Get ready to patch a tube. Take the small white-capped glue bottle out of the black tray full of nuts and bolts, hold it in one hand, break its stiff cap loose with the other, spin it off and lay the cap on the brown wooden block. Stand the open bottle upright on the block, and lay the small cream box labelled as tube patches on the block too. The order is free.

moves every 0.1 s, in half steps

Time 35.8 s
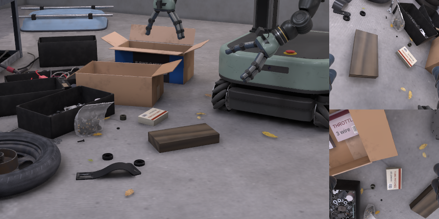C521 R501603737500600500587500450126t500425646i512574647m488574647e521528741 L561613654418557501475461589126t500575645i512426647m488426647e621559665

R500498500t500501500i500499500m500499500 Lt500499500i500501500m500501500
R496498498500504500500t500512500i500488500m500488500 L500498500t500488500i500512500m500512500
R488496495500510500500 L498498498498502502500i500512500m500512500
R477494490500518500500t500511499i500489499m500489499 L496496496496506502500t500489500i500511500m500511500
R465492485500526500500t500507499i500490499m500490499 L496496494496508504500t500493499i500511499m500511499
R453490481500536500500t500506500i500489500m500489500 L494494494494510506500t500494500i500511500m500511500
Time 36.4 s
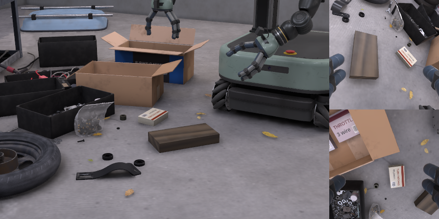C521 R498603735500600500582500443103t500439645i512559647m488559647e518528740 L560613653417556502477463590104t500561646i512441647m488441647e621559664

R443488478500542500500t500506500i500488500m500488500 L494494494494512506500t500494500i500511500m500511500
R438486476500548500500t500506500i500488500m500488500 L493492491491514507500t500494500i500512500m500512500
R436484473500548500500t500507500i500488500m500488500 L491492489491516507500t500493500i500512500m500512500
R436484473500550500500t500508500i500488500m500488500 L489492489489518509500t500492500i500512500m500512500
R436486473500550500500t500509500i500488500m500488500 L489492487487520511500t500491500i500512500m500512500
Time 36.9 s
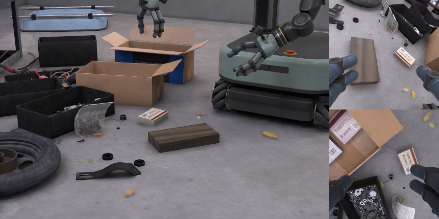C521 R487601731500600500563500422078t500447646i512543647m488543647e507527736 L559612652415553507487467593079t500553646i512457647m488457647e620561660

R436486475500550500500t500509500i500495500m500495500 L487490487487520511500t500491500i500511500m500511500
R436486475500550500500t500509500i500495500m500495500 L489490487487520511500t500491500i500505500m500505500
R436486473500548502500t500509500 L489490487489520511500t500491500i500504500m500504500
R436486473500548502500t500501500i500498500m500498500 L489492487489520511500t500489500
R436486473500548500500t500510499i500491499m500491499 L487490487487520513500t500496499i500505499m500505499
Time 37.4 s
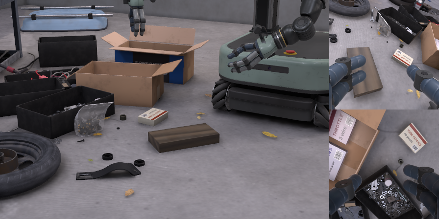C521 R474598726500600500532500405056t500461646i512534647m488534647e494526731 L556610650413547515503475597055t500540646i512468647m488468647e619563654

R436486475500550500500t500505500i500499500m500499500 L487490487487518513500t500485497i500513497m500513497
R436484475500550500500t500510499i500494499m500494499 L487490487487518513500t500495499i500504499m500504499
R438486476500550500500t500501500i500504500m500504500 L489490487489518513500t500485497i500508498m500508498
R438484474500548500500t500499500 L489490487489520513500t500504502i500493502m500493502
R438486474500548500500 L487490487489520513500
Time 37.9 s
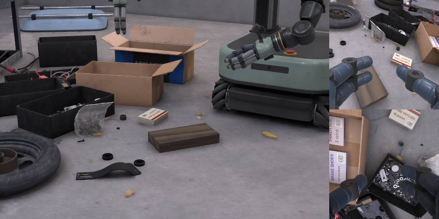C521 R460595720501600500494500400047t500467645i512531646m488531646e482525727 L554608647411540523519485597031t500525644i512477645m488477645e617565647

R436486473500550502500 L487490487489518513500
R436486473500550502500 L487490487489516513500t500503500
R436484473500550502500 L489492487489516513500
R436484473500548500500 L491492489491514511500
R440484476500546500500 L493494491493512510500
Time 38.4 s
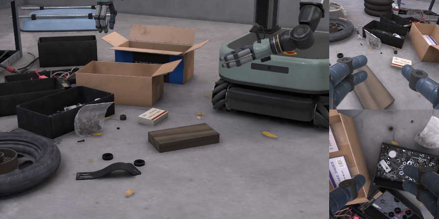C521 R448593715500600500463500407050t500466645i512533646m488533646e469523722 L551606645411535531531494595045t500532645i512470647m488470647e614568641

R445486478500542500500 L492494493493510508500
R455490483500536500500 L494494494495508508500
R465492485500528500500 L494496496496508506500
R477494490500518500500 L496496496
L498498498
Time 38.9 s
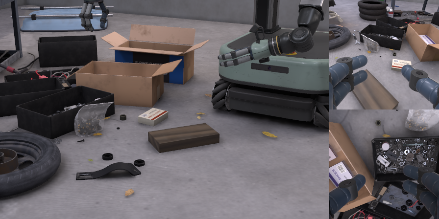C521 R437591711501600500439500421050t500466645i512533646m488533646e460522718 L550605644412531536537500593045t500532645i512470647m488470647e613569637

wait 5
R500496500
hold
hold
hold
hold
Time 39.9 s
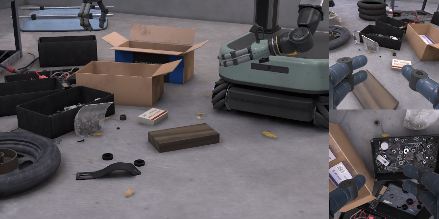C521 R437590711500600500438500422050t500466645i512533646m488533646e459522718 L550605644412531536538500593045t500532645i512470647m488470647e613569637

R500500500 L500500500
R500508500e502510502 L500508500e500512500
R502522500e502524502 L500522500e500524500
R502536500e502538502 L500536500e500538500
R500548500e502548500 L500548500e500550500
R500498500e500502500 L500498500e500502500
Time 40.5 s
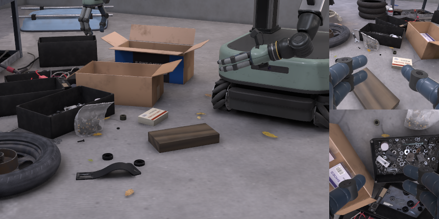C521 R437596711500600500438500422050t500466645i512533646m488533646e460527718 L550610644412531536538500593045t500532645i512470647m488470647e613574637

Re500484500 Le500482500
hold
hold
hold
Rt500501500i500499500m500499500
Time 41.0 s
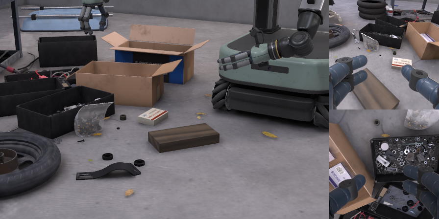C521 R437594711500600500438500422050t500466645i512533646m488533646e459525718 L550608644412531536538500593045t500532645i512470647m488470647e613572637

R502494500t500504500i500498500m500498500 L500488496500504500500
R502492500t500515497i500489498m500489498 L498474494500508500500
R502488500t500505499i500496500m500496500 L495456488500516500500
R502486500t500515496i500487498m500487498 L493442485500520500500
R504484498t500494501i500502501m500502501 L491432481500524500500
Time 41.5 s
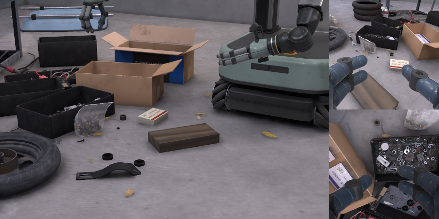C521 R437592711500600500438500422032t500476644i512526646m488526646e460524718 L549603642415531542544500590046t500532645i512470647m488470647e611567633

R504486498t500494502i500503501m500503501 L491432483500524500500
R504488498 L491440485500520500500
R502490500 L493454487500516500500
L497472492
R500494500t500499500
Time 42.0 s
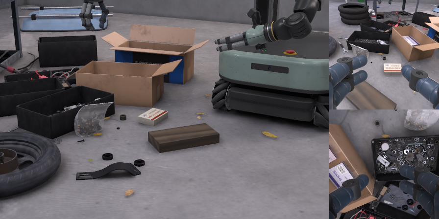C521 R438590711500600500438500422040t500471645i512528646m488528646e460522718 L548592640421532553556500583046t500532645i512470647m488470647e606558625

hold
hold
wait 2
R500502500e500504500 L500502500e500504500
R500510500e500514500 L500512500e500514500
R500522500e500524502 L500522500e500524500
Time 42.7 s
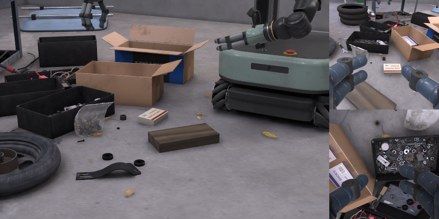C521 R438591711500600500438500422041t500470645i512528646m488528646e460523718 L548592640421531553556500583046t500532645i512470647m488470647e606558625

R500534500e500536500 L500534500e500538500
R500544500e500546500 L500544500e500546500
R502556500e500558500 L500556500e500558500
R502566500e500566500 L500566500e500568498
R502572500e500572500 L500572500e500572498
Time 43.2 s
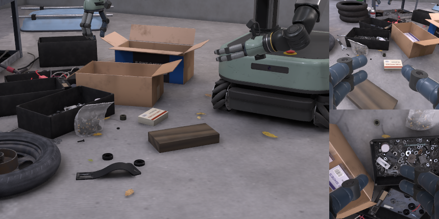C521 R438601711500600500438500422041t500470645i512528646m488528646e460533718 L548602640421531553556500583046t500532645i512470647m488470647e606568625

R500570500e500570500 L500570500e500572498
R500562500e500564500 L500564500e500566500
R500560500e500562500 L502562500e500564500
R500558500e500560500 L502560500e500562500
R500560500e500560500 L500558500e500562500
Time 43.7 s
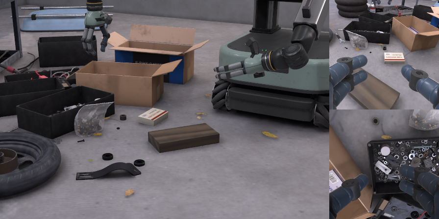C521 R438614711500600500438500422041t500470645i512528646m488528646e460546718 L548616640421531553556500583046t500532645i512470647m488470647e606582625

R500558500e500560500 L500558500e500560500
R500558500e500560500 L500558500e498560500
R500558500e500560500 L500558500e500560500
R500558500e500560500 L500558500e500560500
R500558500e500560500 L500558500e500560500
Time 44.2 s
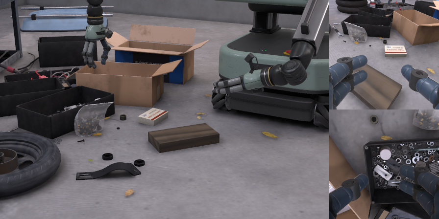C521 R438627711500600500438500422041t500470645i512528646m488528646e460559718 L548628640421531553556500583046t500532645i512470647m488470647e606594625

R500558500e500560500 L500560500e500562498
R500558500e500560500 L500558500e500560500
R500558500e500560500 L500558500e500562498
R500560500e500562500 L500560500e500562498
R500558500e500560500 L500558500e500562498
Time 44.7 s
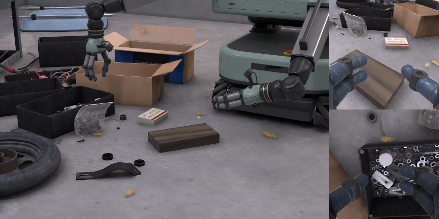C521 R438638711500600500438500422041t500470645i512528646m488528646e460571718 L548639640421531553556500583046t500532645i512470647m488470647e606607625

R500560500e500562500 L500560500e500562498
R500558500e500560500 L500560500e500562498
R500556500e500558500 L500558500e500560498
R502548500e502552500 L500550500e500554500
R502538500e502542500 L500538500e502542500
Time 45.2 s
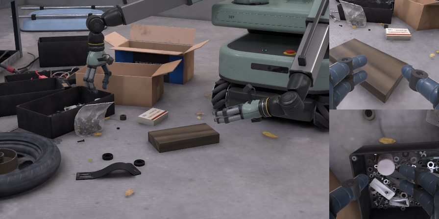C521 R438651711500600500438500422041t500470645i512528646m488528646e460583718 L548653640421531553556500583046t500532645i512470647m488470647e606619625

R500526500 L500526500
R500514500 L500514500
hold
hold
hold
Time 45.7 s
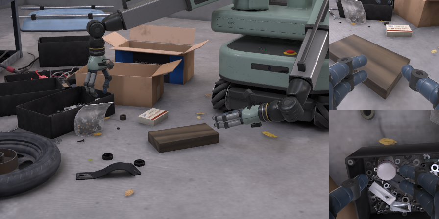C521 R438655711500600500438500422041t500470645i512528646m488528646e461587718 L548656640421531553556500583046t500532645i512470647m488470647e606623625

hold
R500512498
R500526498
R500536500
R498536500
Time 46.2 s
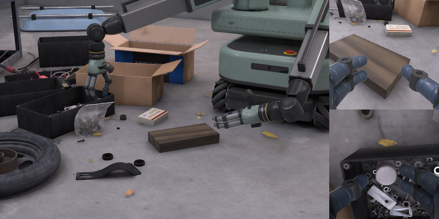C521 R438658711500600500438500422041t500470645i512528646m488528646e460590718 L548656640421531553556500583046t500532645i512470647m488470647e606623625

R498524500
R500512500
hold
hold
hold
Rt500505500i500495500m500495500
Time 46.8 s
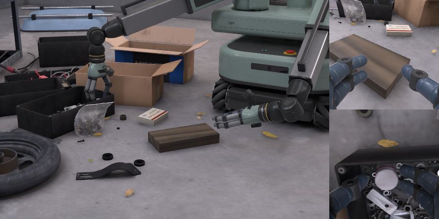C521 R438661711500600500438500422041t500470645i512528646m488528646e460593718 L548656640421531553556500583046t500532645i512470647m488470647e606623625

hold
Rt500505500
Rt500505500i500495500m500495500
Rt500505500i500495500m500495500
Rt500505500
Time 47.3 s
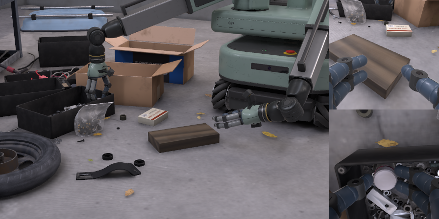C521 R438661711500600500438500422026t500478646i512521646m488521647e460593718 L548656640421531553556500583046t500532645i512470647m488470647e606623625

Rt500505500i500495500m500499500
Rt500501500i500499500
Rt500513495i500490497m500489497
Rt500525488i500481492m500479492
Rt500533482i500474488m500472488
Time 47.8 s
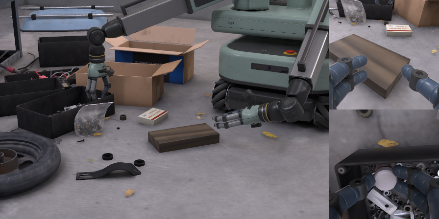C521 R438661711500600500438500422022t500480645i512519646m488520647e460593718 L548656640421531553556500583046t500532645i512470647m488470647e606623625

hold
Ri500474489
Rm500472488
hold
hold
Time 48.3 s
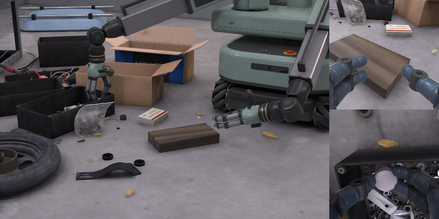C521 R438662711500600500438500422021t500481644i512518646m488520646e460593718 L548656640421531553556500583046t500532645i512470647m488470647e606623625

hold
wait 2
R500480500
R500462500500502500500
R498440500500510500500
R498426500500520500500
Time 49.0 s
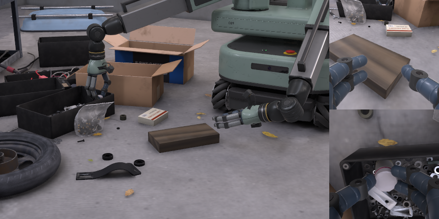C521 R438657711500600500437500423020t500481644i512516646m488521647e460589718 L548656640421531553556500583046t500532645i512470647m488470647e606623625

R500418500500532500500i500478490m500471487
R500412500500540500500i500482492m500469486
R502412498500546500500t500525488i500491496m500472488
R504414496500550500500t500521491i500497499m500475489
R515426489500550500500
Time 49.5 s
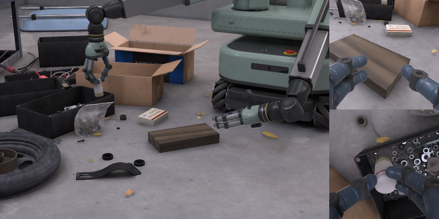C521 R438640711500600500418500443017t500482644i512511644m488522647e461574718 L548656640421531553556500583046t500532645i512470647m488470647e606623625

R527442482500550500500i500495498
R548462469500550500500
R565480458500552500500
R578494449500550500500
R584502446500550498500
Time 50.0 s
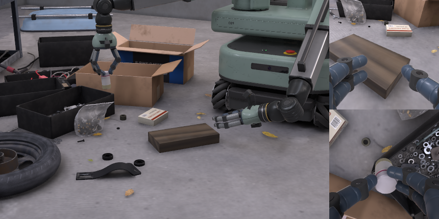C521 R446633706500600500404500472017t500483644i512512644m488523647e470568713 L548656640421531553556500583046t500532645i512470647m488470647e606623625

R586504444500550498500
R588504444500550498500
R588504444500550500500
R588504444500550500500
R586504444500552500500t500520491i500494498m500473488
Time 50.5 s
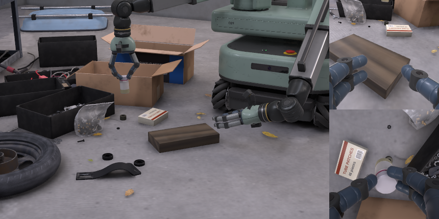C521 R465634693500600500401500510017t500483644i512512644m488523647e487569705 L548656640421531553556500583046t500532645i512470647m488470647e606623625

R586504444500552500500
R586504444500550500500
R586504444500550500500
R586504444500550498500
R586504444500552498500
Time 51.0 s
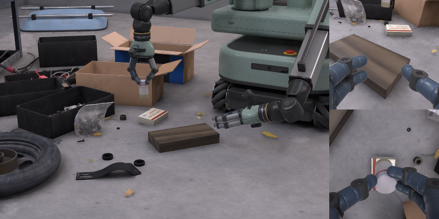C521 R483635682500600500411500545018t500482644i512512644m488522647e503569696 L548656640421531553556500583046t500532645i512470647m488470647e606623625

R588504444500550500500i500495498
R588504444500550500500
R588504444500550500500
R586504444500552500500
R586504444500552500500
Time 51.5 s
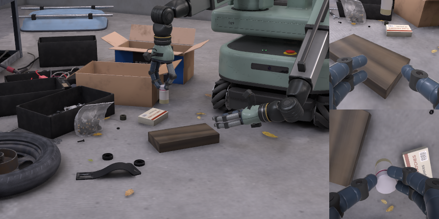C521 R500636670500600501432500573018t500482644i512512644m488522647e518570687 L548656640421531553556500583046t500532645i512470647m488470647e606623625

R586504444500552500500
R586504444498550498500t500523489i500492497m500470486
R586504444498550498500t500520492i500495499m500473488
R586506444498550500500
R586506446500550500500
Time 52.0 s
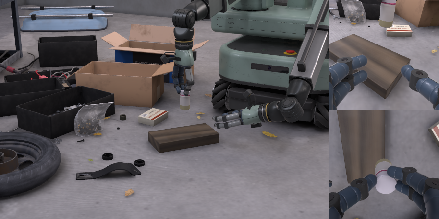C521 R518638659500600500462500593018t500482645i512512645m488522647e532571679 L548656640421531553556500583046t500532645i512470647m488470647e606623625

R580512449500550500500t500521491
R569518455500550498500
R553532466500552498500t500522490i500494498m500472487
R538546477500550500500t500521490i500495498m500473487
R521554487500546500500
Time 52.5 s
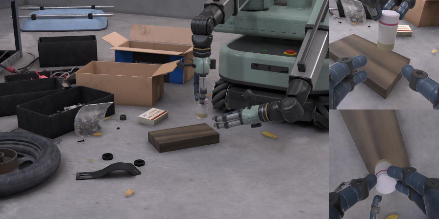C521 R531643650500600500497500600018t500482645i512512645m488522647e542575671 L548656640421531553556500583046t500532645i512470647m488470647e606623625

R510556495500540500500
R504548498500528500500
R502540500500518500500
R500528500
R500520500
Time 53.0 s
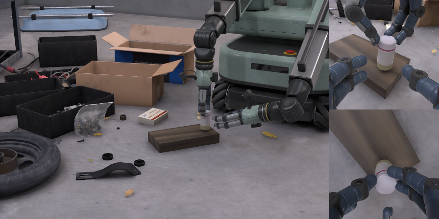C521 R533653649500600501517499599018t500482645i512512645m488522646e543583670 L548656640421531553556500583046t500532645i512470647m488470647e606623625

hold
R500504500
hold
hold
Rt500514494i500499500m500478493
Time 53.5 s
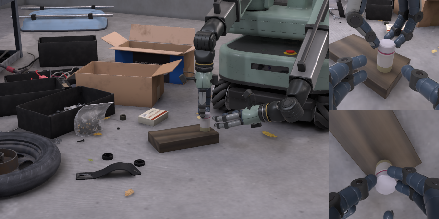C521 R533654649500600500517500598018t500482645i512512645m488522646e543584670 L548656640421531553556500583046t500532645i512470647m488470647e606623625

Rt500501502i500514505m500493500
Rt500473507i500538507m500518505
Rt500454504i500552503m500543502
Rt500454499m500548499
Rt500467495i500526496
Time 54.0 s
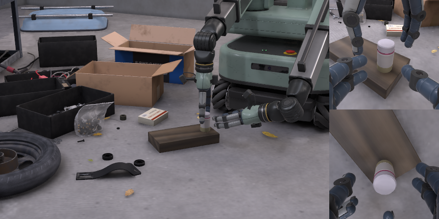C521 R533654649500600501517499598082t500450651i512552652m488547652e543585670 L548656640421531553556500583046t500532645i512470647m488470647e606623625

Rt500483496i500516496m500517496
Rt500491497m500508498
Rt500495498
R500500500t500510499i500490499m500489500
R502502500t500512500m500488500
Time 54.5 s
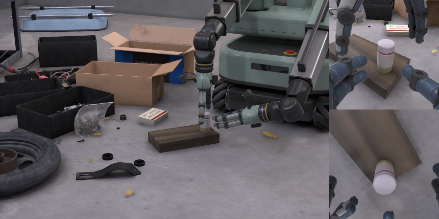C521 R533654649500600500517499598126t500427646i512571647m488571647e543585670 L548656640421531553556500583046t500532645i512470647m488470647e606623625

R504504500t500512499i500490499m500489499
R504506500t500508499i500490499m500491499
R506508500t500506500i500489500m500489500
R506508498t500505500i500488500m500488500
R506508498t500506500i500488499m500488500
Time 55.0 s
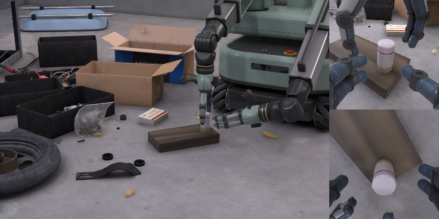C521 R534656649500600501517499598092t500443646i512552647m488552647e544586670 L548656640421531553556500583046t500532645i512470647m488470647e606623625

R504506500t500507500i500488495m500489496
R504504500t500508500i500488490m500488491
Rt500508500i500487486m500487485
Rt500509496i500489488m500489487
Rt500509492i500497493m500496493
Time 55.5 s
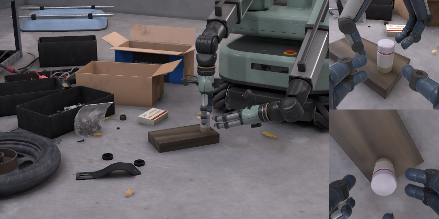C521 R534657649500600500517499598061t500454645i512532633m488532633e545587670 L548656640421531553556500583046t500532645i512470647m488470647e606623625

Rt500509489i500497497m500497497
Rt500512487m500497499
Rt500510493i500499500m500499499
Rt500506501i500495499m500495499
Rt500495504i500499500m500499500
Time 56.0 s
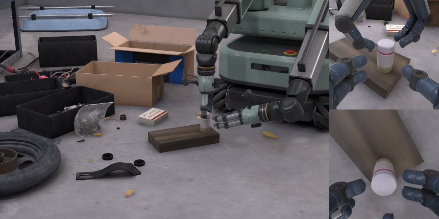C521 R534657649500600500517499598043t500469631i512529630m488529630e545587670 L548656640421531553556500583046t500532645i512470647m488470647e606623625

Rt500499498
Rt500501495
Rt500504496
Rt500503498i500497499m500497499
Ri500500501m500501500
hold
Ri500501501
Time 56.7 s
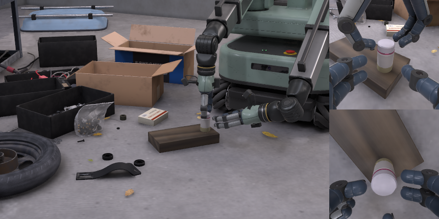C521 R534657649500600500517499598040t500471629i512528631m488528630e545587670 L548656640421531553556500583046t500532645i512470647m488470647e606623625

Rm500501501
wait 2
Rt500505500i500495500m500495500 L491506507t500498500i500502500m500502500
L481512515t500494499i500505499m500505499
Ri500495500m500495500 L470520526t500498500i500502500m500502500
Rt500503500i500495500m500495500 L462526531t500501500i500499500m500499500
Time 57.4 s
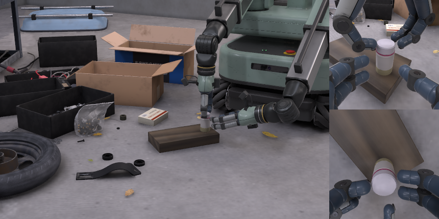C521 R534657649500600500517499598030t500476629i512523631m488524631e544587670 L544658642421531553556500583039t500529645i512472647m488472647e604624626

Ri500495500m500495500 L457528535i500498500m500498500
Rt500497500i500495500m500495500 L455530537
Ri500495500m500495500 L462526531
Rt500503499i500498499m500498499 L468520526
Rt500513495i500492496m500492496 L481512515
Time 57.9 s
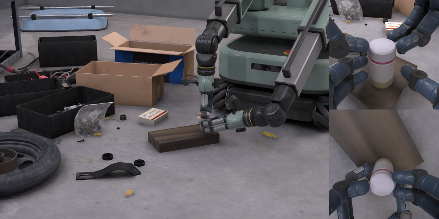C521 R534657649500600500517499598025t500475629i512517631m488518631e545587670 L536664649421531553556500583043t500531645i512471646m488471646e597629632

Rt500520490i500487492m500487492
Rt500519489i500485491m500485491
Rt500520489i500483491m500483491
Rm500482491
Rt500520488
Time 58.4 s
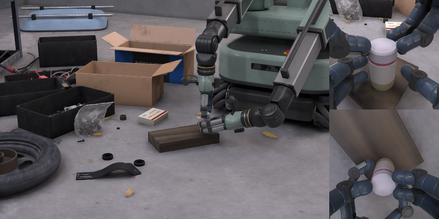C521 R534657649500600500517500598023t500478629i512517630m488518630e545587670 L536665649421531553556500583043t500531645i512471646m488471646e596630632

Ri500483491
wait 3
R500504502 L500498500
R500506502
R500512504
R502518504 L500498502
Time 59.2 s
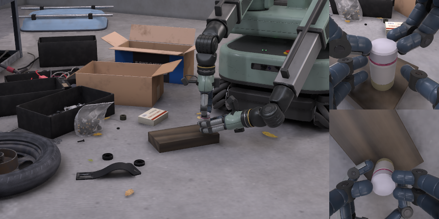C521 R534657649500600500517500599022t500478629i512517630m488518630e544587670 L536664649421531553556500583043t500531645i512471646m488471646e596630632

R502526504
R502530502
R500532502 L500500500
hold
hold
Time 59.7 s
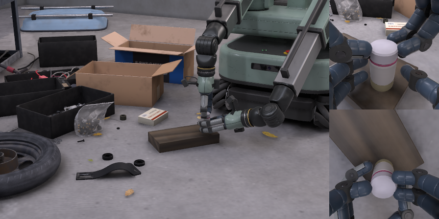C521 R534658650500600500517500598023t500477628i512517629m488518629e544588671 L536664649421531553556500583043t500531645i512471646m488471646e596630632

R502522500
Ri500484493m500483493
hold
hold
hold
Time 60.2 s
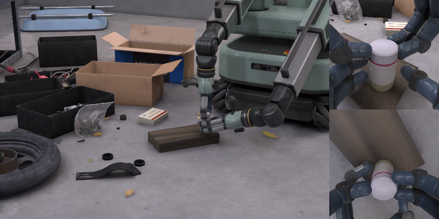C521 R534659650500600500517500598021t500478627i512516629m488518629e544589670 L536664649421531553556500583043t500531645i512471646m488471646e596630632

hold
Lt500496500i500505500m500505500
hold
Lt500496500
Lt500496500i500505500m500505500
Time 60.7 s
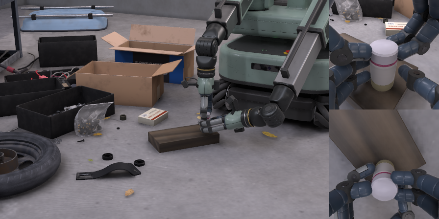C521 R534659649500600499517500598021t500478627i512515629m488518629e545589671 L536664649421531553556500583036t500527645i512475646m488475646e596630632

Lt500496500i500505500m500505500
Lt500496500i500505500m500499500
Lt500496501i500499500m500499500
Lt500501500i500501499m500502499
Lt500489496i500510497m500511497
Lt500477489i500521492m500521493
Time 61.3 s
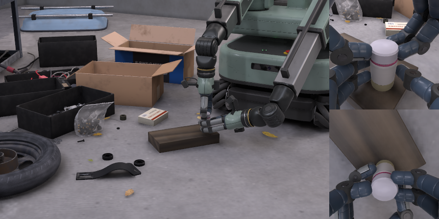C521 R534659649500600499517501598021t500478627i512516629m488518629e544589671 L536664649421531553556500583029t500523645i512477646m488476646e596630632

Lt500468483i500528489m500528489
Lt500469484
hold
hold
R502508502t500511496i500491497m500490497
R502500502t500501500i500499500m500498500
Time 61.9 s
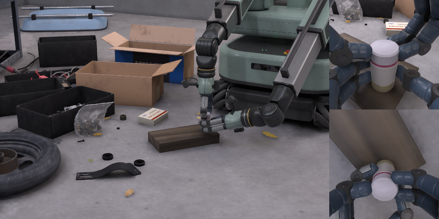C521 R534659649500600499518501598021t500478627i512515629m488518629e545588671 L536664649421532553556500583025t500521644i512479646m488478646e596630633

R502494500t500498500i500502500m500501500
R502488500t500496500i500504500m500504500
R500486498t500494500i500509500m500507500
R500486498t500494501i500510500m500508500
Rt500497502i500507501m500506501
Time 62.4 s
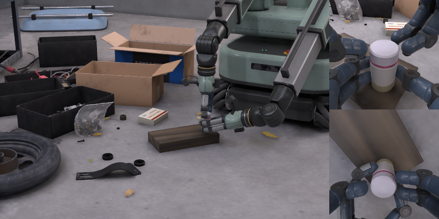C521 R535657650500600500517500598035t500472628i512523630m488524630e545587670 L536664649421531553556500583025t500521644i512479646m488478646e596630632

Rt500500502m500502501
Rt500502501
hold
hold
hold
R502498500t500505500i500495500m500495500
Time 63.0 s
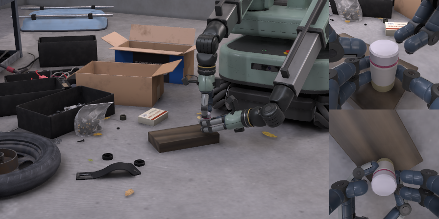C521 R535656649500600500517499598037t500472629i512526630m488526630e545586670 L536664649421531553556500583025t500521644i512479646m488478646e596630632

R504498500
Rm500495500
Rt500503500i500495500m500495500
Rt500497500i500495500m500495500
Rt500497500m500495500
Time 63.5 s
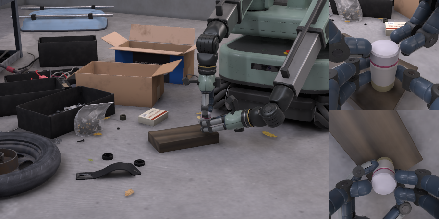C521 R535656649500600500517499598026t500476630i512520630m488519631e545586670 L536664649421531553556500583025t500521644i512479646m488478646e596630633

Ri500495500m500501500
Ri500495500m500501500
Rt500505499i500498499m500497499
Rt500512495i500494496m500491496
Rt500512495i500493496m500490496
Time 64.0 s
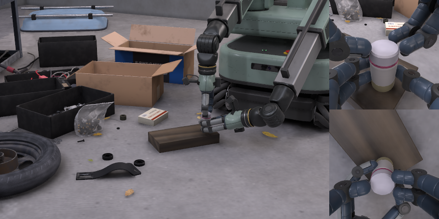C521 R535656649500600500517500598023t500476629i512517630m488517630e545586670 L536664649421531553556500583025t500521644i512479646m488478646e596630632

hold
R500502500t500513494i500490495m500489495
R500506500t500514493i500489494m500488494
R500512502t500516493i500487494m500487494 Lt500471486i500526489m500527489
R500518502t500517491i500486493m500485493
R500524502t500519490i500484492m500483492
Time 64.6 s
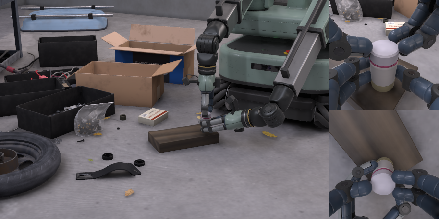C521 R535656650500600500517500598023t500477629i512517630m488518630e545587670 L536664649421531553556500583025t500521644i512479646m488478646e596630632

R500528502t500521488i500483491m500482491
R500530502t500521489
hold
hold
R500528502500486500500
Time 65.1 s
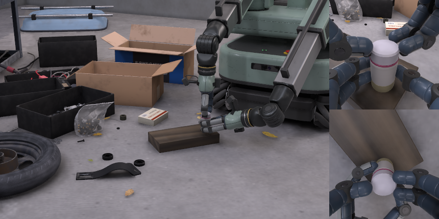C521 R535657650500600500517500599023t500478628i512518629m488518629e545587671 L536664649421532553556500583025t500521644i512479646m488478646e596630633

R500528502500470500500
R500526500500458500500
R502524500502454500500
R502524502502452500500
R502524502502452500500
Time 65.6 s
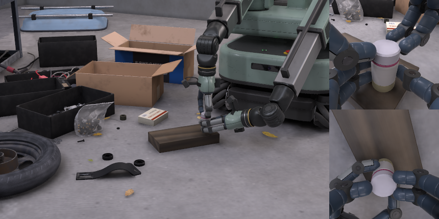C521 R535657650500600500494500600023t500478628i512518629m488518629e545587671 L536664649421532552555500583026t500522645i512480646m488479645e596630633

R500524502502452500500
R500522500500450500500
R498522500500450498500
R498522500500450498500 Lt500468484m500525490
R498520498500450500500
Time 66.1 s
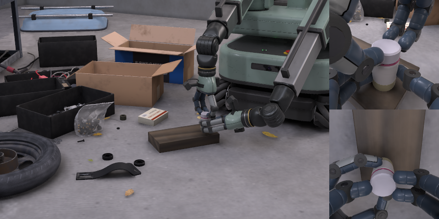C521 R535658650500600500459500591023t500478628i512518629m488516628e545588671 L536664649421531552555500584025t500522645i512480645m488480645e596630633

R498520498500450500500
R498518498500450500500
R498518498500452500500
R498518496498464500500 Lm500523492
hold
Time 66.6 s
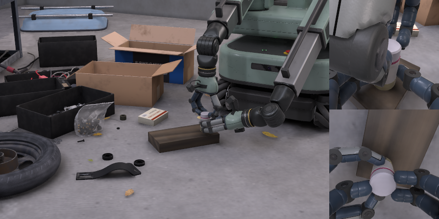C521 R535658650500600501435499576022t500478628i512519629m488515628e545588671 L536664648420531551554500584025t500522645i512480645m488480645e597630633

hold
hold
hold
R500506496t500511496i500490497m500492498
R500498496t500500499i500499500m500499500
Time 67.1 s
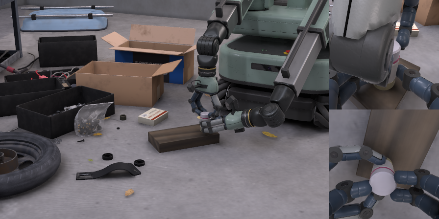C521 R535658650500600500434500575022t500478628i512519629m488514628e545588671 L536664648420531552554500584025t500522645i512480645m488480645e597630632

R500488494t500498500i500502500m500502500
R500482494500504498500t500495500i500503500m500504500
R500484494500532498500t500493501i500506501m500510501
R498488496500564500500t500495501i500507501m500512502
R498496498500590500500t500498501i500505501m500511502 Lt500470485i500528488m500526490
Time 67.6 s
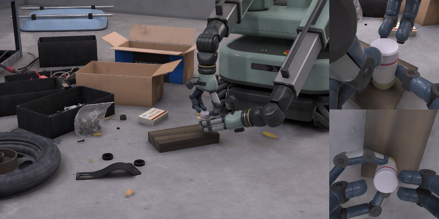C521 R535656649500600500450500587037t500471629i512526630m488525630e545586670 L536664649421531553556500583025t500521644i512479646m488479646e596630633

R500498500500602500500i500502500m500506501
R500500500500606500500t500501500m500501500
R500500502500602500500
R500500500500574500500m500498500
R500500500500542500500
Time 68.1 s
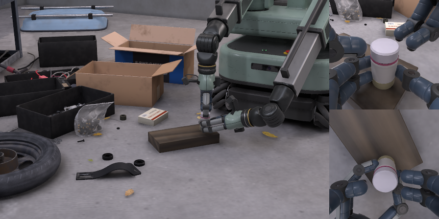C521 R535656649500600500514500599038t500472629i512527630m488527630e545586671 L536664649421531553556500583025t500521644i512479646m488479646e596630632

hold
hold
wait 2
R500498502 Lt500484494i500514495m500513496
R498498504 Lt500499500i500501500m500501500
Lt500502500i500498500m500498500
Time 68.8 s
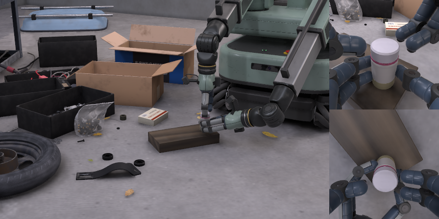C521 R535656650500600500517500598038t500472629i512527630m488527630e545586671 L536664649421531553556500583027t500522645i512478646m488478646e596630632

R496500504 L498500502t500503500i500497500m500497500
R496500504 L496500504
R496500504
L496498502
Lt500501500i500499500
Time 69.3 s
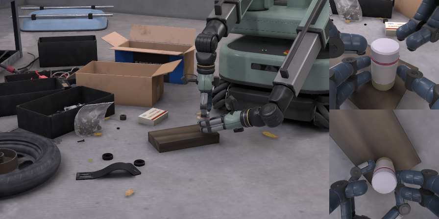C521 R534656650500600500517500599038t500472629i512527630m488527630e544586671 L535664650421531553556500583033t500525645i512475646m488475646e596630633

Lm500499500
Lt500501500
hold
Lt500501500
Rt500505500i500495500m500495500
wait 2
Rt500503500i500495500m500495500
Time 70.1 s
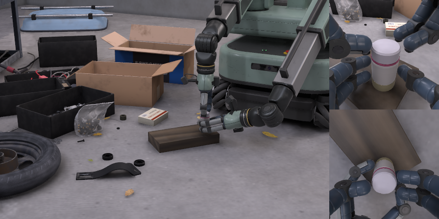C521 R534656650500600500517500599030t500476629i512523630m488523630e544586671 L535664650421531553556500583035t500527645i512475646m488474646e596630633

Ri500495500m500495500
Rt500502500
Rt500503500i500495500m500495500
Rt500499500i500495500m500501500
Rt500506497i500495498m500495498
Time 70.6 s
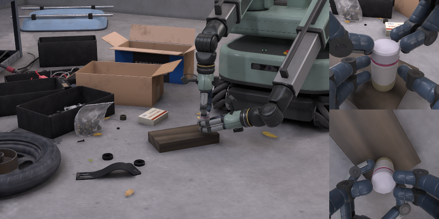C521 R534656650500600500517500599024t500477630i512518631m488518631e544586671 L535664650421531553556500583035t500527645i512475646m488474646e596630633

Rt500514492i500489494m500489494
Rt500516491i500488493m500488494
Rt500514493i500489494m500489495
Rt500516492i500487493m500487494
hold
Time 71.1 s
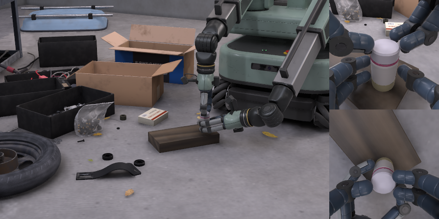C521 R534656650500600500517500599023t500478629i512518631m488518630e544586671 L535664650421531553556500583035t500527645i512475646m488474646e596630633

Rm500486494
Rt500518490i500485491m500484492
Rt500520488i500483490m500483491
Rt500521487m500482490
hold
R500504500i500482489
R500510502 L500498502
R500516502
R500522502
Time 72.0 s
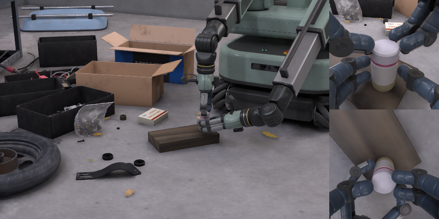C521 R534656650500600499517501599022t500479629i512517630m488519630e544586672 L535664650421531553556500583035t500527645i512475646m488474646e596630633

R500526502
R500530502t500520488i500484491m500482491
Rt500518491i500485493m500484493
R502528502t500516493i500487495m500486495
Rt500514495i500489497m500488497
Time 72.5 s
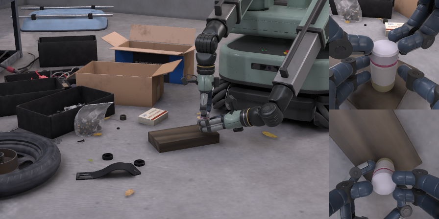C521 R534656650500600499517501599022t500478627i512517629m488517628e544587672 L535664650421531553556500583035t500527645i512475646m488474646e596630633

Rt500512497i500491498m500490498
Rt500510498i500493499m500492499
Rt500507499i500495500m500495500
Rt500505501i500497501m500497501 Lt500496500i500504500m500505500
Rt500504501i500498501
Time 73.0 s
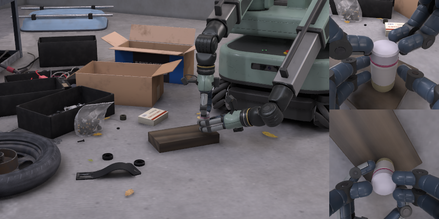C521 R534657650500600499517501599022t500478627i512517628m488518628e545587672 L535664650421531553556500583032t500525645i512476646m488476646e596630633

Li500504500
Lt500499501i500499500m500499500
Lt500489496i500509497m500509497
Lt500476490i500519493m500519493
Lt500468483i500527489m500528489
Li500525490
Lt500469484i500526490m500527489
hold
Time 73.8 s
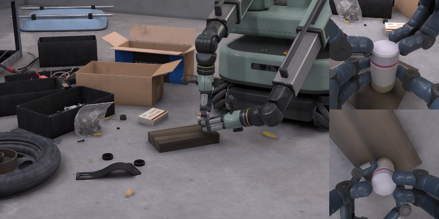C521 R534657650500600499517501599022t500478627i512517628m488518628e545587672 L535664650421531553556500583025t500521644i512479646m488478646e595630633

hold
R500526500502486498500
R500526500502470498500
R500526500502458500500
R500524500502452500500
R498524500500450500500
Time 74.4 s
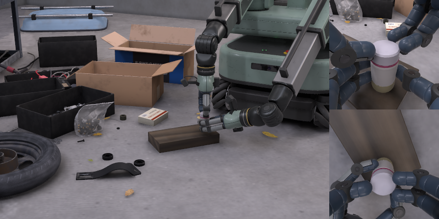C521 R534657650500600500499500600022t500477628i512517627m488516627e545587671 L535664650421531553556500583025t500521644i512479646m488479646e595630633

R498522500500450500500
R498522500500450500500 L504500500
R498522500500452500500
R496522498500464500500
hold
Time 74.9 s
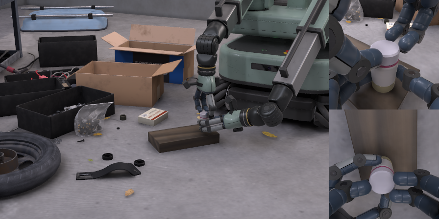C521 R535657651500600501468499595022t500476629i512518626m488513626e545587671 L535664650421532552555500584025t500521644i512479646m488479645e595630633

hold
hold
R494520498498496498500
hold
hold
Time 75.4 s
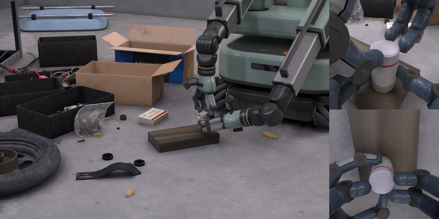C521 R535657651500600501466499594022t500476630i512518626m488513626e545587671 L535664650421532552555500584025t500521644i512479646m488479645e596630633

hold
R496512496t500503499i500498502m500501502
R496502494t500501500i500499500m500499500
R496494494t500498500i500502500m500502500
R498488494498502500500t500496500i500504501m500504501
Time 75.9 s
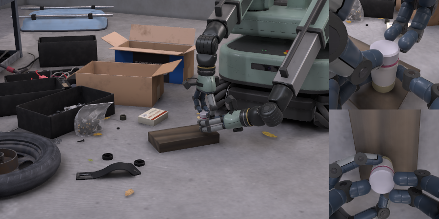C521 R535657650500600501465500594023t500475630i512519626m488513626e545587671 L535664649421532552555500584025t500521644i512479646m488479645e596630633

R496488494500528500500t500494501i500507502m500511502
R498490496500556500500t500496500i500508503m500514503 Li500526488m500525490
R496492498500580500500t500499500i500508504m500515503
R498494500500586500500t500501499i500506503m500514503
R498496502500566500500i500500501m500513502
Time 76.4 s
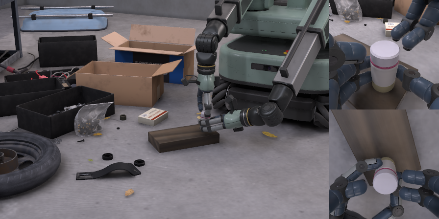C521 R534656650500600500501500600040t500471630i512529631m488528630e545586671 L535664650421532553556500583025t500521644i512480646m488479646e596629633

Rm500501501
Ri500497500m500496500
hold
hold
Rt500504500i500495500m500495500
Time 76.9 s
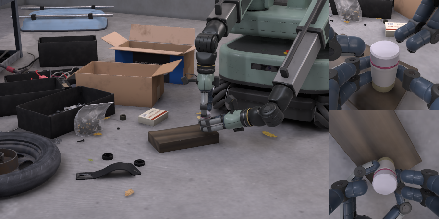C521 R534656650500600500517500599039t500472629i512527631m488528631e544586671 L535664650421531553556500583025t500521644i512480646m488479646e596630633

Ri500495500m500495500
R500500502i500495500m500495500
Rt500502500i500495500m500495500
Rt500502500i500495500m500495500
Rt500503500i500495500m500495500
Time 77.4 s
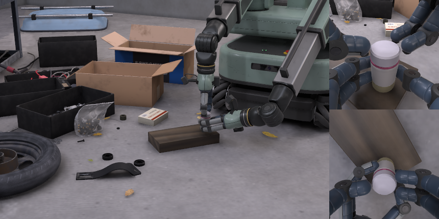C521 R534656650500600500517500599028t500476629i512521631m488522631e544586671 L535664650421531553556500583025t500521644i512480646m488479646e596630633

Rt500503500i500495500m500495500
Rt500504500i500495500m500498500
Rt500499500i500495500m500500499
Rt500503498i500497498m500496498
hold
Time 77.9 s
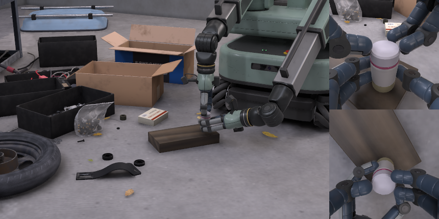C521 R534656650500600500517500599023t500477630i512516631m488519631e545586671 L535664650421531553556500583025t500521644i512480646m488479646e596630633

Rt500504498i500497498
Rt500504499m500496499
Rm500495499
Rt500505498i500496498m500495498
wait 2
Rt500506497i500495497m500493497
Rt500507497i500494497
hold
Rt500508497i500493497m500492497
hold
Rt500509496i500492496m500491496
Rt500510496
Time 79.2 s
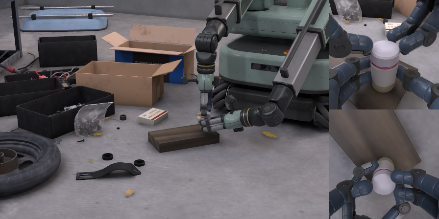C521 R534656650500600500517500599022t500478629i512516631m488519631e544586671 L535664650421531553556500583025t500521644i512480646m488479646e596630633

Ri500491496m500490496
R500504500t500511495m500490495
R500510502i500490495m500489495
R498518502t500512495
R498528504t500512494
R498530502502492500500t500513494i500489494m500488494
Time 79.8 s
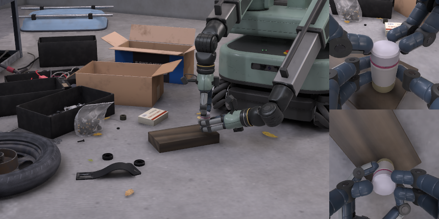C521 R534656650500600500517500599022t500478628i512516631m488519631e544586671 L535664650421532553556500583025t500521644i512480646m488479645e596630633

R500530502502476500500 L500500500
R500528502502462500500i500488495m500486495
R500526502500452500500
R500524502500458498500t500514497i500487495m500485495 Li500525489m500524491
R500522502502472498500
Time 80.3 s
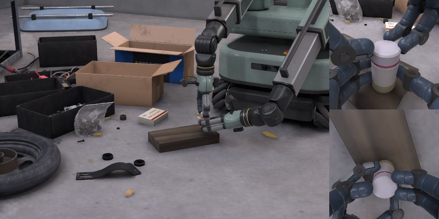C521 R534657650500600499495501600022t500479626i512516630m488520630e544587671 L535664650421532553556500583025t500522645i512480645m488480645e596630633

Rt500514496i500487494m500485494
R500522502502492500500
Rt500516494i500486494m500484494
hold
R502518500502494500500
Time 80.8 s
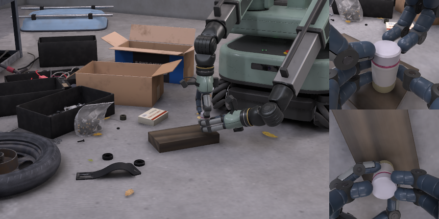C521 R534657650500600499489501599022t500478627i512516629m488520629e544587671 L535664650421532552555500583025t500522645i512480645m488480645e596630633

R502518500502482500500t500517493i500485494m500483494
R502518500502466500500
R502518500500452500500t500518492i500485493m500482493 Lt500468483m500523493
R504516500500450500500 Li500523491
R504516502502460500500t500519491i500484491
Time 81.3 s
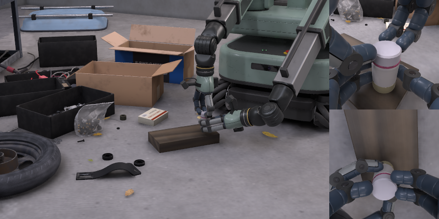C521 R534658650500600499470501595022t500478627i512514630m488520630e544588671 L535664650421532552555500584025t500522645i512481645m488480645e596630633

R504514502502476500500
Rt500520491i500486492m500480491
hold
hold
hold
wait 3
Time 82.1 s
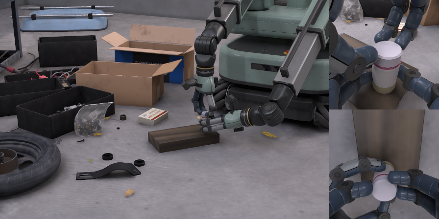C521 R534658650501600500462501593021t500478627i512512629m488521631e544588671 L535664650421532552555500584024t500522645i512482645m488480645e596630634

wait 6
R502508504502500500500t500516493i500490494m500484493
R502502504502504500500t500505498i500496498m500494498 Lt500467482i500521492m500522493
R502500504502506500500t500499500i500501500m500501500
R502498502500508502500t500497500i500503500m500503500
R502494502500514502500t500495501i500506500m500506500
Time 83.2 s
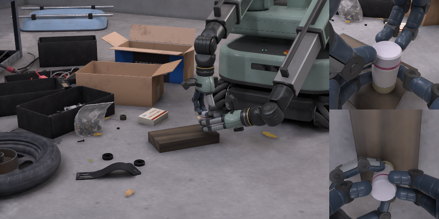C521 R534657650501600500466500594024t500477627i512513629m488521631e544587671 L535664650421532552555500583024t500522645i512481645m488480646e596630634

R502488500500524500500t500488502i500518500m500511499
R502478500500534500500t500488503i500516501m500508500
R502470500500542500500t500492502i500511501m500505500 Li500524490m500525491
R502462502500546500500t500501500m500501500
R502460502500546500500
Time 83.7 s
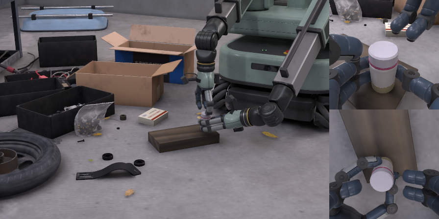C521 R534654650500600500485500599048t500464630i512529630m488530631e545584671 L535664650421531553556500583024t500520644i512480646m488478646e596630633

R502462500500544500500t500504499
R502468500502540500500t500502500
R502476500502532500500
R502484500500522500500
R500490500500512500500
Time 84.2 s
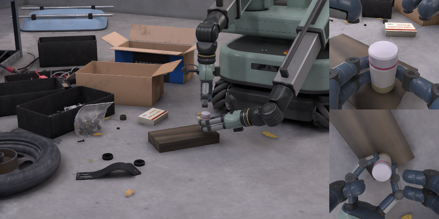C521 R535647650500600500515500599044t500469630i512529630m488530631e545579672 L535664650421531553556500583024t500520644i512480646m488478646e596630633

hold
R500498500
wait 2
Rt500498502i500502502m500502502
Rt500490509i500512510m500511509
Rt500478516i500527516m500527516
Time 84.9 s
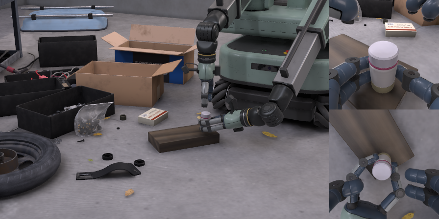C521 R535647650500600500517500599056t500463635i512536637m488537637e545578672 L535664650421531553556500583024t500520644i512480646m488478646e596630633

Rt500465514i500533514m500533514
Rt500466507i500528507m500528507
Lt500470484i500525489m500526490
Ri500510499m500510499
Rm500505499
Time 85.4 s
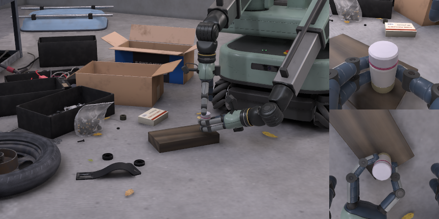C521 R535647650500600500517500599126t500425646i512572647m488572647e545578672 L535664650421531553556500583024t500520644i512480646m488478646e596630633

hold
Rt500511500i500488500m500488500 Lt500484494i500513496m500514496
Rt500512500i500488500 Lt500499500i500501500m500501500
Rt500511500i500489500m500489500 Lt500502500i500498500m500498500
Rt500508499i500490499m500490499 Lt500502500i500497500m500497500
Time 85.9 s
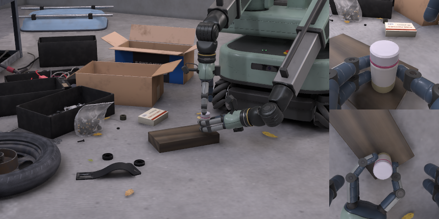C521 R535647650500600500517500599106t500437646i512560647m488561647e545578672 L535664650421531553556500583029t500523644i512478647m488476647e596630633

Rt500506500i500489500m500489500
Rt500506500i500489500m500489500
Rt500506500i500488500m500488500
Rt500507499i500488500m500488500
Rt500508499i500488500m500488500
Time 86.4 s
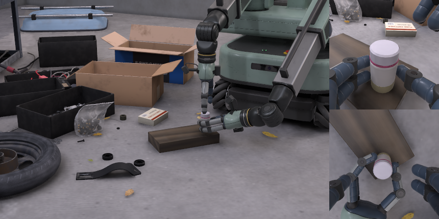C521 R535647650500600500517500599082t500446646i512545647m488545647e545578672 L535664650421531553556500583031t500524644i512476647m488475647e596630633

Rt500508500i500488500m500488500
Rt500509500i500488500m500488500
Rt500509500i500494500m500490500
Rt500509500i500495500m500495500
Rt500512500i500496500m500496500
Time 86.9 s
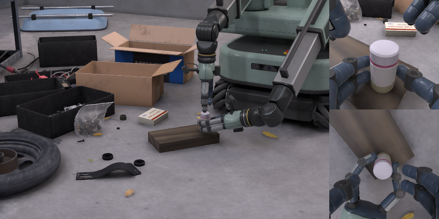C521 R535647650500600500517500599053t500460646i512531647m488530647e545578672 L535664650421531553556500583031t500524644i512476647m488475647e596630633

Rt500512500m500498500
Rt500507499i500493499m500492499
Rt500504500i500499500m500499500
Rt500509498i500493498m500494498
Rt500501500i500502500m500503500
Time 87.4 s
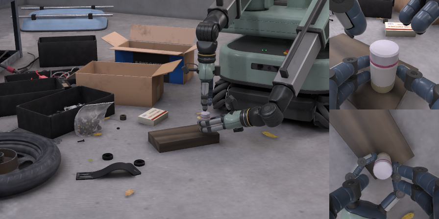C521 R535647650500600500517500599034t500473645i512525646m488524646e545578672 L535664650421531553556500583031t500524644i512476647m488475647e596630633

hold
Rt500497501
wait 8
R500500500
R500502500
R500506500
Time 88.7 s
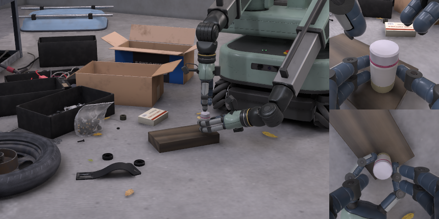C521 R535647650500600500517500599040t500471645i512528646m488528646e545579672 L535664650421531553556500583031t500524644i512476647m488475647e596630633

R500508500
R500510500
R498512500
R498514498
R498516498
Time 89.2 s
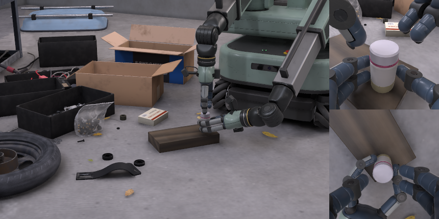C521 R535649650500600500517500599040t500471645i512528646m488528646e545581672 L535664650421531553556500583031t500524644i512476647m488475647e596630633

R500514500
R500514500
R500510500
R500508500
R500504500
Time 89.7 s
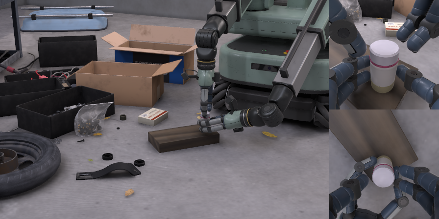C521 R534652650500600500517500599040t500471645i512528646m488528646e545583671 L535664650421531553556500583031t500524644i512476647m488475647e596630633

R500502500
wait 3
R498498498
R496498496
hold
hold
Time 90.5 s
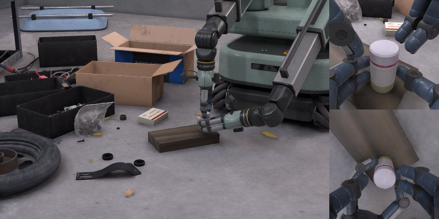C521 R534653650500600500517500599040t500471645i512528646m488528646e544583671 L535664650421531553556500583031t500524644i512476647m488475647e596630633

hold
hold
Rt500505500i500496500m500496500
hold
Rt500505500i500496500m500496500
Rt500505500i500496500m500496500
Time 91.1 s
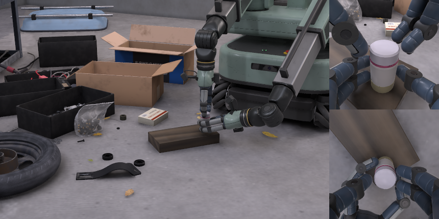C521 R534653650500600500517500599031t500476645i512524646m488524646e544583671 L535664650421531553556500583031t500524644i512476647m488475647e596630633

Rt500505500i500496500m500496500
Rt500505500i500496500m500496500
Rt500499500i500496500m500499500
Rt500499500i500496500m500501500
Ri500496500
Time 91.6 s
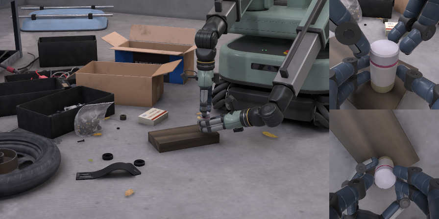C521 R534652650500600500517500599026t500477646i512519646m488522647e544583671 L535664650421531553556500583031t500524644i512476647m488475647e596630633

Rt500501500i500501500m500499500
Rt500513495i500492497m500490497
Rt500521492i500486495m500484495
Rt500518493i500487496m500487496
Rt500514494i500489496
Rt500509497i500493498m500492498
Rt500504499i500496499m500495499
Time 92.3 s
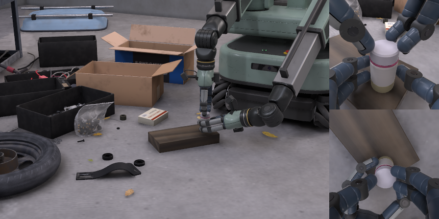C521 R534652650500600500517500599019t500482644i512517646m488519646e544583671 L535664650421531553556500583031t500524644i512476647m488475647e596630633

Rt500501500i500498500m500498500
Ri500498499
R500504500
R500512500
R500520500
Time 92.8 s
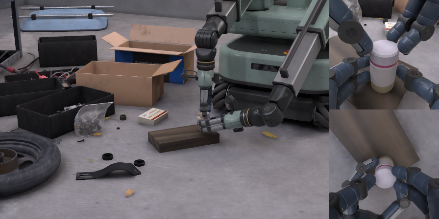C521 R534653650500600500517500599022t500480645i512518646m488520646e544583671 L535664650421531553556500583031t500524644i512476647m488475647e596630633

R500528500
R500532500
R500530502t500505499i500496499m500496499
R500520500
Rt500507498i500496499m500494498 Lt500499500
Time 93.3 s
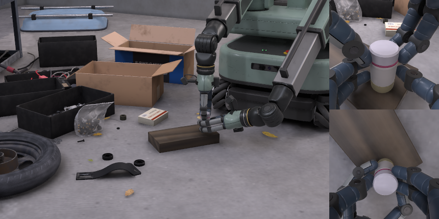C521 R534656650500600500517500599022t500480645i512518645m488521646e544586670 L535664650421531553556500583031t500523644i512476647m488475647e596630633

Ri500495499m500493498
Rt500508498m500492498
Rt500509497i500494499
R500504500t500504499i500497499m500496499
R500502500t500499500i500500501m500500501
R500500500t500497500i500502500m500502500 Lt500500499
Rt500496500i500504500m500504500
R500498500i500504500
R500492500m500503500
R500488500t500498500m500500499
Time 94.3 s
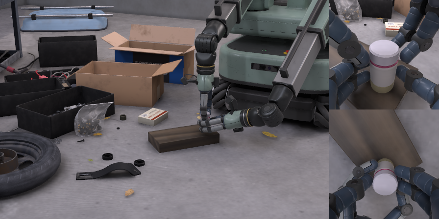C521 R534656650500600500517500599030t500476645i512522646m488525646e544586670 L535664650421531553556500583031t500523643i512476647m488475647e596630633

R500486500m500499500
R500488500t500498500i500503500m500500501
Ri500503501m500501501
Rt500498501i500503501
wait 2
Rt500505500i500495500m500495500
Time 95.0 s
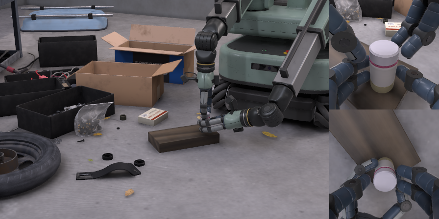C521 R534654650500600500517500599035t500473646i512525647m488525647e544585671 L535664650421531553556500583031t500523643i512476647m488475647e596630633

hold
Rt500505500i500495500m500495500
Rt500505500i500495500m500495500
Rt500500499i500495500m500500499
Rt500499500i500495500
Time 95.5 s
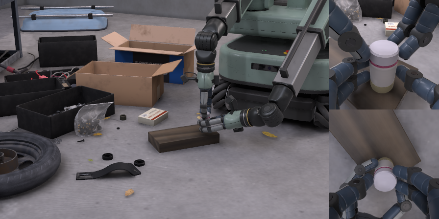C521 R534654650500600500517500599025t500478646i512519647m488522647e544585671 L535664650421531553556500583031t500523643i512476647m488475647e596630633

Rt500508497i500496498m500494498
Rt500521492i500488495m500484495
Rt500524491i500486494m500483495
Rt500523490i500484494m500482494
Rt500524490i500483493m500480493
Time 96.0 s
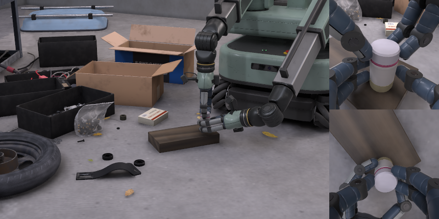C521 R534654650500600500517500599021t500481645i512517646m488521646e544585671 L535664650421531553556500583031t500523643i512476647m488474647e596630633

Rt500523490m500479493
R500498500t500522490
hold
hold
R500502500 Lt500499502i500505500
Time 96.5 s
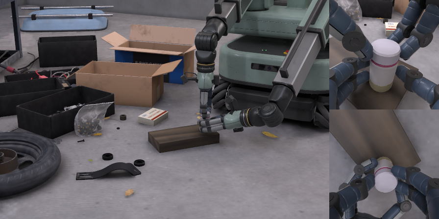C521 R534654650500600500517500599021t500481645i512517646m488521646e544585671 L535664650421531553556500583031t500523643i512476647m488474647e596630633

R500506500
R500508500 Li500501500
R500510500t500523489i500482492m500477491 Lt500497501
Rt500526487i500479491m500475490 Lt500496500
Rt500529485i500477490m500473489 Lt500499500i500503499
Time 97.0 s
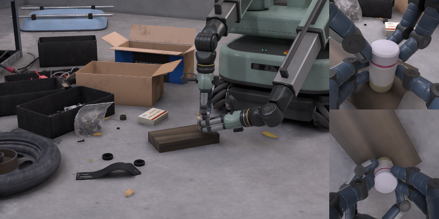C521 R534655650500600500517500599020t500481645i512516645m488520646e544585670 L535664650421531553556500583030t500521646i512476647m488474647e596630633

Rt500531483m500472488 Lt500489495i500513496m500511497
Ri500477490 Lt500477489i500523492m500521493
Lt500468483i500529488m500528489
hold
hold
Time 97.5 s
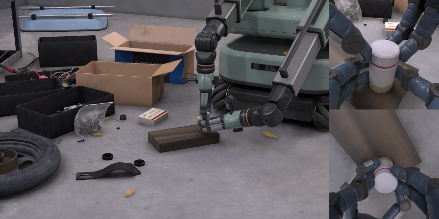C521 R534655649500600500517500599019t500482644i512516645m488521646e544585670 L535664650421531553556500583025t500519644i512479647m488476646e595630633

R502506500500486500500
R504506500500472500500 Lm500527490
R504506500500460500500
R504508500500458500500
R504508500500468500500
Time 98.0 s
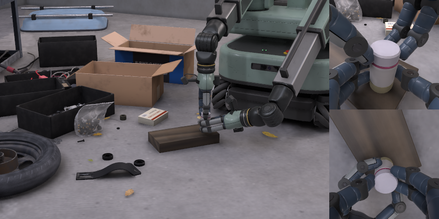C521 R534655649500600500503500600019t500482644i512516645m488520646e544585670 L535664650421532553556500583024t500519644i512480646m488477646e596630633

hold
R502506502
hold
hold
R500508502500504500500 Lt500475488i500519493m500519494
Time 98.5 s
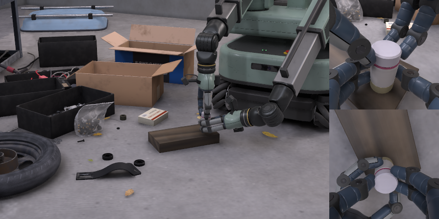C521 R535655649500600500493500600019t500482644i512516645m488520646e545585670 L535664650421532552555500583024t500520645i512480646m488477645e596630633

R500508502500512500500 Lt500491497i500507498m500507499
R498508502500520500500 Lt500501500i500499500m500499500
R498508502500524500500t500530484m500471487 L500498500t500503500i500497500m500497500
R498510502500526500500 L502498498t500503500i500497500m500497500
R498510502500526500500 L502498496m500498500
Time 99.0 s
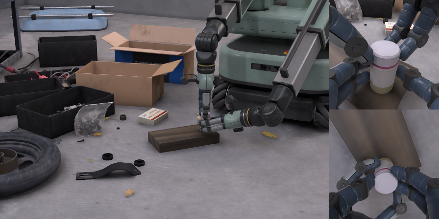C521 R534655649500600500505500600019t500482644i512516645m488520646e544585670 L535664650421531553556500583031t500523645i512477646m488474646e596630633

R498510502500522500500 L504498494i500499500
R500510502500518500500 Lm500502500
hold
hold
hold
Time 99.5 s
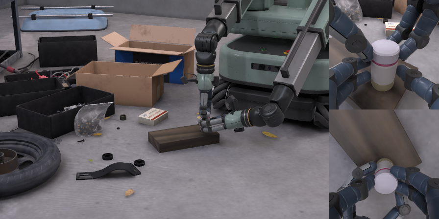C521 R534655649500600500517499599019t500482644i512516645m488520646e544586670 L536664649421531553556500583032t500524645i512476646m488475646e596630632

hold
Lt500496500i500504500m500503501
hold
Lt500498500i500504500m500503501
Lt500494498i500504499m500504499
Lt500481492i500514495m500514495
Lt500469484i500523490m500523490
Lt500468483i500526489m500525490
Lt500468483i500526489m500525489
Lm500525490
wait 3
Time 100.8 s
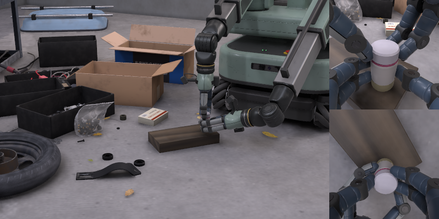C521 R534655649500600501517499599019t500482644i512516645m488520645e544586670 L536664649421531553556500583025t500521644i512479646m488478646e596630632

L500500498
L500504498
hold
hold
R502508500500484500500
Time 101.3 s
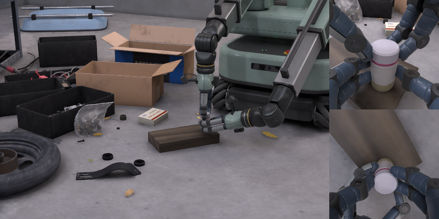C521 R534655649500600500517500599019t500482644i512516645m488520645e544586670 L536664649421531553556500583025t500521644i512479646m488478646e596630632

R502508500500468500500 L500504500
R502508500500456500500
R504508500498452500500
R502508500498464500500
R502508502
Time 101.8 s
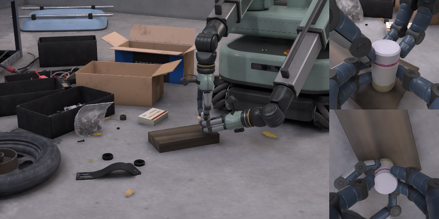C521 R534655649500600500491500600019t500482644i512516645m488520645e544586670 L536664649421531552555500583025t500521645i512479645m488479645e596630632

hold
hold
hold
R502508502500486500500 L502504500
R502508502500474500500
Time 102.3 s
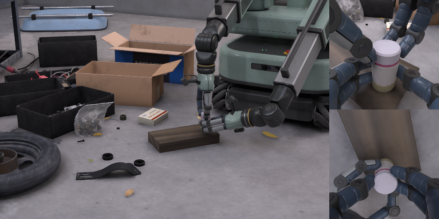C521 R534655649500600500489500599019t500482644i512516645m488520645e544586670 L536664649421531552555500584025t500522645i512480645m488480644e596630633

R502508500500464500500 Li500524491m500522492
R502508500500464500500
R500508502500472500500
hold
Rt500530485i500478491m500472487
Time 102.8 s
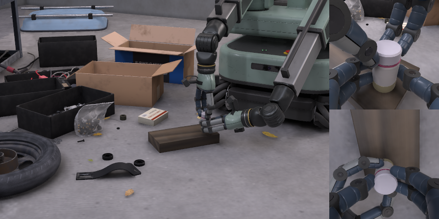C521 R534655649500600500471500596019t500482644i512516645m488519645e545586670 L536664649420531552555500584025t500522645i512481645m488480644e596630633

Lt500466482i500522492m500520494
L502504502
hold
R500510502502494500500
R502512502502488500500 L504504500
R502512502502462500500 L504506498
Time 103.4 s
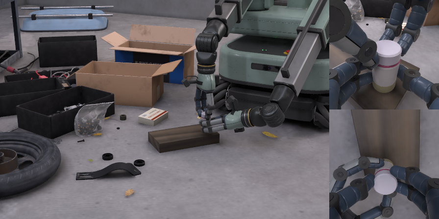C521 R534655649500600500470500596019t500481644i512516645m488519645e545586670 L536664649420531552554500584025t500522645i512481645m488480644e596630633

R504512502500420500500 L506506498
R504512502500408500500
R504512504500428498500i500482492m500471487
Ri500485494
Lt500466481i500519492
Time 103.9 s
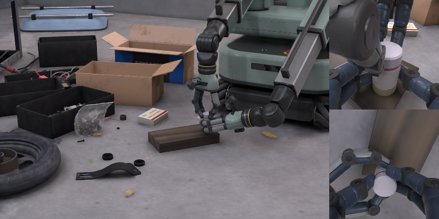C521 R535656648501600499433501574016t500481644i512510644m488519645e545586670 L536664649421531552555500584023t500522645i512483645m488481644e597630633

Ri500487494 L504504496500504500500
hold
R495510508502498502500 Lt500474488i500514495m500515496
R495510508502510502500 L504502494t500491497i500505499m500506499
R495510508502524502500 L504500496t500501500i500499500m500499500
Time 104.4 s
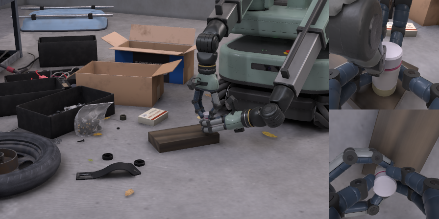C521 R535655648501600499433501574016t500481644i512510644m488519645e545586670 L536664649421531553555500583023t500522645i512483645m488480644e596630633

R495510510504538500500 Lt500503500i500497500m500497500
R495510510502544500500 Lt500504500i500496500m500496500
R495510508502548500500t500530484i500489495m500470486 L502498496m500497500
R496510506502548500500 L502496496t500501499m500499500
R496510504502550500500 L502496498m500501500
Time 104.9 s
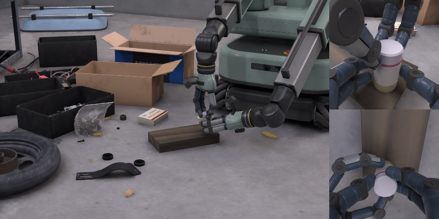C521 R534656649501600499458501591016t500482644i512510644m488520645e544586670 L536664649421531553556500583033t500528646i512479645m488476645e596630632

R496510504502550500500 Lt500499499
R496510504502550500500
R496510504502550500500
R496510504500550500500
R498510504500548500500
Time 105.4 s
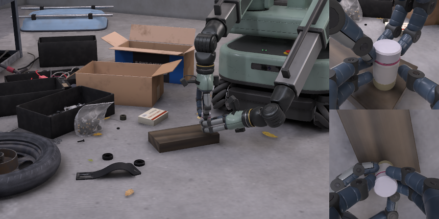C521 R534656649500600500488500599016t500482644i512510644m488520645e544586670 L536664649421531553556500583032t500527645i512478646m488478644e597630632

R498510504500546500500 Li500500499
R500510502502542500500
R500510502502530500500
hold
Li500502500
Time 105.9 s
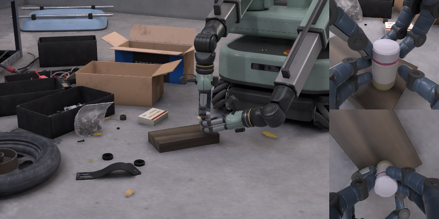C521 R533656650500600500516500599016t500482644i512510644m488520645e544586670 L536664649421531553556500583033t500527645i512477645m488477645e597630632

hold
hold
Rt500529486m500468485 Lt500496501i500497501m500501502
hold
Lm500502502
Lt500499499i500500501m500499500
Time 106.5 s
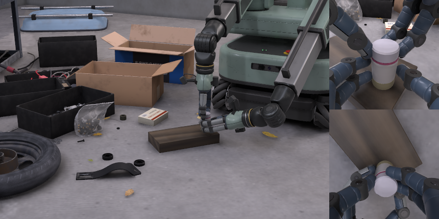C521 R533656650500600500517500599016t500482644i512510644m488520645e544586670 L537664649421531553556500583031t500524646i512475646m488477647e597630632

Lt500487495i500510498m500509497
Lt500475489i500520494m500519493
Lt500467483i500526489m500526489
Lt500469484i500524490
Rt500529485i500489496m500468484 Lt500468484i500525490m500527489
Lt500469484
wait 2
R502506502t500515494i500495498m500483494
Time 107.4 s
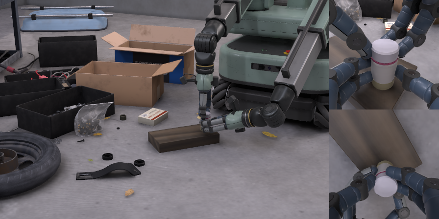C521 R533656650500600500517500599016t500482644i512510644m488520645e544586670 L537664649422531554556500583025t500521644i512478646m488479646e597630632

R502500502t500501500i500499500m500499500
Rt500498500i500502500m500502500
Rt500496500i500504500m500504500
R502496500t500494500i500512501m500506501
R504490500t500493501i500516502m500507501
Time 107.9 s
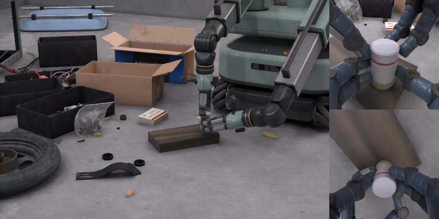C521 R533655650500600501517499599028t500476644i512517645m488525646e544586671 L537664649421531553556500583025t500521644i512478646m488479646e597630632

R506486498t500493501i500515502m500502501
R506486498t500497501i500507501
Rm500498500
Rt500501500i500499500
hold
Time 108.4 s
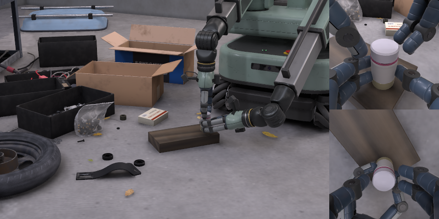C521 R534654650500600500517499599037t500472645i512527646m488526646e545584670 L536664649421531553556500583025t500521644i512478646m488479646e597630632

hold
R500498498
R502498496
hold
hold
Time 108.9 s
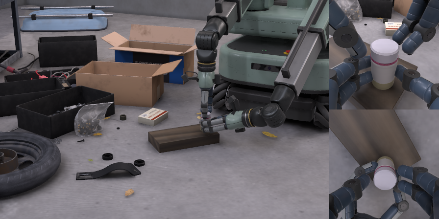C521 R535653649500600501517499599036t500473645i512526646m488526646e545584670 L537664649421531553556500583025t500521644i512478646m488479646e597630632

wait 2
Rt500505500i500496500m500496500
hold
Rt500505500i500496500m500496500
Rt500505500i500496500m500496500
Rt500505500i500496500m500496500
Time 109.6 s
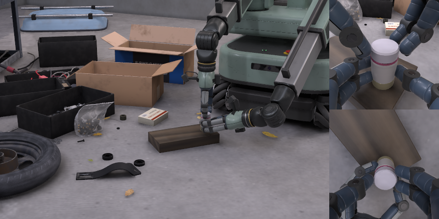C521 R535653649500600500517499599027t500478645i512522646m488522646e545584670 L537664649421531553556500583025t500521644i512478646m488479646e597630632

Rt500499500i500496500m500501500
Rt500506498i500497499m500496499
Rt500519492i500487495m500485495
Rt500530485i500479491m500477491 Lt500470485
Rt500524489i500483494m500481493
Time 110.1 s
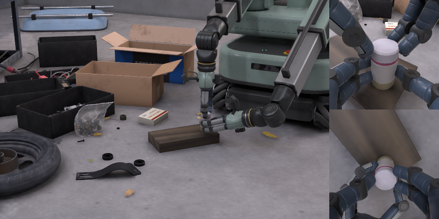C521 R535653649500600500517499599023t500480645i512519646m488521646e545584670 L537664649421531553556500583025t500521644i512478646m488479646e597630632

Rm500481493
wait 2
R500502500
R500506500
R500510500
R500512500t500524489i500482493m500479492
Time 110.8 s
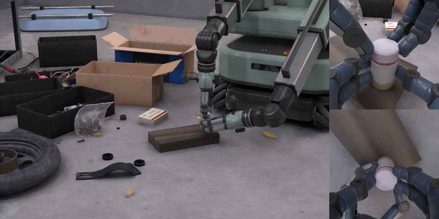C521 R534654649500600501517499599022t500481644i512519646m488521646e545584670 L537664649421531553556500583025t500521644i512478646m488479646e597630632

Rt500527487i500480492m500477491
Rt500530484i500477490m500474489
Rt500531483i500476490m500473489
hold
hold
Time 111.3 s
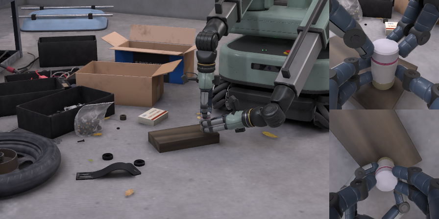C521 R534654649500600501517499598021t500482644i512518645m488521646e545585670 L537664649421531553556500583025t500521644i512478646m488479646e597630632

R502508500498454500500
R502508498498408500500
R502508498498370500500
R502508498500366500500
R504508498500398500500
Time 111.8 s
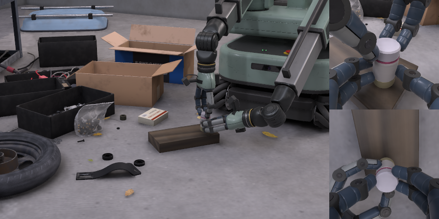C521 R534654649500600500462500593020t500483644i512517645m488522646e545585670 L537664648421531553555500583025t500522645i512480645m488482644e597630632

Rt500529485i500478491m500471488 Lt500467484i500522492m500522491
hold
hold
hold
hold
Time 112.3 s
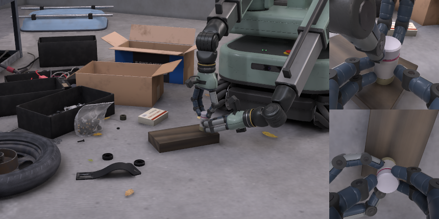C521 R534654649500600500441500581019t500483643i512517645m488522646e545585670 L537664648421531552555500583022t500521645i512481644m488483644e598630632

R502502500500502498500t500515494i500488496m500484495 L496498504t500484494i500511497m500511496
R502500500500508498500t500499500i500499500m500499500 L498498502t500500499i500501500m500501500
R502500500500514500500t500498500i500502500m500502500 Lt500502500i500498500m500498500
R502500498500520500500t500496500i500503500m500504500 Lt500504500i500496500m500495500
R502500500500528500500t500493500i500507500m500505499 L498500502t500506500i500493501m500491501
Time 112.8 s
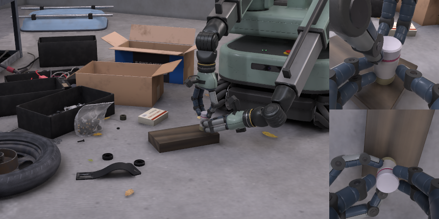C521 R534654649500600501445500584024t500481644i512519645m488525647e545585670 L537664648421531553556500583026t500524645i512479645m488482644e597630632

R498498502500538500500t500491502i500508501m500504500 L498500502t500507500i500491501m500489501
R496496506500546500500i500509501m500503500 L496500504i500494502m500492502
R494494506500550500500i500504501m500501500 L496498504t500502500i500497501
R496494506500550500500m500499500 L494498504
R496496504500550500500i500499500 L494498504
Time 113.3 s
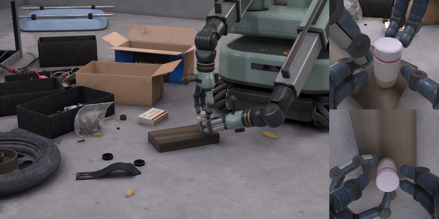C521 R534654650500600500475500597040t500472646i512528646m488529647e544584670 L536664649421531553556500583043t500531645i512471646m488471646e596630632

R498496502500550500500 L494498504
R498498500500550500500m500499500
R500498500500550500500 L496498502
R500498500500546500500
R500498500500532500500
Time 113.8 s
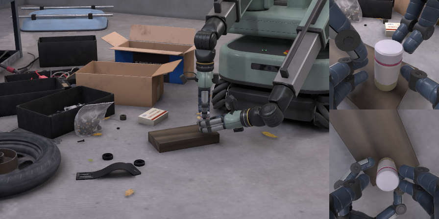C521 R534653650501600500510500600039t500472646i512528646m488528647e544584671 L535664649421531553556500583042t500530645i512471646m488471646e596630632

L500500500
R500500500500506500500
hold
hold
hold
R504498502 L504498502t500498500i500501500m500502500
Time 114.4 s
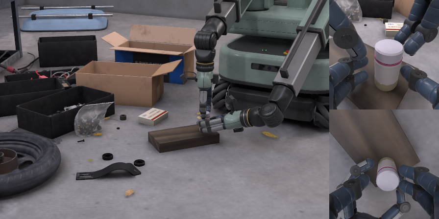C521 R534654650501600500517500598039t500472646i512528646m488528647e544584671 L535664649421531553556500583042t500530645i512471646m488471646e596630632

R508498505 L508498505t500492499i500506499m500506499
R508498505 Lt500497500i500502500m500502500
Lt500491498i500508499m500507499
L502500502t500503501i500498501m500498501
hold
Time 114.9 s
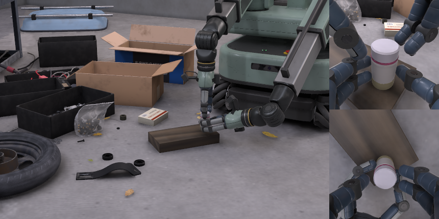C521 R535653650501600500517500599039t500472646i512528646m488528647e545584672 L536664650421531553556500583031t500524644i512476646m488476646e596630633

hold
Lm500498500
Rt500505500i500495500m500495500 L500498500
hold
Rt500505500m500495500
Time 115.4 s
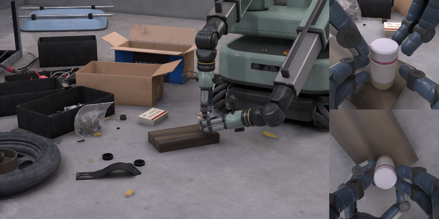C521 R535654650501600500517500599031t500476646i512524646m488524646e545584672 L536664650421531553556500583039t500528646i512473647m488472647e597630633

Rt500505500i500496500m500495500
Rt500505500i500496500m500495500
Rt500505500i500496500m500495500
Rt500506498i500496499m500496499
Rt500519492i500487495m500486495
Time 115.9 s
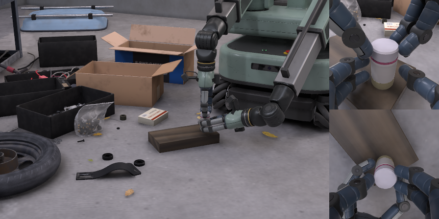C521 R535653650501600500517500599025t500479646i512521647m488521647e545584672 L536664650421531553556500583039t500528646i512473647m488472647e597630633

Rt500530484i500477490m500477490
Rt500532482i500474489m500474488
Rt500532482i500474489m500473488
Rt500531483
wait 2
R500504500 Lt500495500i500506500m500505500
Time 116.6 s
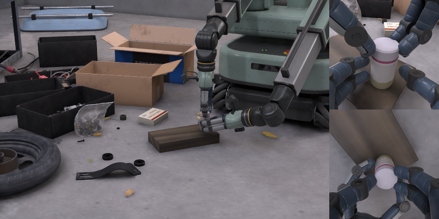C521 R535654650501600500517500599021t500482644i512520646m488520646e545584672 L536664650421531553556500583039t500528646i512473647m488472647e597630633

R500508498
R500512498 Lt500495500m500505500
R500514498 Lt500495500i500501500m500500499
Lt500495500m500499500
Lt500499500i500502500m500501500
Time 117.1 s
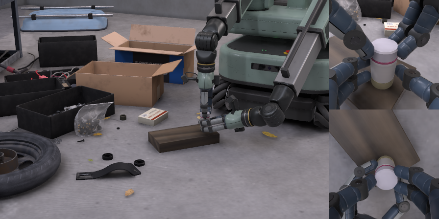C521 R534654650501600500517500599021t500482644i512520646m488519646e544585671 L536664650421531553556500583030t500522646i512476647m488475647e596630633

Lt500488495i500513496m500512497
Lt500476489i500523492m500523493
Lt500468482i500530487m500529488
Lm500527489
Lt500468483m500528489
L500498500t500469483
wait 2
R502510504 L500498498
L498498496
R502510506t500530484 L498498494
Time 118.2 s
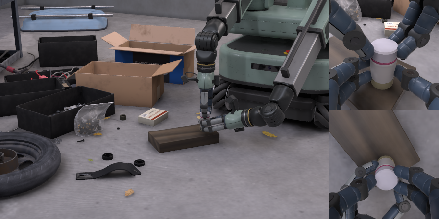C521 R534654650500600500517500599020t500482644i512520646m488519646e545585671 L536664650421531553556500583025t500520645i512478647m488477646e596630633

R501510508 L499498492
L499498490
R501510508 L499498490
R501510508
Lt500467483i500526489m500525490
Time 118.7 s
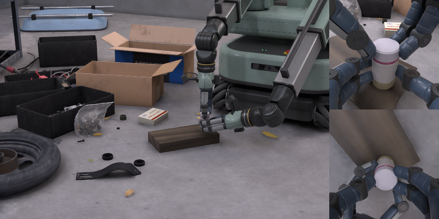C521 R534654650500600499517501599021t500481644i512519645m488518646e545585672 L536664650422531554557500583025t500521645i512479646m488479646e596630632

hold
hold
R503510508 L499498490
R503510510 L499498488
R503510512 L497498486
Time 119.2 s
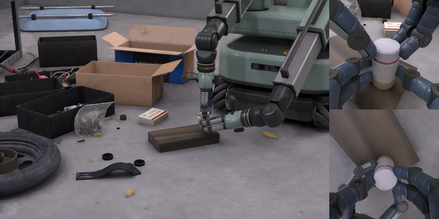C521 R535654651500600499517501598020t500481644i512519645m488518645e545585672 L536664650422531554557500582025t500522645i512480646m488479646e596630632

R503510514 L497498484
hold
Ri500478491m500477490
Lt500464482i500523490m500522491
hold
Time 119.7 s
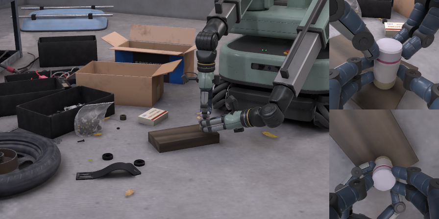C521 R535655651500600499517501599020t500479645i512517645m488516645e545585673 L536664649422531554557500582025t500523645i512482646m488481646e596630632

hold
R504508506 L501498492
R502508502 L502498496
hold
hold
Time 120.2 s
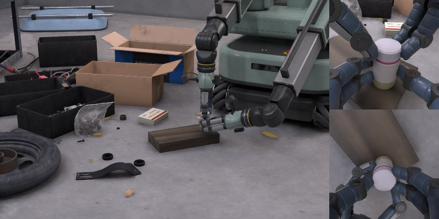C521 R535655651500600499517500599020t500480644i512517645m488517645e545585672 L536664649422531554557500582025t500523645i512481647m488480646e596630632

hold
R501508508502492500500 L501498492
R501508510502482500500 L501498490
R501508512502470500500 L499498488
R503508514502462500500 L499498486
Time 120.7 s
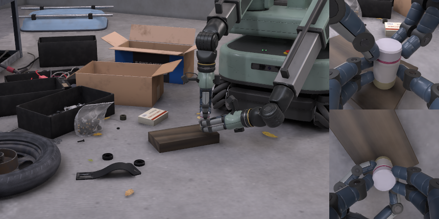C521 R535655651500600499507501600020t500480644i512517645m488516645e545585672 L536664649422531554557500582025t500523646i512481646m488481646e596630632

R503508514502458500500 L499498484
R501508512502458500500
R501510510502468498500 Lt500462480i500520491m500519493
hold
Lt500461479i500519492m500516494
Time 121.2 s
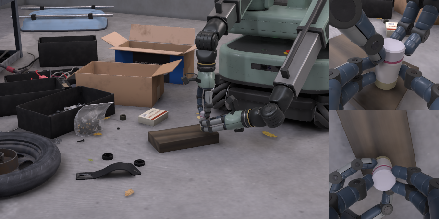C521 R535655651501600498486502599020t500480644i512517645m488516645e545585673 L536664649421531553556500583026t500526647i512484645m488483644e596630632

R501510510504494500500
hold
hold
R499510510504484500500
R499510510504470500500 Lt500460478i500518493m500515495
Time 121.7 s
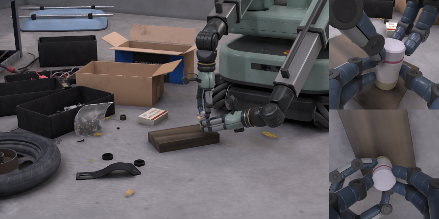C521 R535654651500600499483501599020t500480644i512518645m488516645e545585673 L536664649421531553556500583026t500526647i512484645m488484644e596630632

R499510512504458500500
R499510512504456500500
R501510510502468500500 L499500490
hold
R503510508
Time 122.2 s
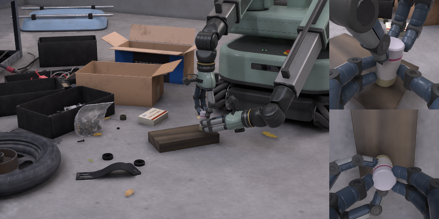C521 R534655652500600498463501593020t500480644i512518645m488516645e545585673 L536664648421531553556500583024t500524646i512483645m488484644e596630631

hold
hold
Rt500533483i500482495m500482495
hold
R503508510504496498500
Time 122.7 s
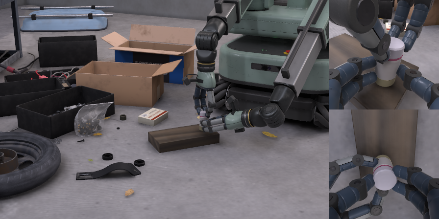C521 R534654651500600499463501593020t500481644i512519646m488517646e545585673 L536664648421531553556500583024t500524646i512483645m488484644e596630631

Rm500480493
Rt500531484
R503510508i500480494
hold
hold
hold
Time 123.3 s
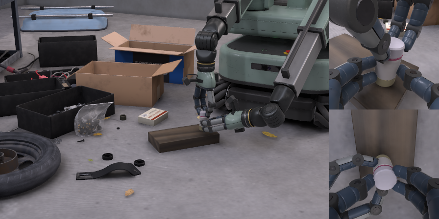C521 R534654652500600499463501593020t500481644i512519647m488517647e545585673 L536664648421531553556500583024t500524646i512483645m488484644e596630631

Rt500508497i500489496m500490496 Lt500462478i500518493m500514496
Rt500521491i500480492m500480492
Rt500531484i500472487m500473487
Rt500534482i500475489m500476489
Rt500534483
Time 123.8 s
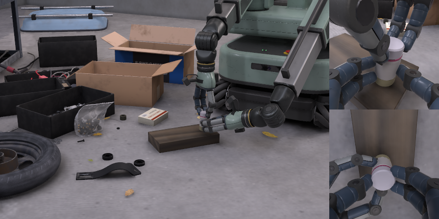C521 R534655652500600499462501593020t500478644i512516646m488515646e545585673 L536664648421531553556500583024t500524646i512483645m488483645e596630631

Rt500533483i500477490
hold
hold
R502508504502512500500 L498500494t500479492i500510497m500507498
R500508502502528500500 L500500498t500501500i500501500m500501500
R500508498502542500500 L502500502t500502500i500498500m500498500
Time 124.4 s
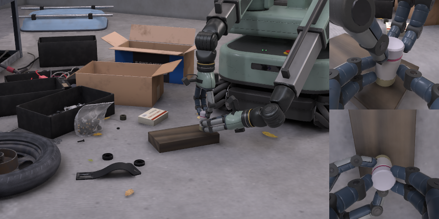C521 R534655651500600499468501595020t500479644i512516646m488515646e545585673 L536664648421531553556500583025t500525646i512482645m488483645e596630631

R498508496502548500500 L502500506t500503500i500496500m500496500
R498508496502550500500 L497500508t500503500i500496500m500495500
R500508496502550500500 L493500508i500497500
R500506498500550500500 L494500506t500501500
R502506498500548500500 L494498506
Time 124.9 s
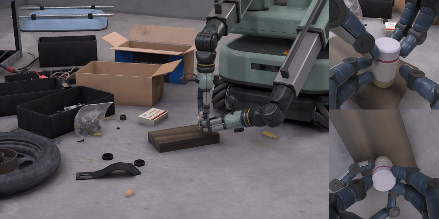C521 R534655651500600501502499600020t500479644i512516646m488515646e544585672 L536664649421531553556500583035t500529646i512477646m488478645e596630632

R502506500500536500500
hold
hold
L500500500
Lm500501500
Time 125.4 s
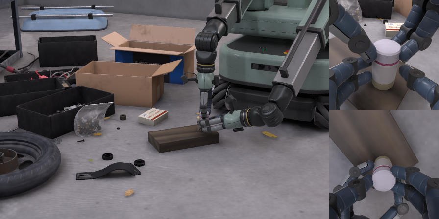C521 R534655651500600501517499599019t500479644i512516646m488515646e545585671 L535664650421531553556500583035t500529646i512477646m488477645e595630633

Rt500533482
Lm500502500
Lt500494500i500503501m500498501
L498500500
Lt500494500i500503501
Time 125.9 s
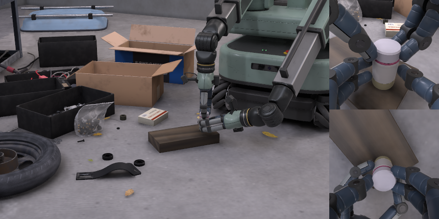C521 R534655651500600501517499598019t500479644i512516646m488516646e545585671 L535664650421531553556500583031t500525646i512478647m488476646e595630633

Lt500498499i500501500
L498498500t500486495i500510497m500510498
Lt500474488i500519492m500519493
Lt500466482i500527488m500526490
hold
Lt500467483
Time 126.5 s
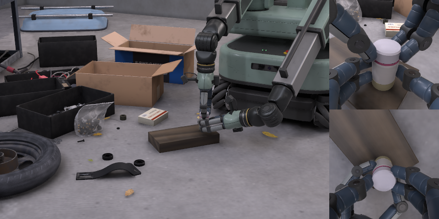C521 R534655651500600501517499598019t500479644i512516646m488515646e545585671 L535664650421531553556500583025t500522645i512480646m488479646e595630633

R500506500
hold
hold
R502506502 L496498496
R504506504 L494498494
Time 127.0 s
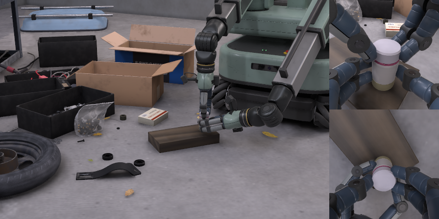C521 R534655651500600501517499598019t500479644i512516646m488515646e544585671 L535664650421531553556500583025t500522645i512480646m488479646e595630633

hold
L496498494
R506506506500500498500
hold
hold
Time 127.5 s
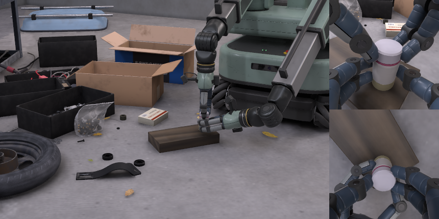C521 R534655651500600500517500598019t500479644i512516646m488515646e545585672 L534664649422531554557500582025t500522645i512481646m488479645e595630632

R504506504
Li500518495m500516497
Lm500517496
Li500519495m500518496
hold
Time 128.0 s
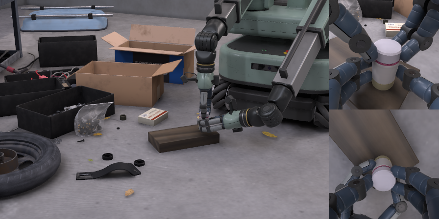C521 R534655651500600500517500598019t500479644i512516646m488515646e544585672 L535664649422531554556500583026t500522645i512480647m488478647e595630632

Lm500518496
hold
Li500519494
hold
hold
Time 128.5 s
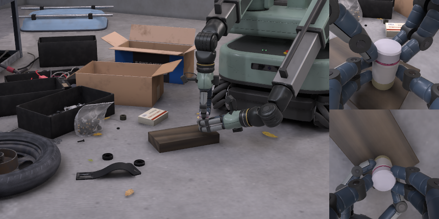C521 R534655651500600500518500598019t500479644i512516646m488515646e544585672 L535664649421531553556500583026t500522645i512480648m488478648e595630632

hold
Lt500490497i500512496m500513496
Lt500477490i500522491m500523491
Lt500467483i500529486m500531486
Lt500464482i500527488m500528488
Lt500464481i500526488m500527488
Lt500465482i500525489
Ri500478491m500477490
hold
R502506502 L496500496
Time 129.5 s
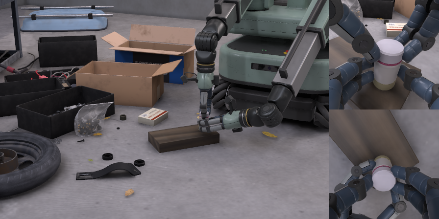C521 R534655651500600500517500598019t500479644i512516646m488515646e544585672 L534664649421531553556500583025t500524645i512483646m488481647e595630632

R500506500 L493500491
R498506498 L493500489
hold
Lm500526489
hold
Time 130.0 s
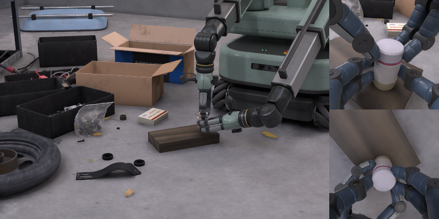C521 R533655650500600500517500598019t500479644i512516646m488515646e544585671 L534664648422531554557500583025t500524645i512483646m488481647e594630631

R504506504
hold
Li500509500m500509500
Li500520492m500520493
Li500521492
Li500523491m500523492
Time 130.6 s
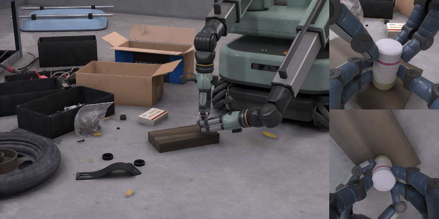C521 R533655650500600500518500598019t500479644i512516646m488515646e544585671 L534664648421531554556500583026t500523645i512482648m488480648e594630631

hold
Li500522492m500522493
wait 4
Lt500489497i500512496m500513496
Lt500477491i500522491m500523491
Lt500466483i500530486m500531486
Lt500464481i500527487m500528487
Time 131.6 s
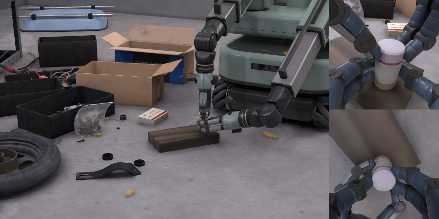C521 R533655650500600500517500598019t500479644i512516646m488515646e544585671 L534664648421531553556500583025t500525646i512484647m488482647e594630631

Lt500463481
Lt500464482
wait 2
R502506502500490500500
R500506502500478500500 L498500500
R500506500500466500500
R500506502500458498500
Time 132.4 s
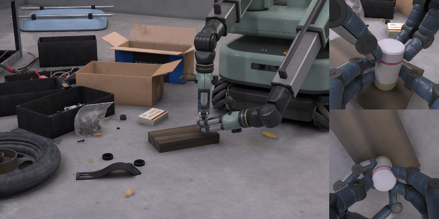C521 R533655650500600500506500600019t500480644i512517646m488516646e544585671 L533664648421531553556500583025t500525646i512484647m488483647e594630631

R500506502500452498500
R500506502500448500500 Lm500525489
R500506502500448500500
R500506502500450500500 Lt500463481i500524489m500523491
R500506502500462500500
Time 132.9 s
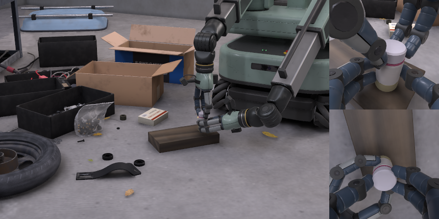C521 R533655650501600500474500597020t500480644i512517646m488516646e543585671 L533664648421531552555500584025t500527646i512485646m488484645e594630632

hold
hold
hold
hold
R500506502500488500500 L504500498t500462480i500522490m500522492
R500506502500480500500 L506500498
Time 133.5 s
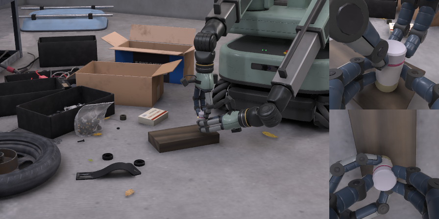C521 R533655650500600500469500595020t500480644i512517646m488515646e544585671 L533664648420531552554500584025t500527646i512485646m488484645e594630632

R500506502500470500500
R498506502500464500500
R498506502500470500500
hold
hold
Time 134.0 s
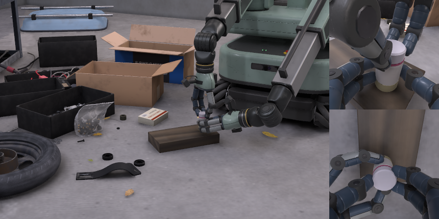C521 R533655650501600501454500589020t500480644i512517646m488516646e544585671 L533664648420531551554500584025t500527646i512485646m488484645e595630632

Li500523491m500521493
hold
hold
R498506502498478500500
R498506502498464500500
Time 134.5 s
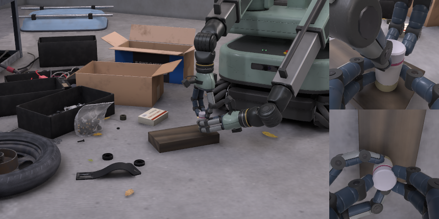C521 R533655650500600501453500588020t500480644i512517646m488515646e544585671 L533664648420531551554500584025t500526646i512485646m488484646e595630632

R498506502500450500500
R500506502500446500500 Lt500462479
R500506502500446500500 L504498496t500462479i500525488m500524491
R500506504500450500500 Lt500464481i500527487m500526490
R500506504500464498500
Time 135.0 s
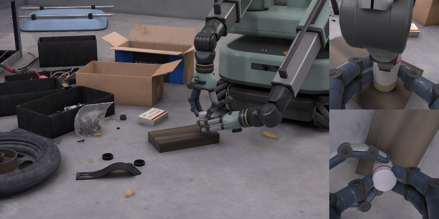C521 R533655650500600500426500567019t500480644i512517646m488515646e544585671 L534664648421531553556500583025t500523645i512482648m488481647e594630631

hold
hold
hold
hold
R500504502500484500500 L502500498
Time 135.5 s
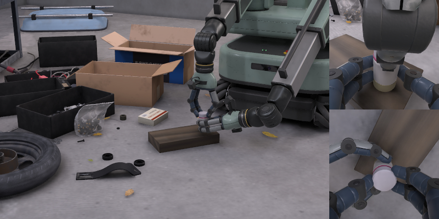C521 R533655650500600500420500560019t500480644i512517646m488515646e543585671 L534664648421532553556500583025t500524645i512482648m488481647e594630631

R500502500500462500500
R500500498500426500500 L502500500
R500500500500396498500
R500500500500374498500t500534481 Lt500465481i500529486
R500500500500366498500
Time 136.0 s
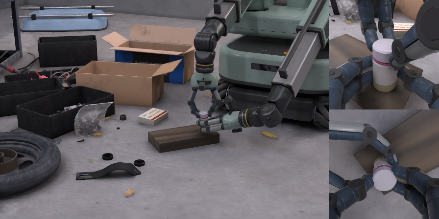C521 R533655650500600500400500505019t500480644i512517646m488516646e544585670 L534664648421532553556500583025t500523644i512482648m488481648e594630631

R500500500498362498500
R500500500498362498500
R500500500500362498500
R500500500500362500500
R500498500500362500500
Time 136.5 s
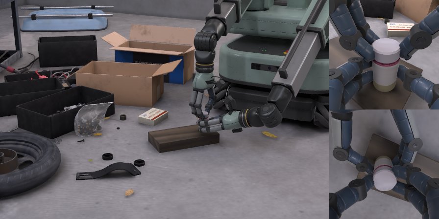C521 R533654649500600500439499420019t500480644i512518646m488516646e544585671 L534664648421531553556499583025t500523644i512482648m488481648e594630631

R500498502500362498500
R500498502502362498500
R500498502502362498500
R500498500502362500500
R500498500502364500500t500532481i500474489m500475489
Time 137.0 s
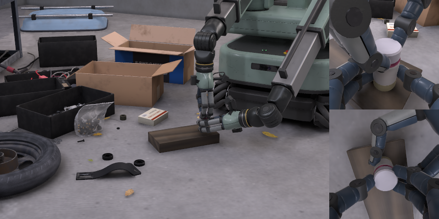C521 R533654649500600499531499405019t500481643i512519647m488517646e543585671 L534664648421531553556499583025t500523644i512482648m488481648e594630631

R500498500502364500500
R500498502500362500500
R500498502500362500500
R500498502500362500500
R500498502500362502500
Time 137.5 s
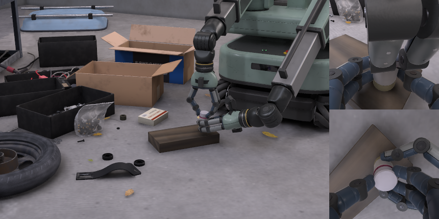C521 R533654649501600499596499471019t500481643i512518647m488517646e543585671 L534664649421531553556500583025t500523644i512482648m488480648e594630632

R500498502500362502500
R500498502500362502500
R500498502500370502500
R500490502500406502500
R500482502500448500500
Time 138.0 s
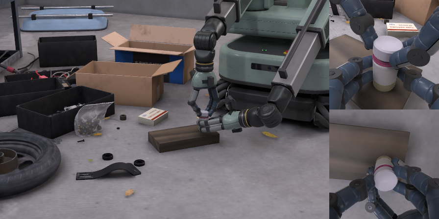C521 R533653649500600500584500554019t500482643i512519647m488517647e543584671 L534664649421531553556500583025t500523644i512482648m488481648e594630632

R500472502502480500500
R500468500
R500474500t500530483m500473488 Lt500467482i500530485m500528488
hold
R500494500
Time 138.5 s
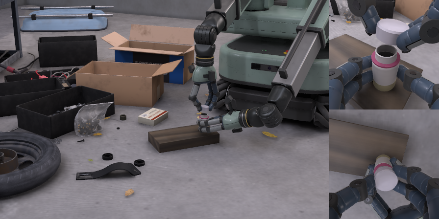C521 R533649650500600501582499558019t500482643i512519647m488518647e544580671 L534664648421531553556500583024t500522644i512482648m488480648e594630631

hold
hold
Lt500482493i500516494m500515495
Lt500501500i500501500m500501500
Lt500502500i500498500m500498500
Lt500503500i500496500m500496500
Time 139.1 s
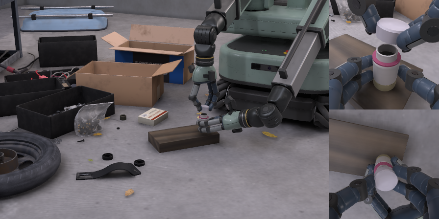C521 R533649650500600501582499558019t500482643i512519647m488518647e544580671 L534664648421531553556500583029t500525644i512480648m488479648e594630631

L500498500t500510501i500485499m500486499
Lt500516501i500482498m500483498
Lt500512501i500488499m500489499
Lt500502500i500496499m500496499
Lt500497500m500501500
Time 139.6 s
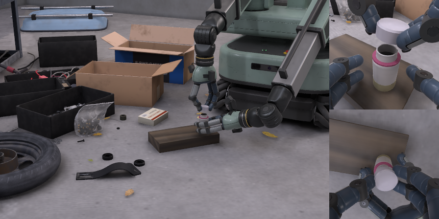C521 R533649650500600501582499558019t500482643i512519647m488518647e544580671 L534664648421531553556500583057t500539645i512464647m488464647e594630631

hold
Li500501500m500501500
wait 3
R494498500
R480498503500498500500
R460498505500494500500t500530484i500472488m500472487
R439500508498492500500
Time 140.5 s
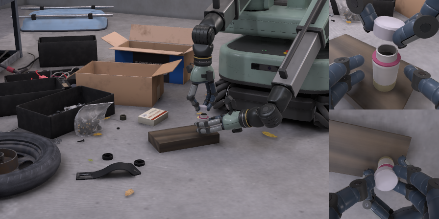C521 R531649650501600501581499559019t500482643i512519647m488518647e541580671 L534664648421531553556500583053t500535645i512466647m488466647e594630631

R425506509498490500500 L504496496
R417518510500490500500 L517492489
R429540509500490502500 L534486478
R451562507 L550478467500498500500
R478574504 L567466461498494498500
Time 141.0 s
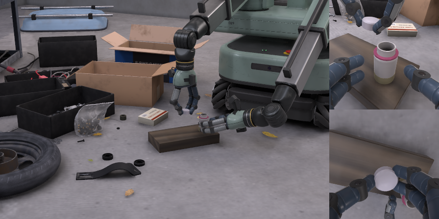C521 R516654651501600500577500564019t500482643i512519647m488518647e529585671 L538662645421531553556500583053t500535645i512466647m488466647e598628629

R492570501 L579454461496488494500
R498556502500500500500 L591442464495482490500
R500542500 L596434469493476485500
R502530500 L600426469491472483500
L602424471491470483500
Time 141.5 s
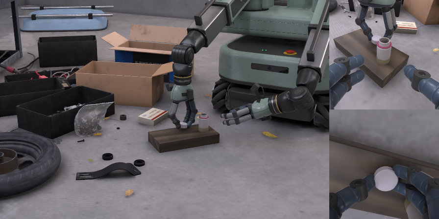C521 R515666652500600500577500564019t500482643i512519647m488518647e528595671 L556651638418539541545500589053t500535645i512466647m488466647e616614631

R500506500 L598428473493472483500
L588436476493474485500
L572448481495480486500
L553460484497484490500
L535472490498490494500
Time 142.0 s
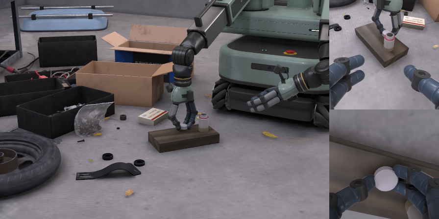C521 R515667652500600500577500564019t500482643i512519647m488518647e528596671 L573639633416549525528500596053t500535645i512466647m488466647e632597638

L519484493
Rt500529485i500472487 L508492499500498498500
hold
L500498500
hold
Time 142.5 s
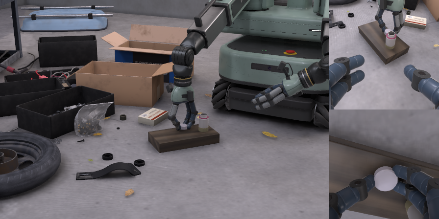C521 R515667652500600500577500564019t500482643i512519647m488517647e528596671 L576637632417550523526500597053t500535645i512466647m488466647e634594639

Rt500523489i500479491m500478491
Rt500508497i500492498m500492498
Rt500499500i500501500m500501500
Rt500497500i500503500m500503500
Rt500497500i500506500m500505500
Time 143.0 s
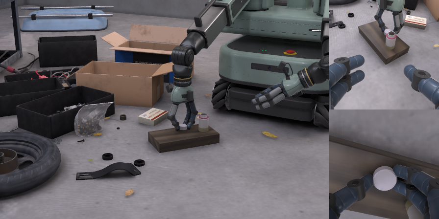C521 R515667652500600500577500564024t500478644i512520647m488519647e528596671 L576637632417550523526500597053t500535645i512466647m488466647e634594638

Rt500490501i500512500m500513500
Rt500488501i500512499m500514499
Rt500493501i500511499m500513499
Rt500499501i500507499m500509499
Ri500501500m500501500
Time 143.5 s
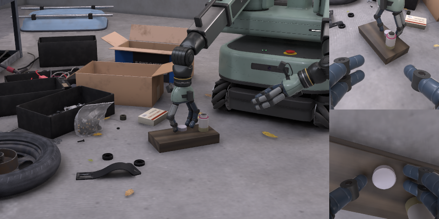C521 R515667652500600500577500564048t500469645i512533646m488534646e528596671 L576637632417550523526500597053t500535645i512466647m488466647e634594638

Ri500497501m500496501
Ri500496501
Rt500501500
Rt500507499i500496499m500496499
Rt500514497i500491498m500490498
R500500500t500499500i500499500m500498500
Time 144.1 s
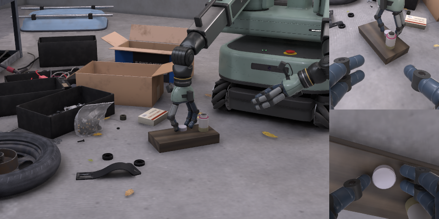C521 R515667652500600500577500564039t500473645i512529646m488529646e528596671 L576637632417550523526500597053t500535645i512466647m488466647e634594638

Rm500501501
Rm500504501
hold
Ri500502500m500503500
hold
R500492502502500502500t500488500i500515500m500515500
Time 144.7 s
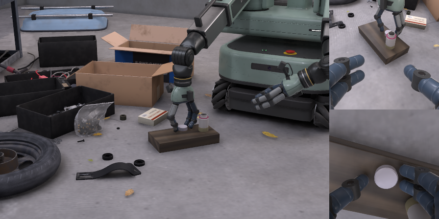C521 R515667652500600500577500564041t500470645i512529646m488529646e528596671 L576637632417550523526500597053t500535645i512466647m488466647e634594638

R498476504502500504500t500476500i500530499m500530499
R493452508505500508500t500466500i500537499m500538499
R489428513507500513500t500466500i500529500m500530500
R482418525513496521500t500476499m500516500
R477424542518492527500t500489499i500509500m500509500
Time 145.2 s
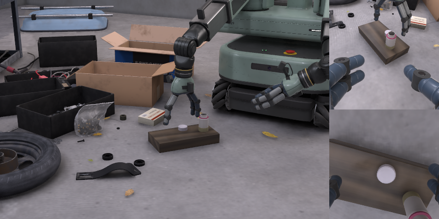C521 R514657654494600504577502564123t500429646i512568647m488569647e530588671 L576637632417550523526500597053t500535645i512466647m488466647e634594638

R470442558524488534500t500496500m500504500
R465464570528486536500t500499500
R463478576530484536500
R462488578530484536500
R462494578530484534500
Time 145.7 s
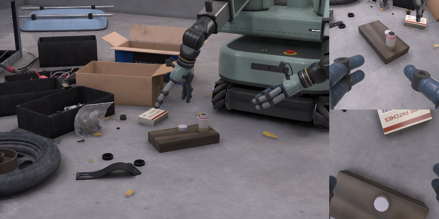C521 R507650666472594518570507571126t500426646i512573646m488573647e537584676 L576637632417550523526500597053t500535645i512466647m488466647e634594638

R462504580532484534500
R462516584534484534500
R462528586534484532500
R462540586532486530500
R464550580530486526500
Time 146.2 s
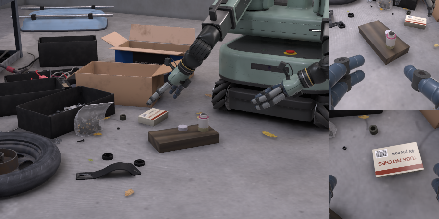C521 R498653685447577534558505581126t500426645i512573647m488573647e542594684 L576637632417550523526500597053t500535645i512466647m488466647e634594638

R469550570527488522500
R478542555521490518500
R485530535513494511500
R493516520508498507500
hold
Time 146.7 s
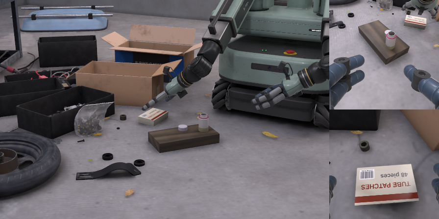C521 R493661696436566540553500585126t500426645i512573647m488573647e543606689 L576637632417550523526500597053t500535645i512466647m488466647e634594638

hold
hold
hold
R498512500
R496528502
R494548504
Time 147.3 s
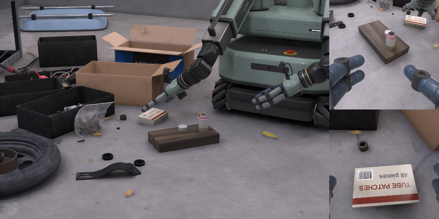C521 R492662696436565540553500585126t500426645i512573647m488573647e543608689 L576637632417550523526500597053t500535645i512466647m488466647e634594638

R494560504
R494560504
R494550502
R496532502
hold
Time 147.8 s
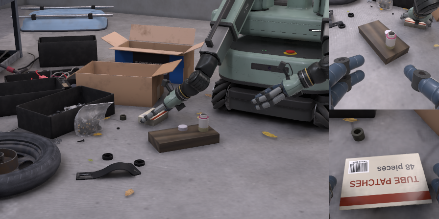C521 R491673697436565541553500585126t500426645i512573647m488573647e541618688 L576637632417550523526500597053t500535645i512466647m488466647e634594638

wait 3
Rt500505500i500495500m500495500
hold
Rt500505500i500495500m500495500
Rt500504500i500495500m500496500
Ri500495500m500496500
Rt500503500i500496500m500496500
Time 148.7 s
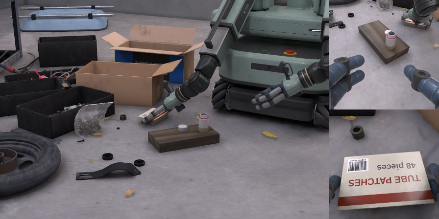C521 R491674697436565540553500585115t500433646i512564647m488565647e541618688 L576637632417550523526500597053t500535645i512466647m488466647e634594638

Rt500503500i500496500m500496500
Rt500503500i500496500m500496500
Rt500503500i500496500m500496500
Rt500501500i500501500m500496500
Rt500506502i500496501
Rt500521503i500484502m500485502
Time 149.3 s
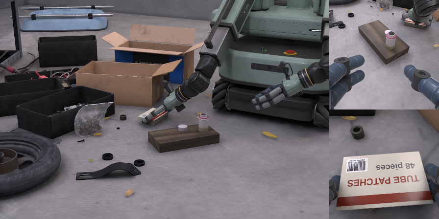C521 R491674697436565540553500585108t500436646i512561647m488560647e541618688 L576637632417550523526500597053t500535645i512466647m488466647e634594638

Rt500536500i500472500m500474501
Rt500540498i500469500m500469501
Rt500541497i500468499m500468500
Ri500468499
hold
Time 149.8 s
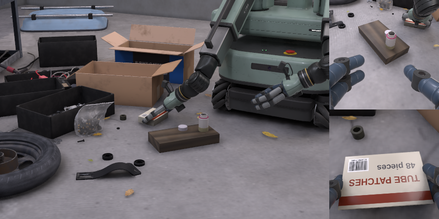C521 R491674697436565540553500585101t500440647i512558647m488559647e541618688 L576637632417550523526500597053t500535645i512466647m488466647e634594638

Rt500539497
hold
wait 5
R500490498
R500476496500498500500
R501456492500496500500
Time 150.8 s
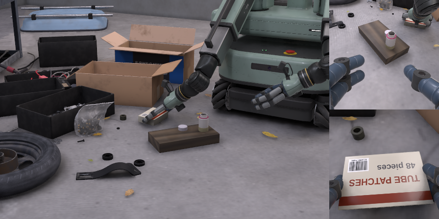C521 R491673697436565540553500585101t500440646i512558647m488559647e541617688 L576637632417550523526500597053t500535645i512466647m488466647e634594638

R503438488
R503432488500496500500
R503438488500496500500
R501456492500496500500
R500474496
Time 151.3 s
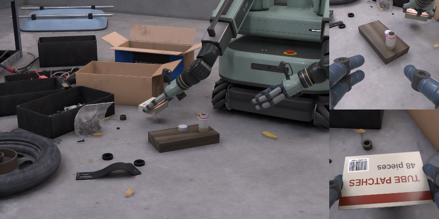C521 R492661695435565538550500586101t500440646i512558647m488559647e543607688 L576637632417550523526500597053t500535645i512466647m488466647e634594638

hold
R500496500
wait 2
R501496484500494500500
R502494466500488500500
R504490438500478500500
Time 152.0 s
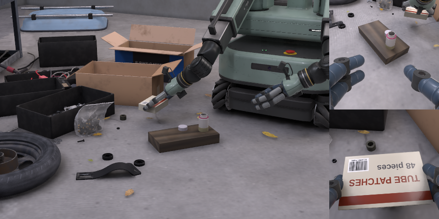C521 R492660692433565536548500588101t500440646i512558647m488559647e543606688 L576637632417550523526500597053t500535645i512466647m488466647e634594638

R508488416500470500500
R512486393500462500500
R515488379500456500500
R521490373500452500500
R527496374500452500500
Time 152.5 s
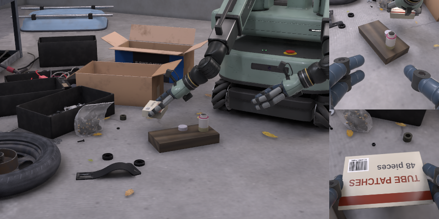C521 R493658674427565521527499596101t500440646i512558647m488559647e548605679 L576637632417550523526500597053t500535645i512466647m488466647e634594638

R533500376498452500500
R537504380498454500500
R538512390498456500500
R535518404500460500500
R527526430500470500500i500467499m500467499
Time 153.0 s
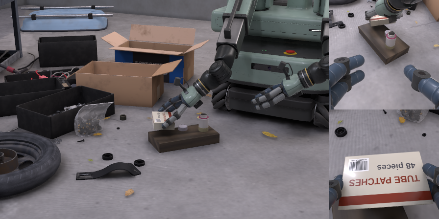C521 R501659647424565494492500600101t500440646i512558647m488559647e554607670 L576637632417550523526500597053t500535645i512466647m488466647e634594638

R519528451500478500500
R510526475
R505520488
hold
hold
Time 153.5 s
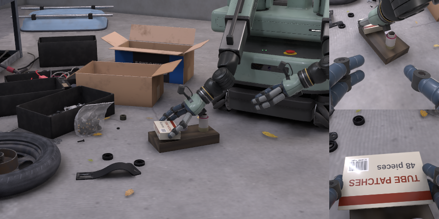C521 R503664640425565487483500599101t500440646i512558647m488559647e556611668 L576637632417550523526500597053t500535645i512466647m488466647e634594638

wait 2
R500500500t500520501i500483501m500483501
R500502500t500501500i500500501m500500501
Rt500498500i500502500m500502500
Rt500497500i500504500m500504500
Rt500490500i500510500m500509500
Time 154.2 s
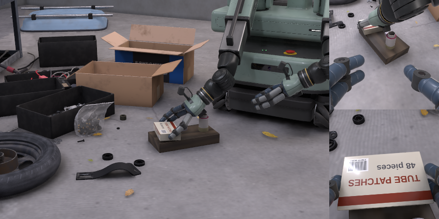C521 R503665640425565487483500599108t500436646i512561647m488562647e556611668 L576637632417550523526500597053t500535645i512466647m488466647e634594638

Rt500489500i500515499m500514499
Rt500490499i500509499m500509499
R500496500t500496500m500503500
R504484500i500499500
R508468503500504502500t500501500
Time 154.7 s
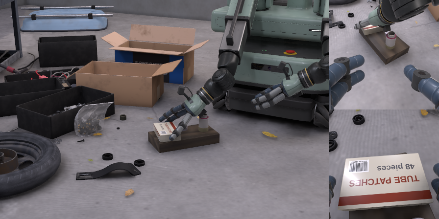C521 R503664640425565487483500599126t500425646i512573646m488573647e556611668 L576637632417550523526500597053t500535645i512466647m488466647e634594638

R514444505498508504500
R519424509497512508500
R527404520499514510500
R532394530499516512500
R534394534499518512500
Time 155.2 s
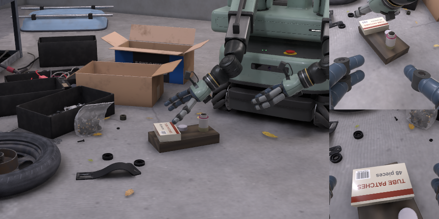C521 R507649643421561492490500600126t500426645i512573646m488573647e561600669 L576637632417550523526500597053t500535645i512466647m488466647e634594638

R530404534499518512500
R522424528499514508500
R517444519502510506500
R509468511
hold
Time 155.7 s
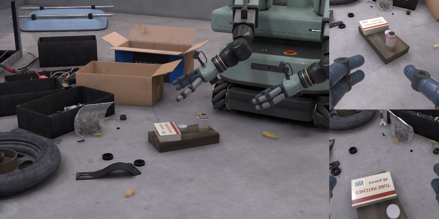C521 R512634649418557499499500600126t500426645i512573646m488573647e567589671 L576637632417550523526500597053t500535645i512466647m488466647e634594638

R500494502500502502500
hold
hold
hold
hold
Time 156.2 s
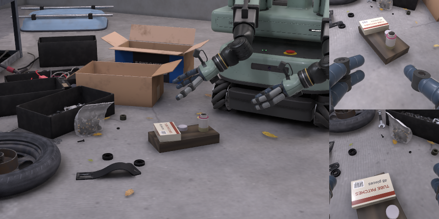C521 R512634649417556500500500600126t500426645i512573646m488573647e568589671 L576637632417550523526500597053t500535645i512466647m488466647e634594638

hold
hold
hold
hold
hold
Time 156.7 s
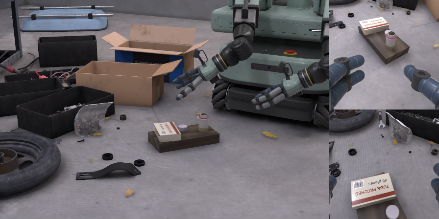C521 R512634649417556500500500600126t500426645i512573646m488573647e568589671 L576637632417550523526500597053t500535645i512466647m488466647e634594638

done
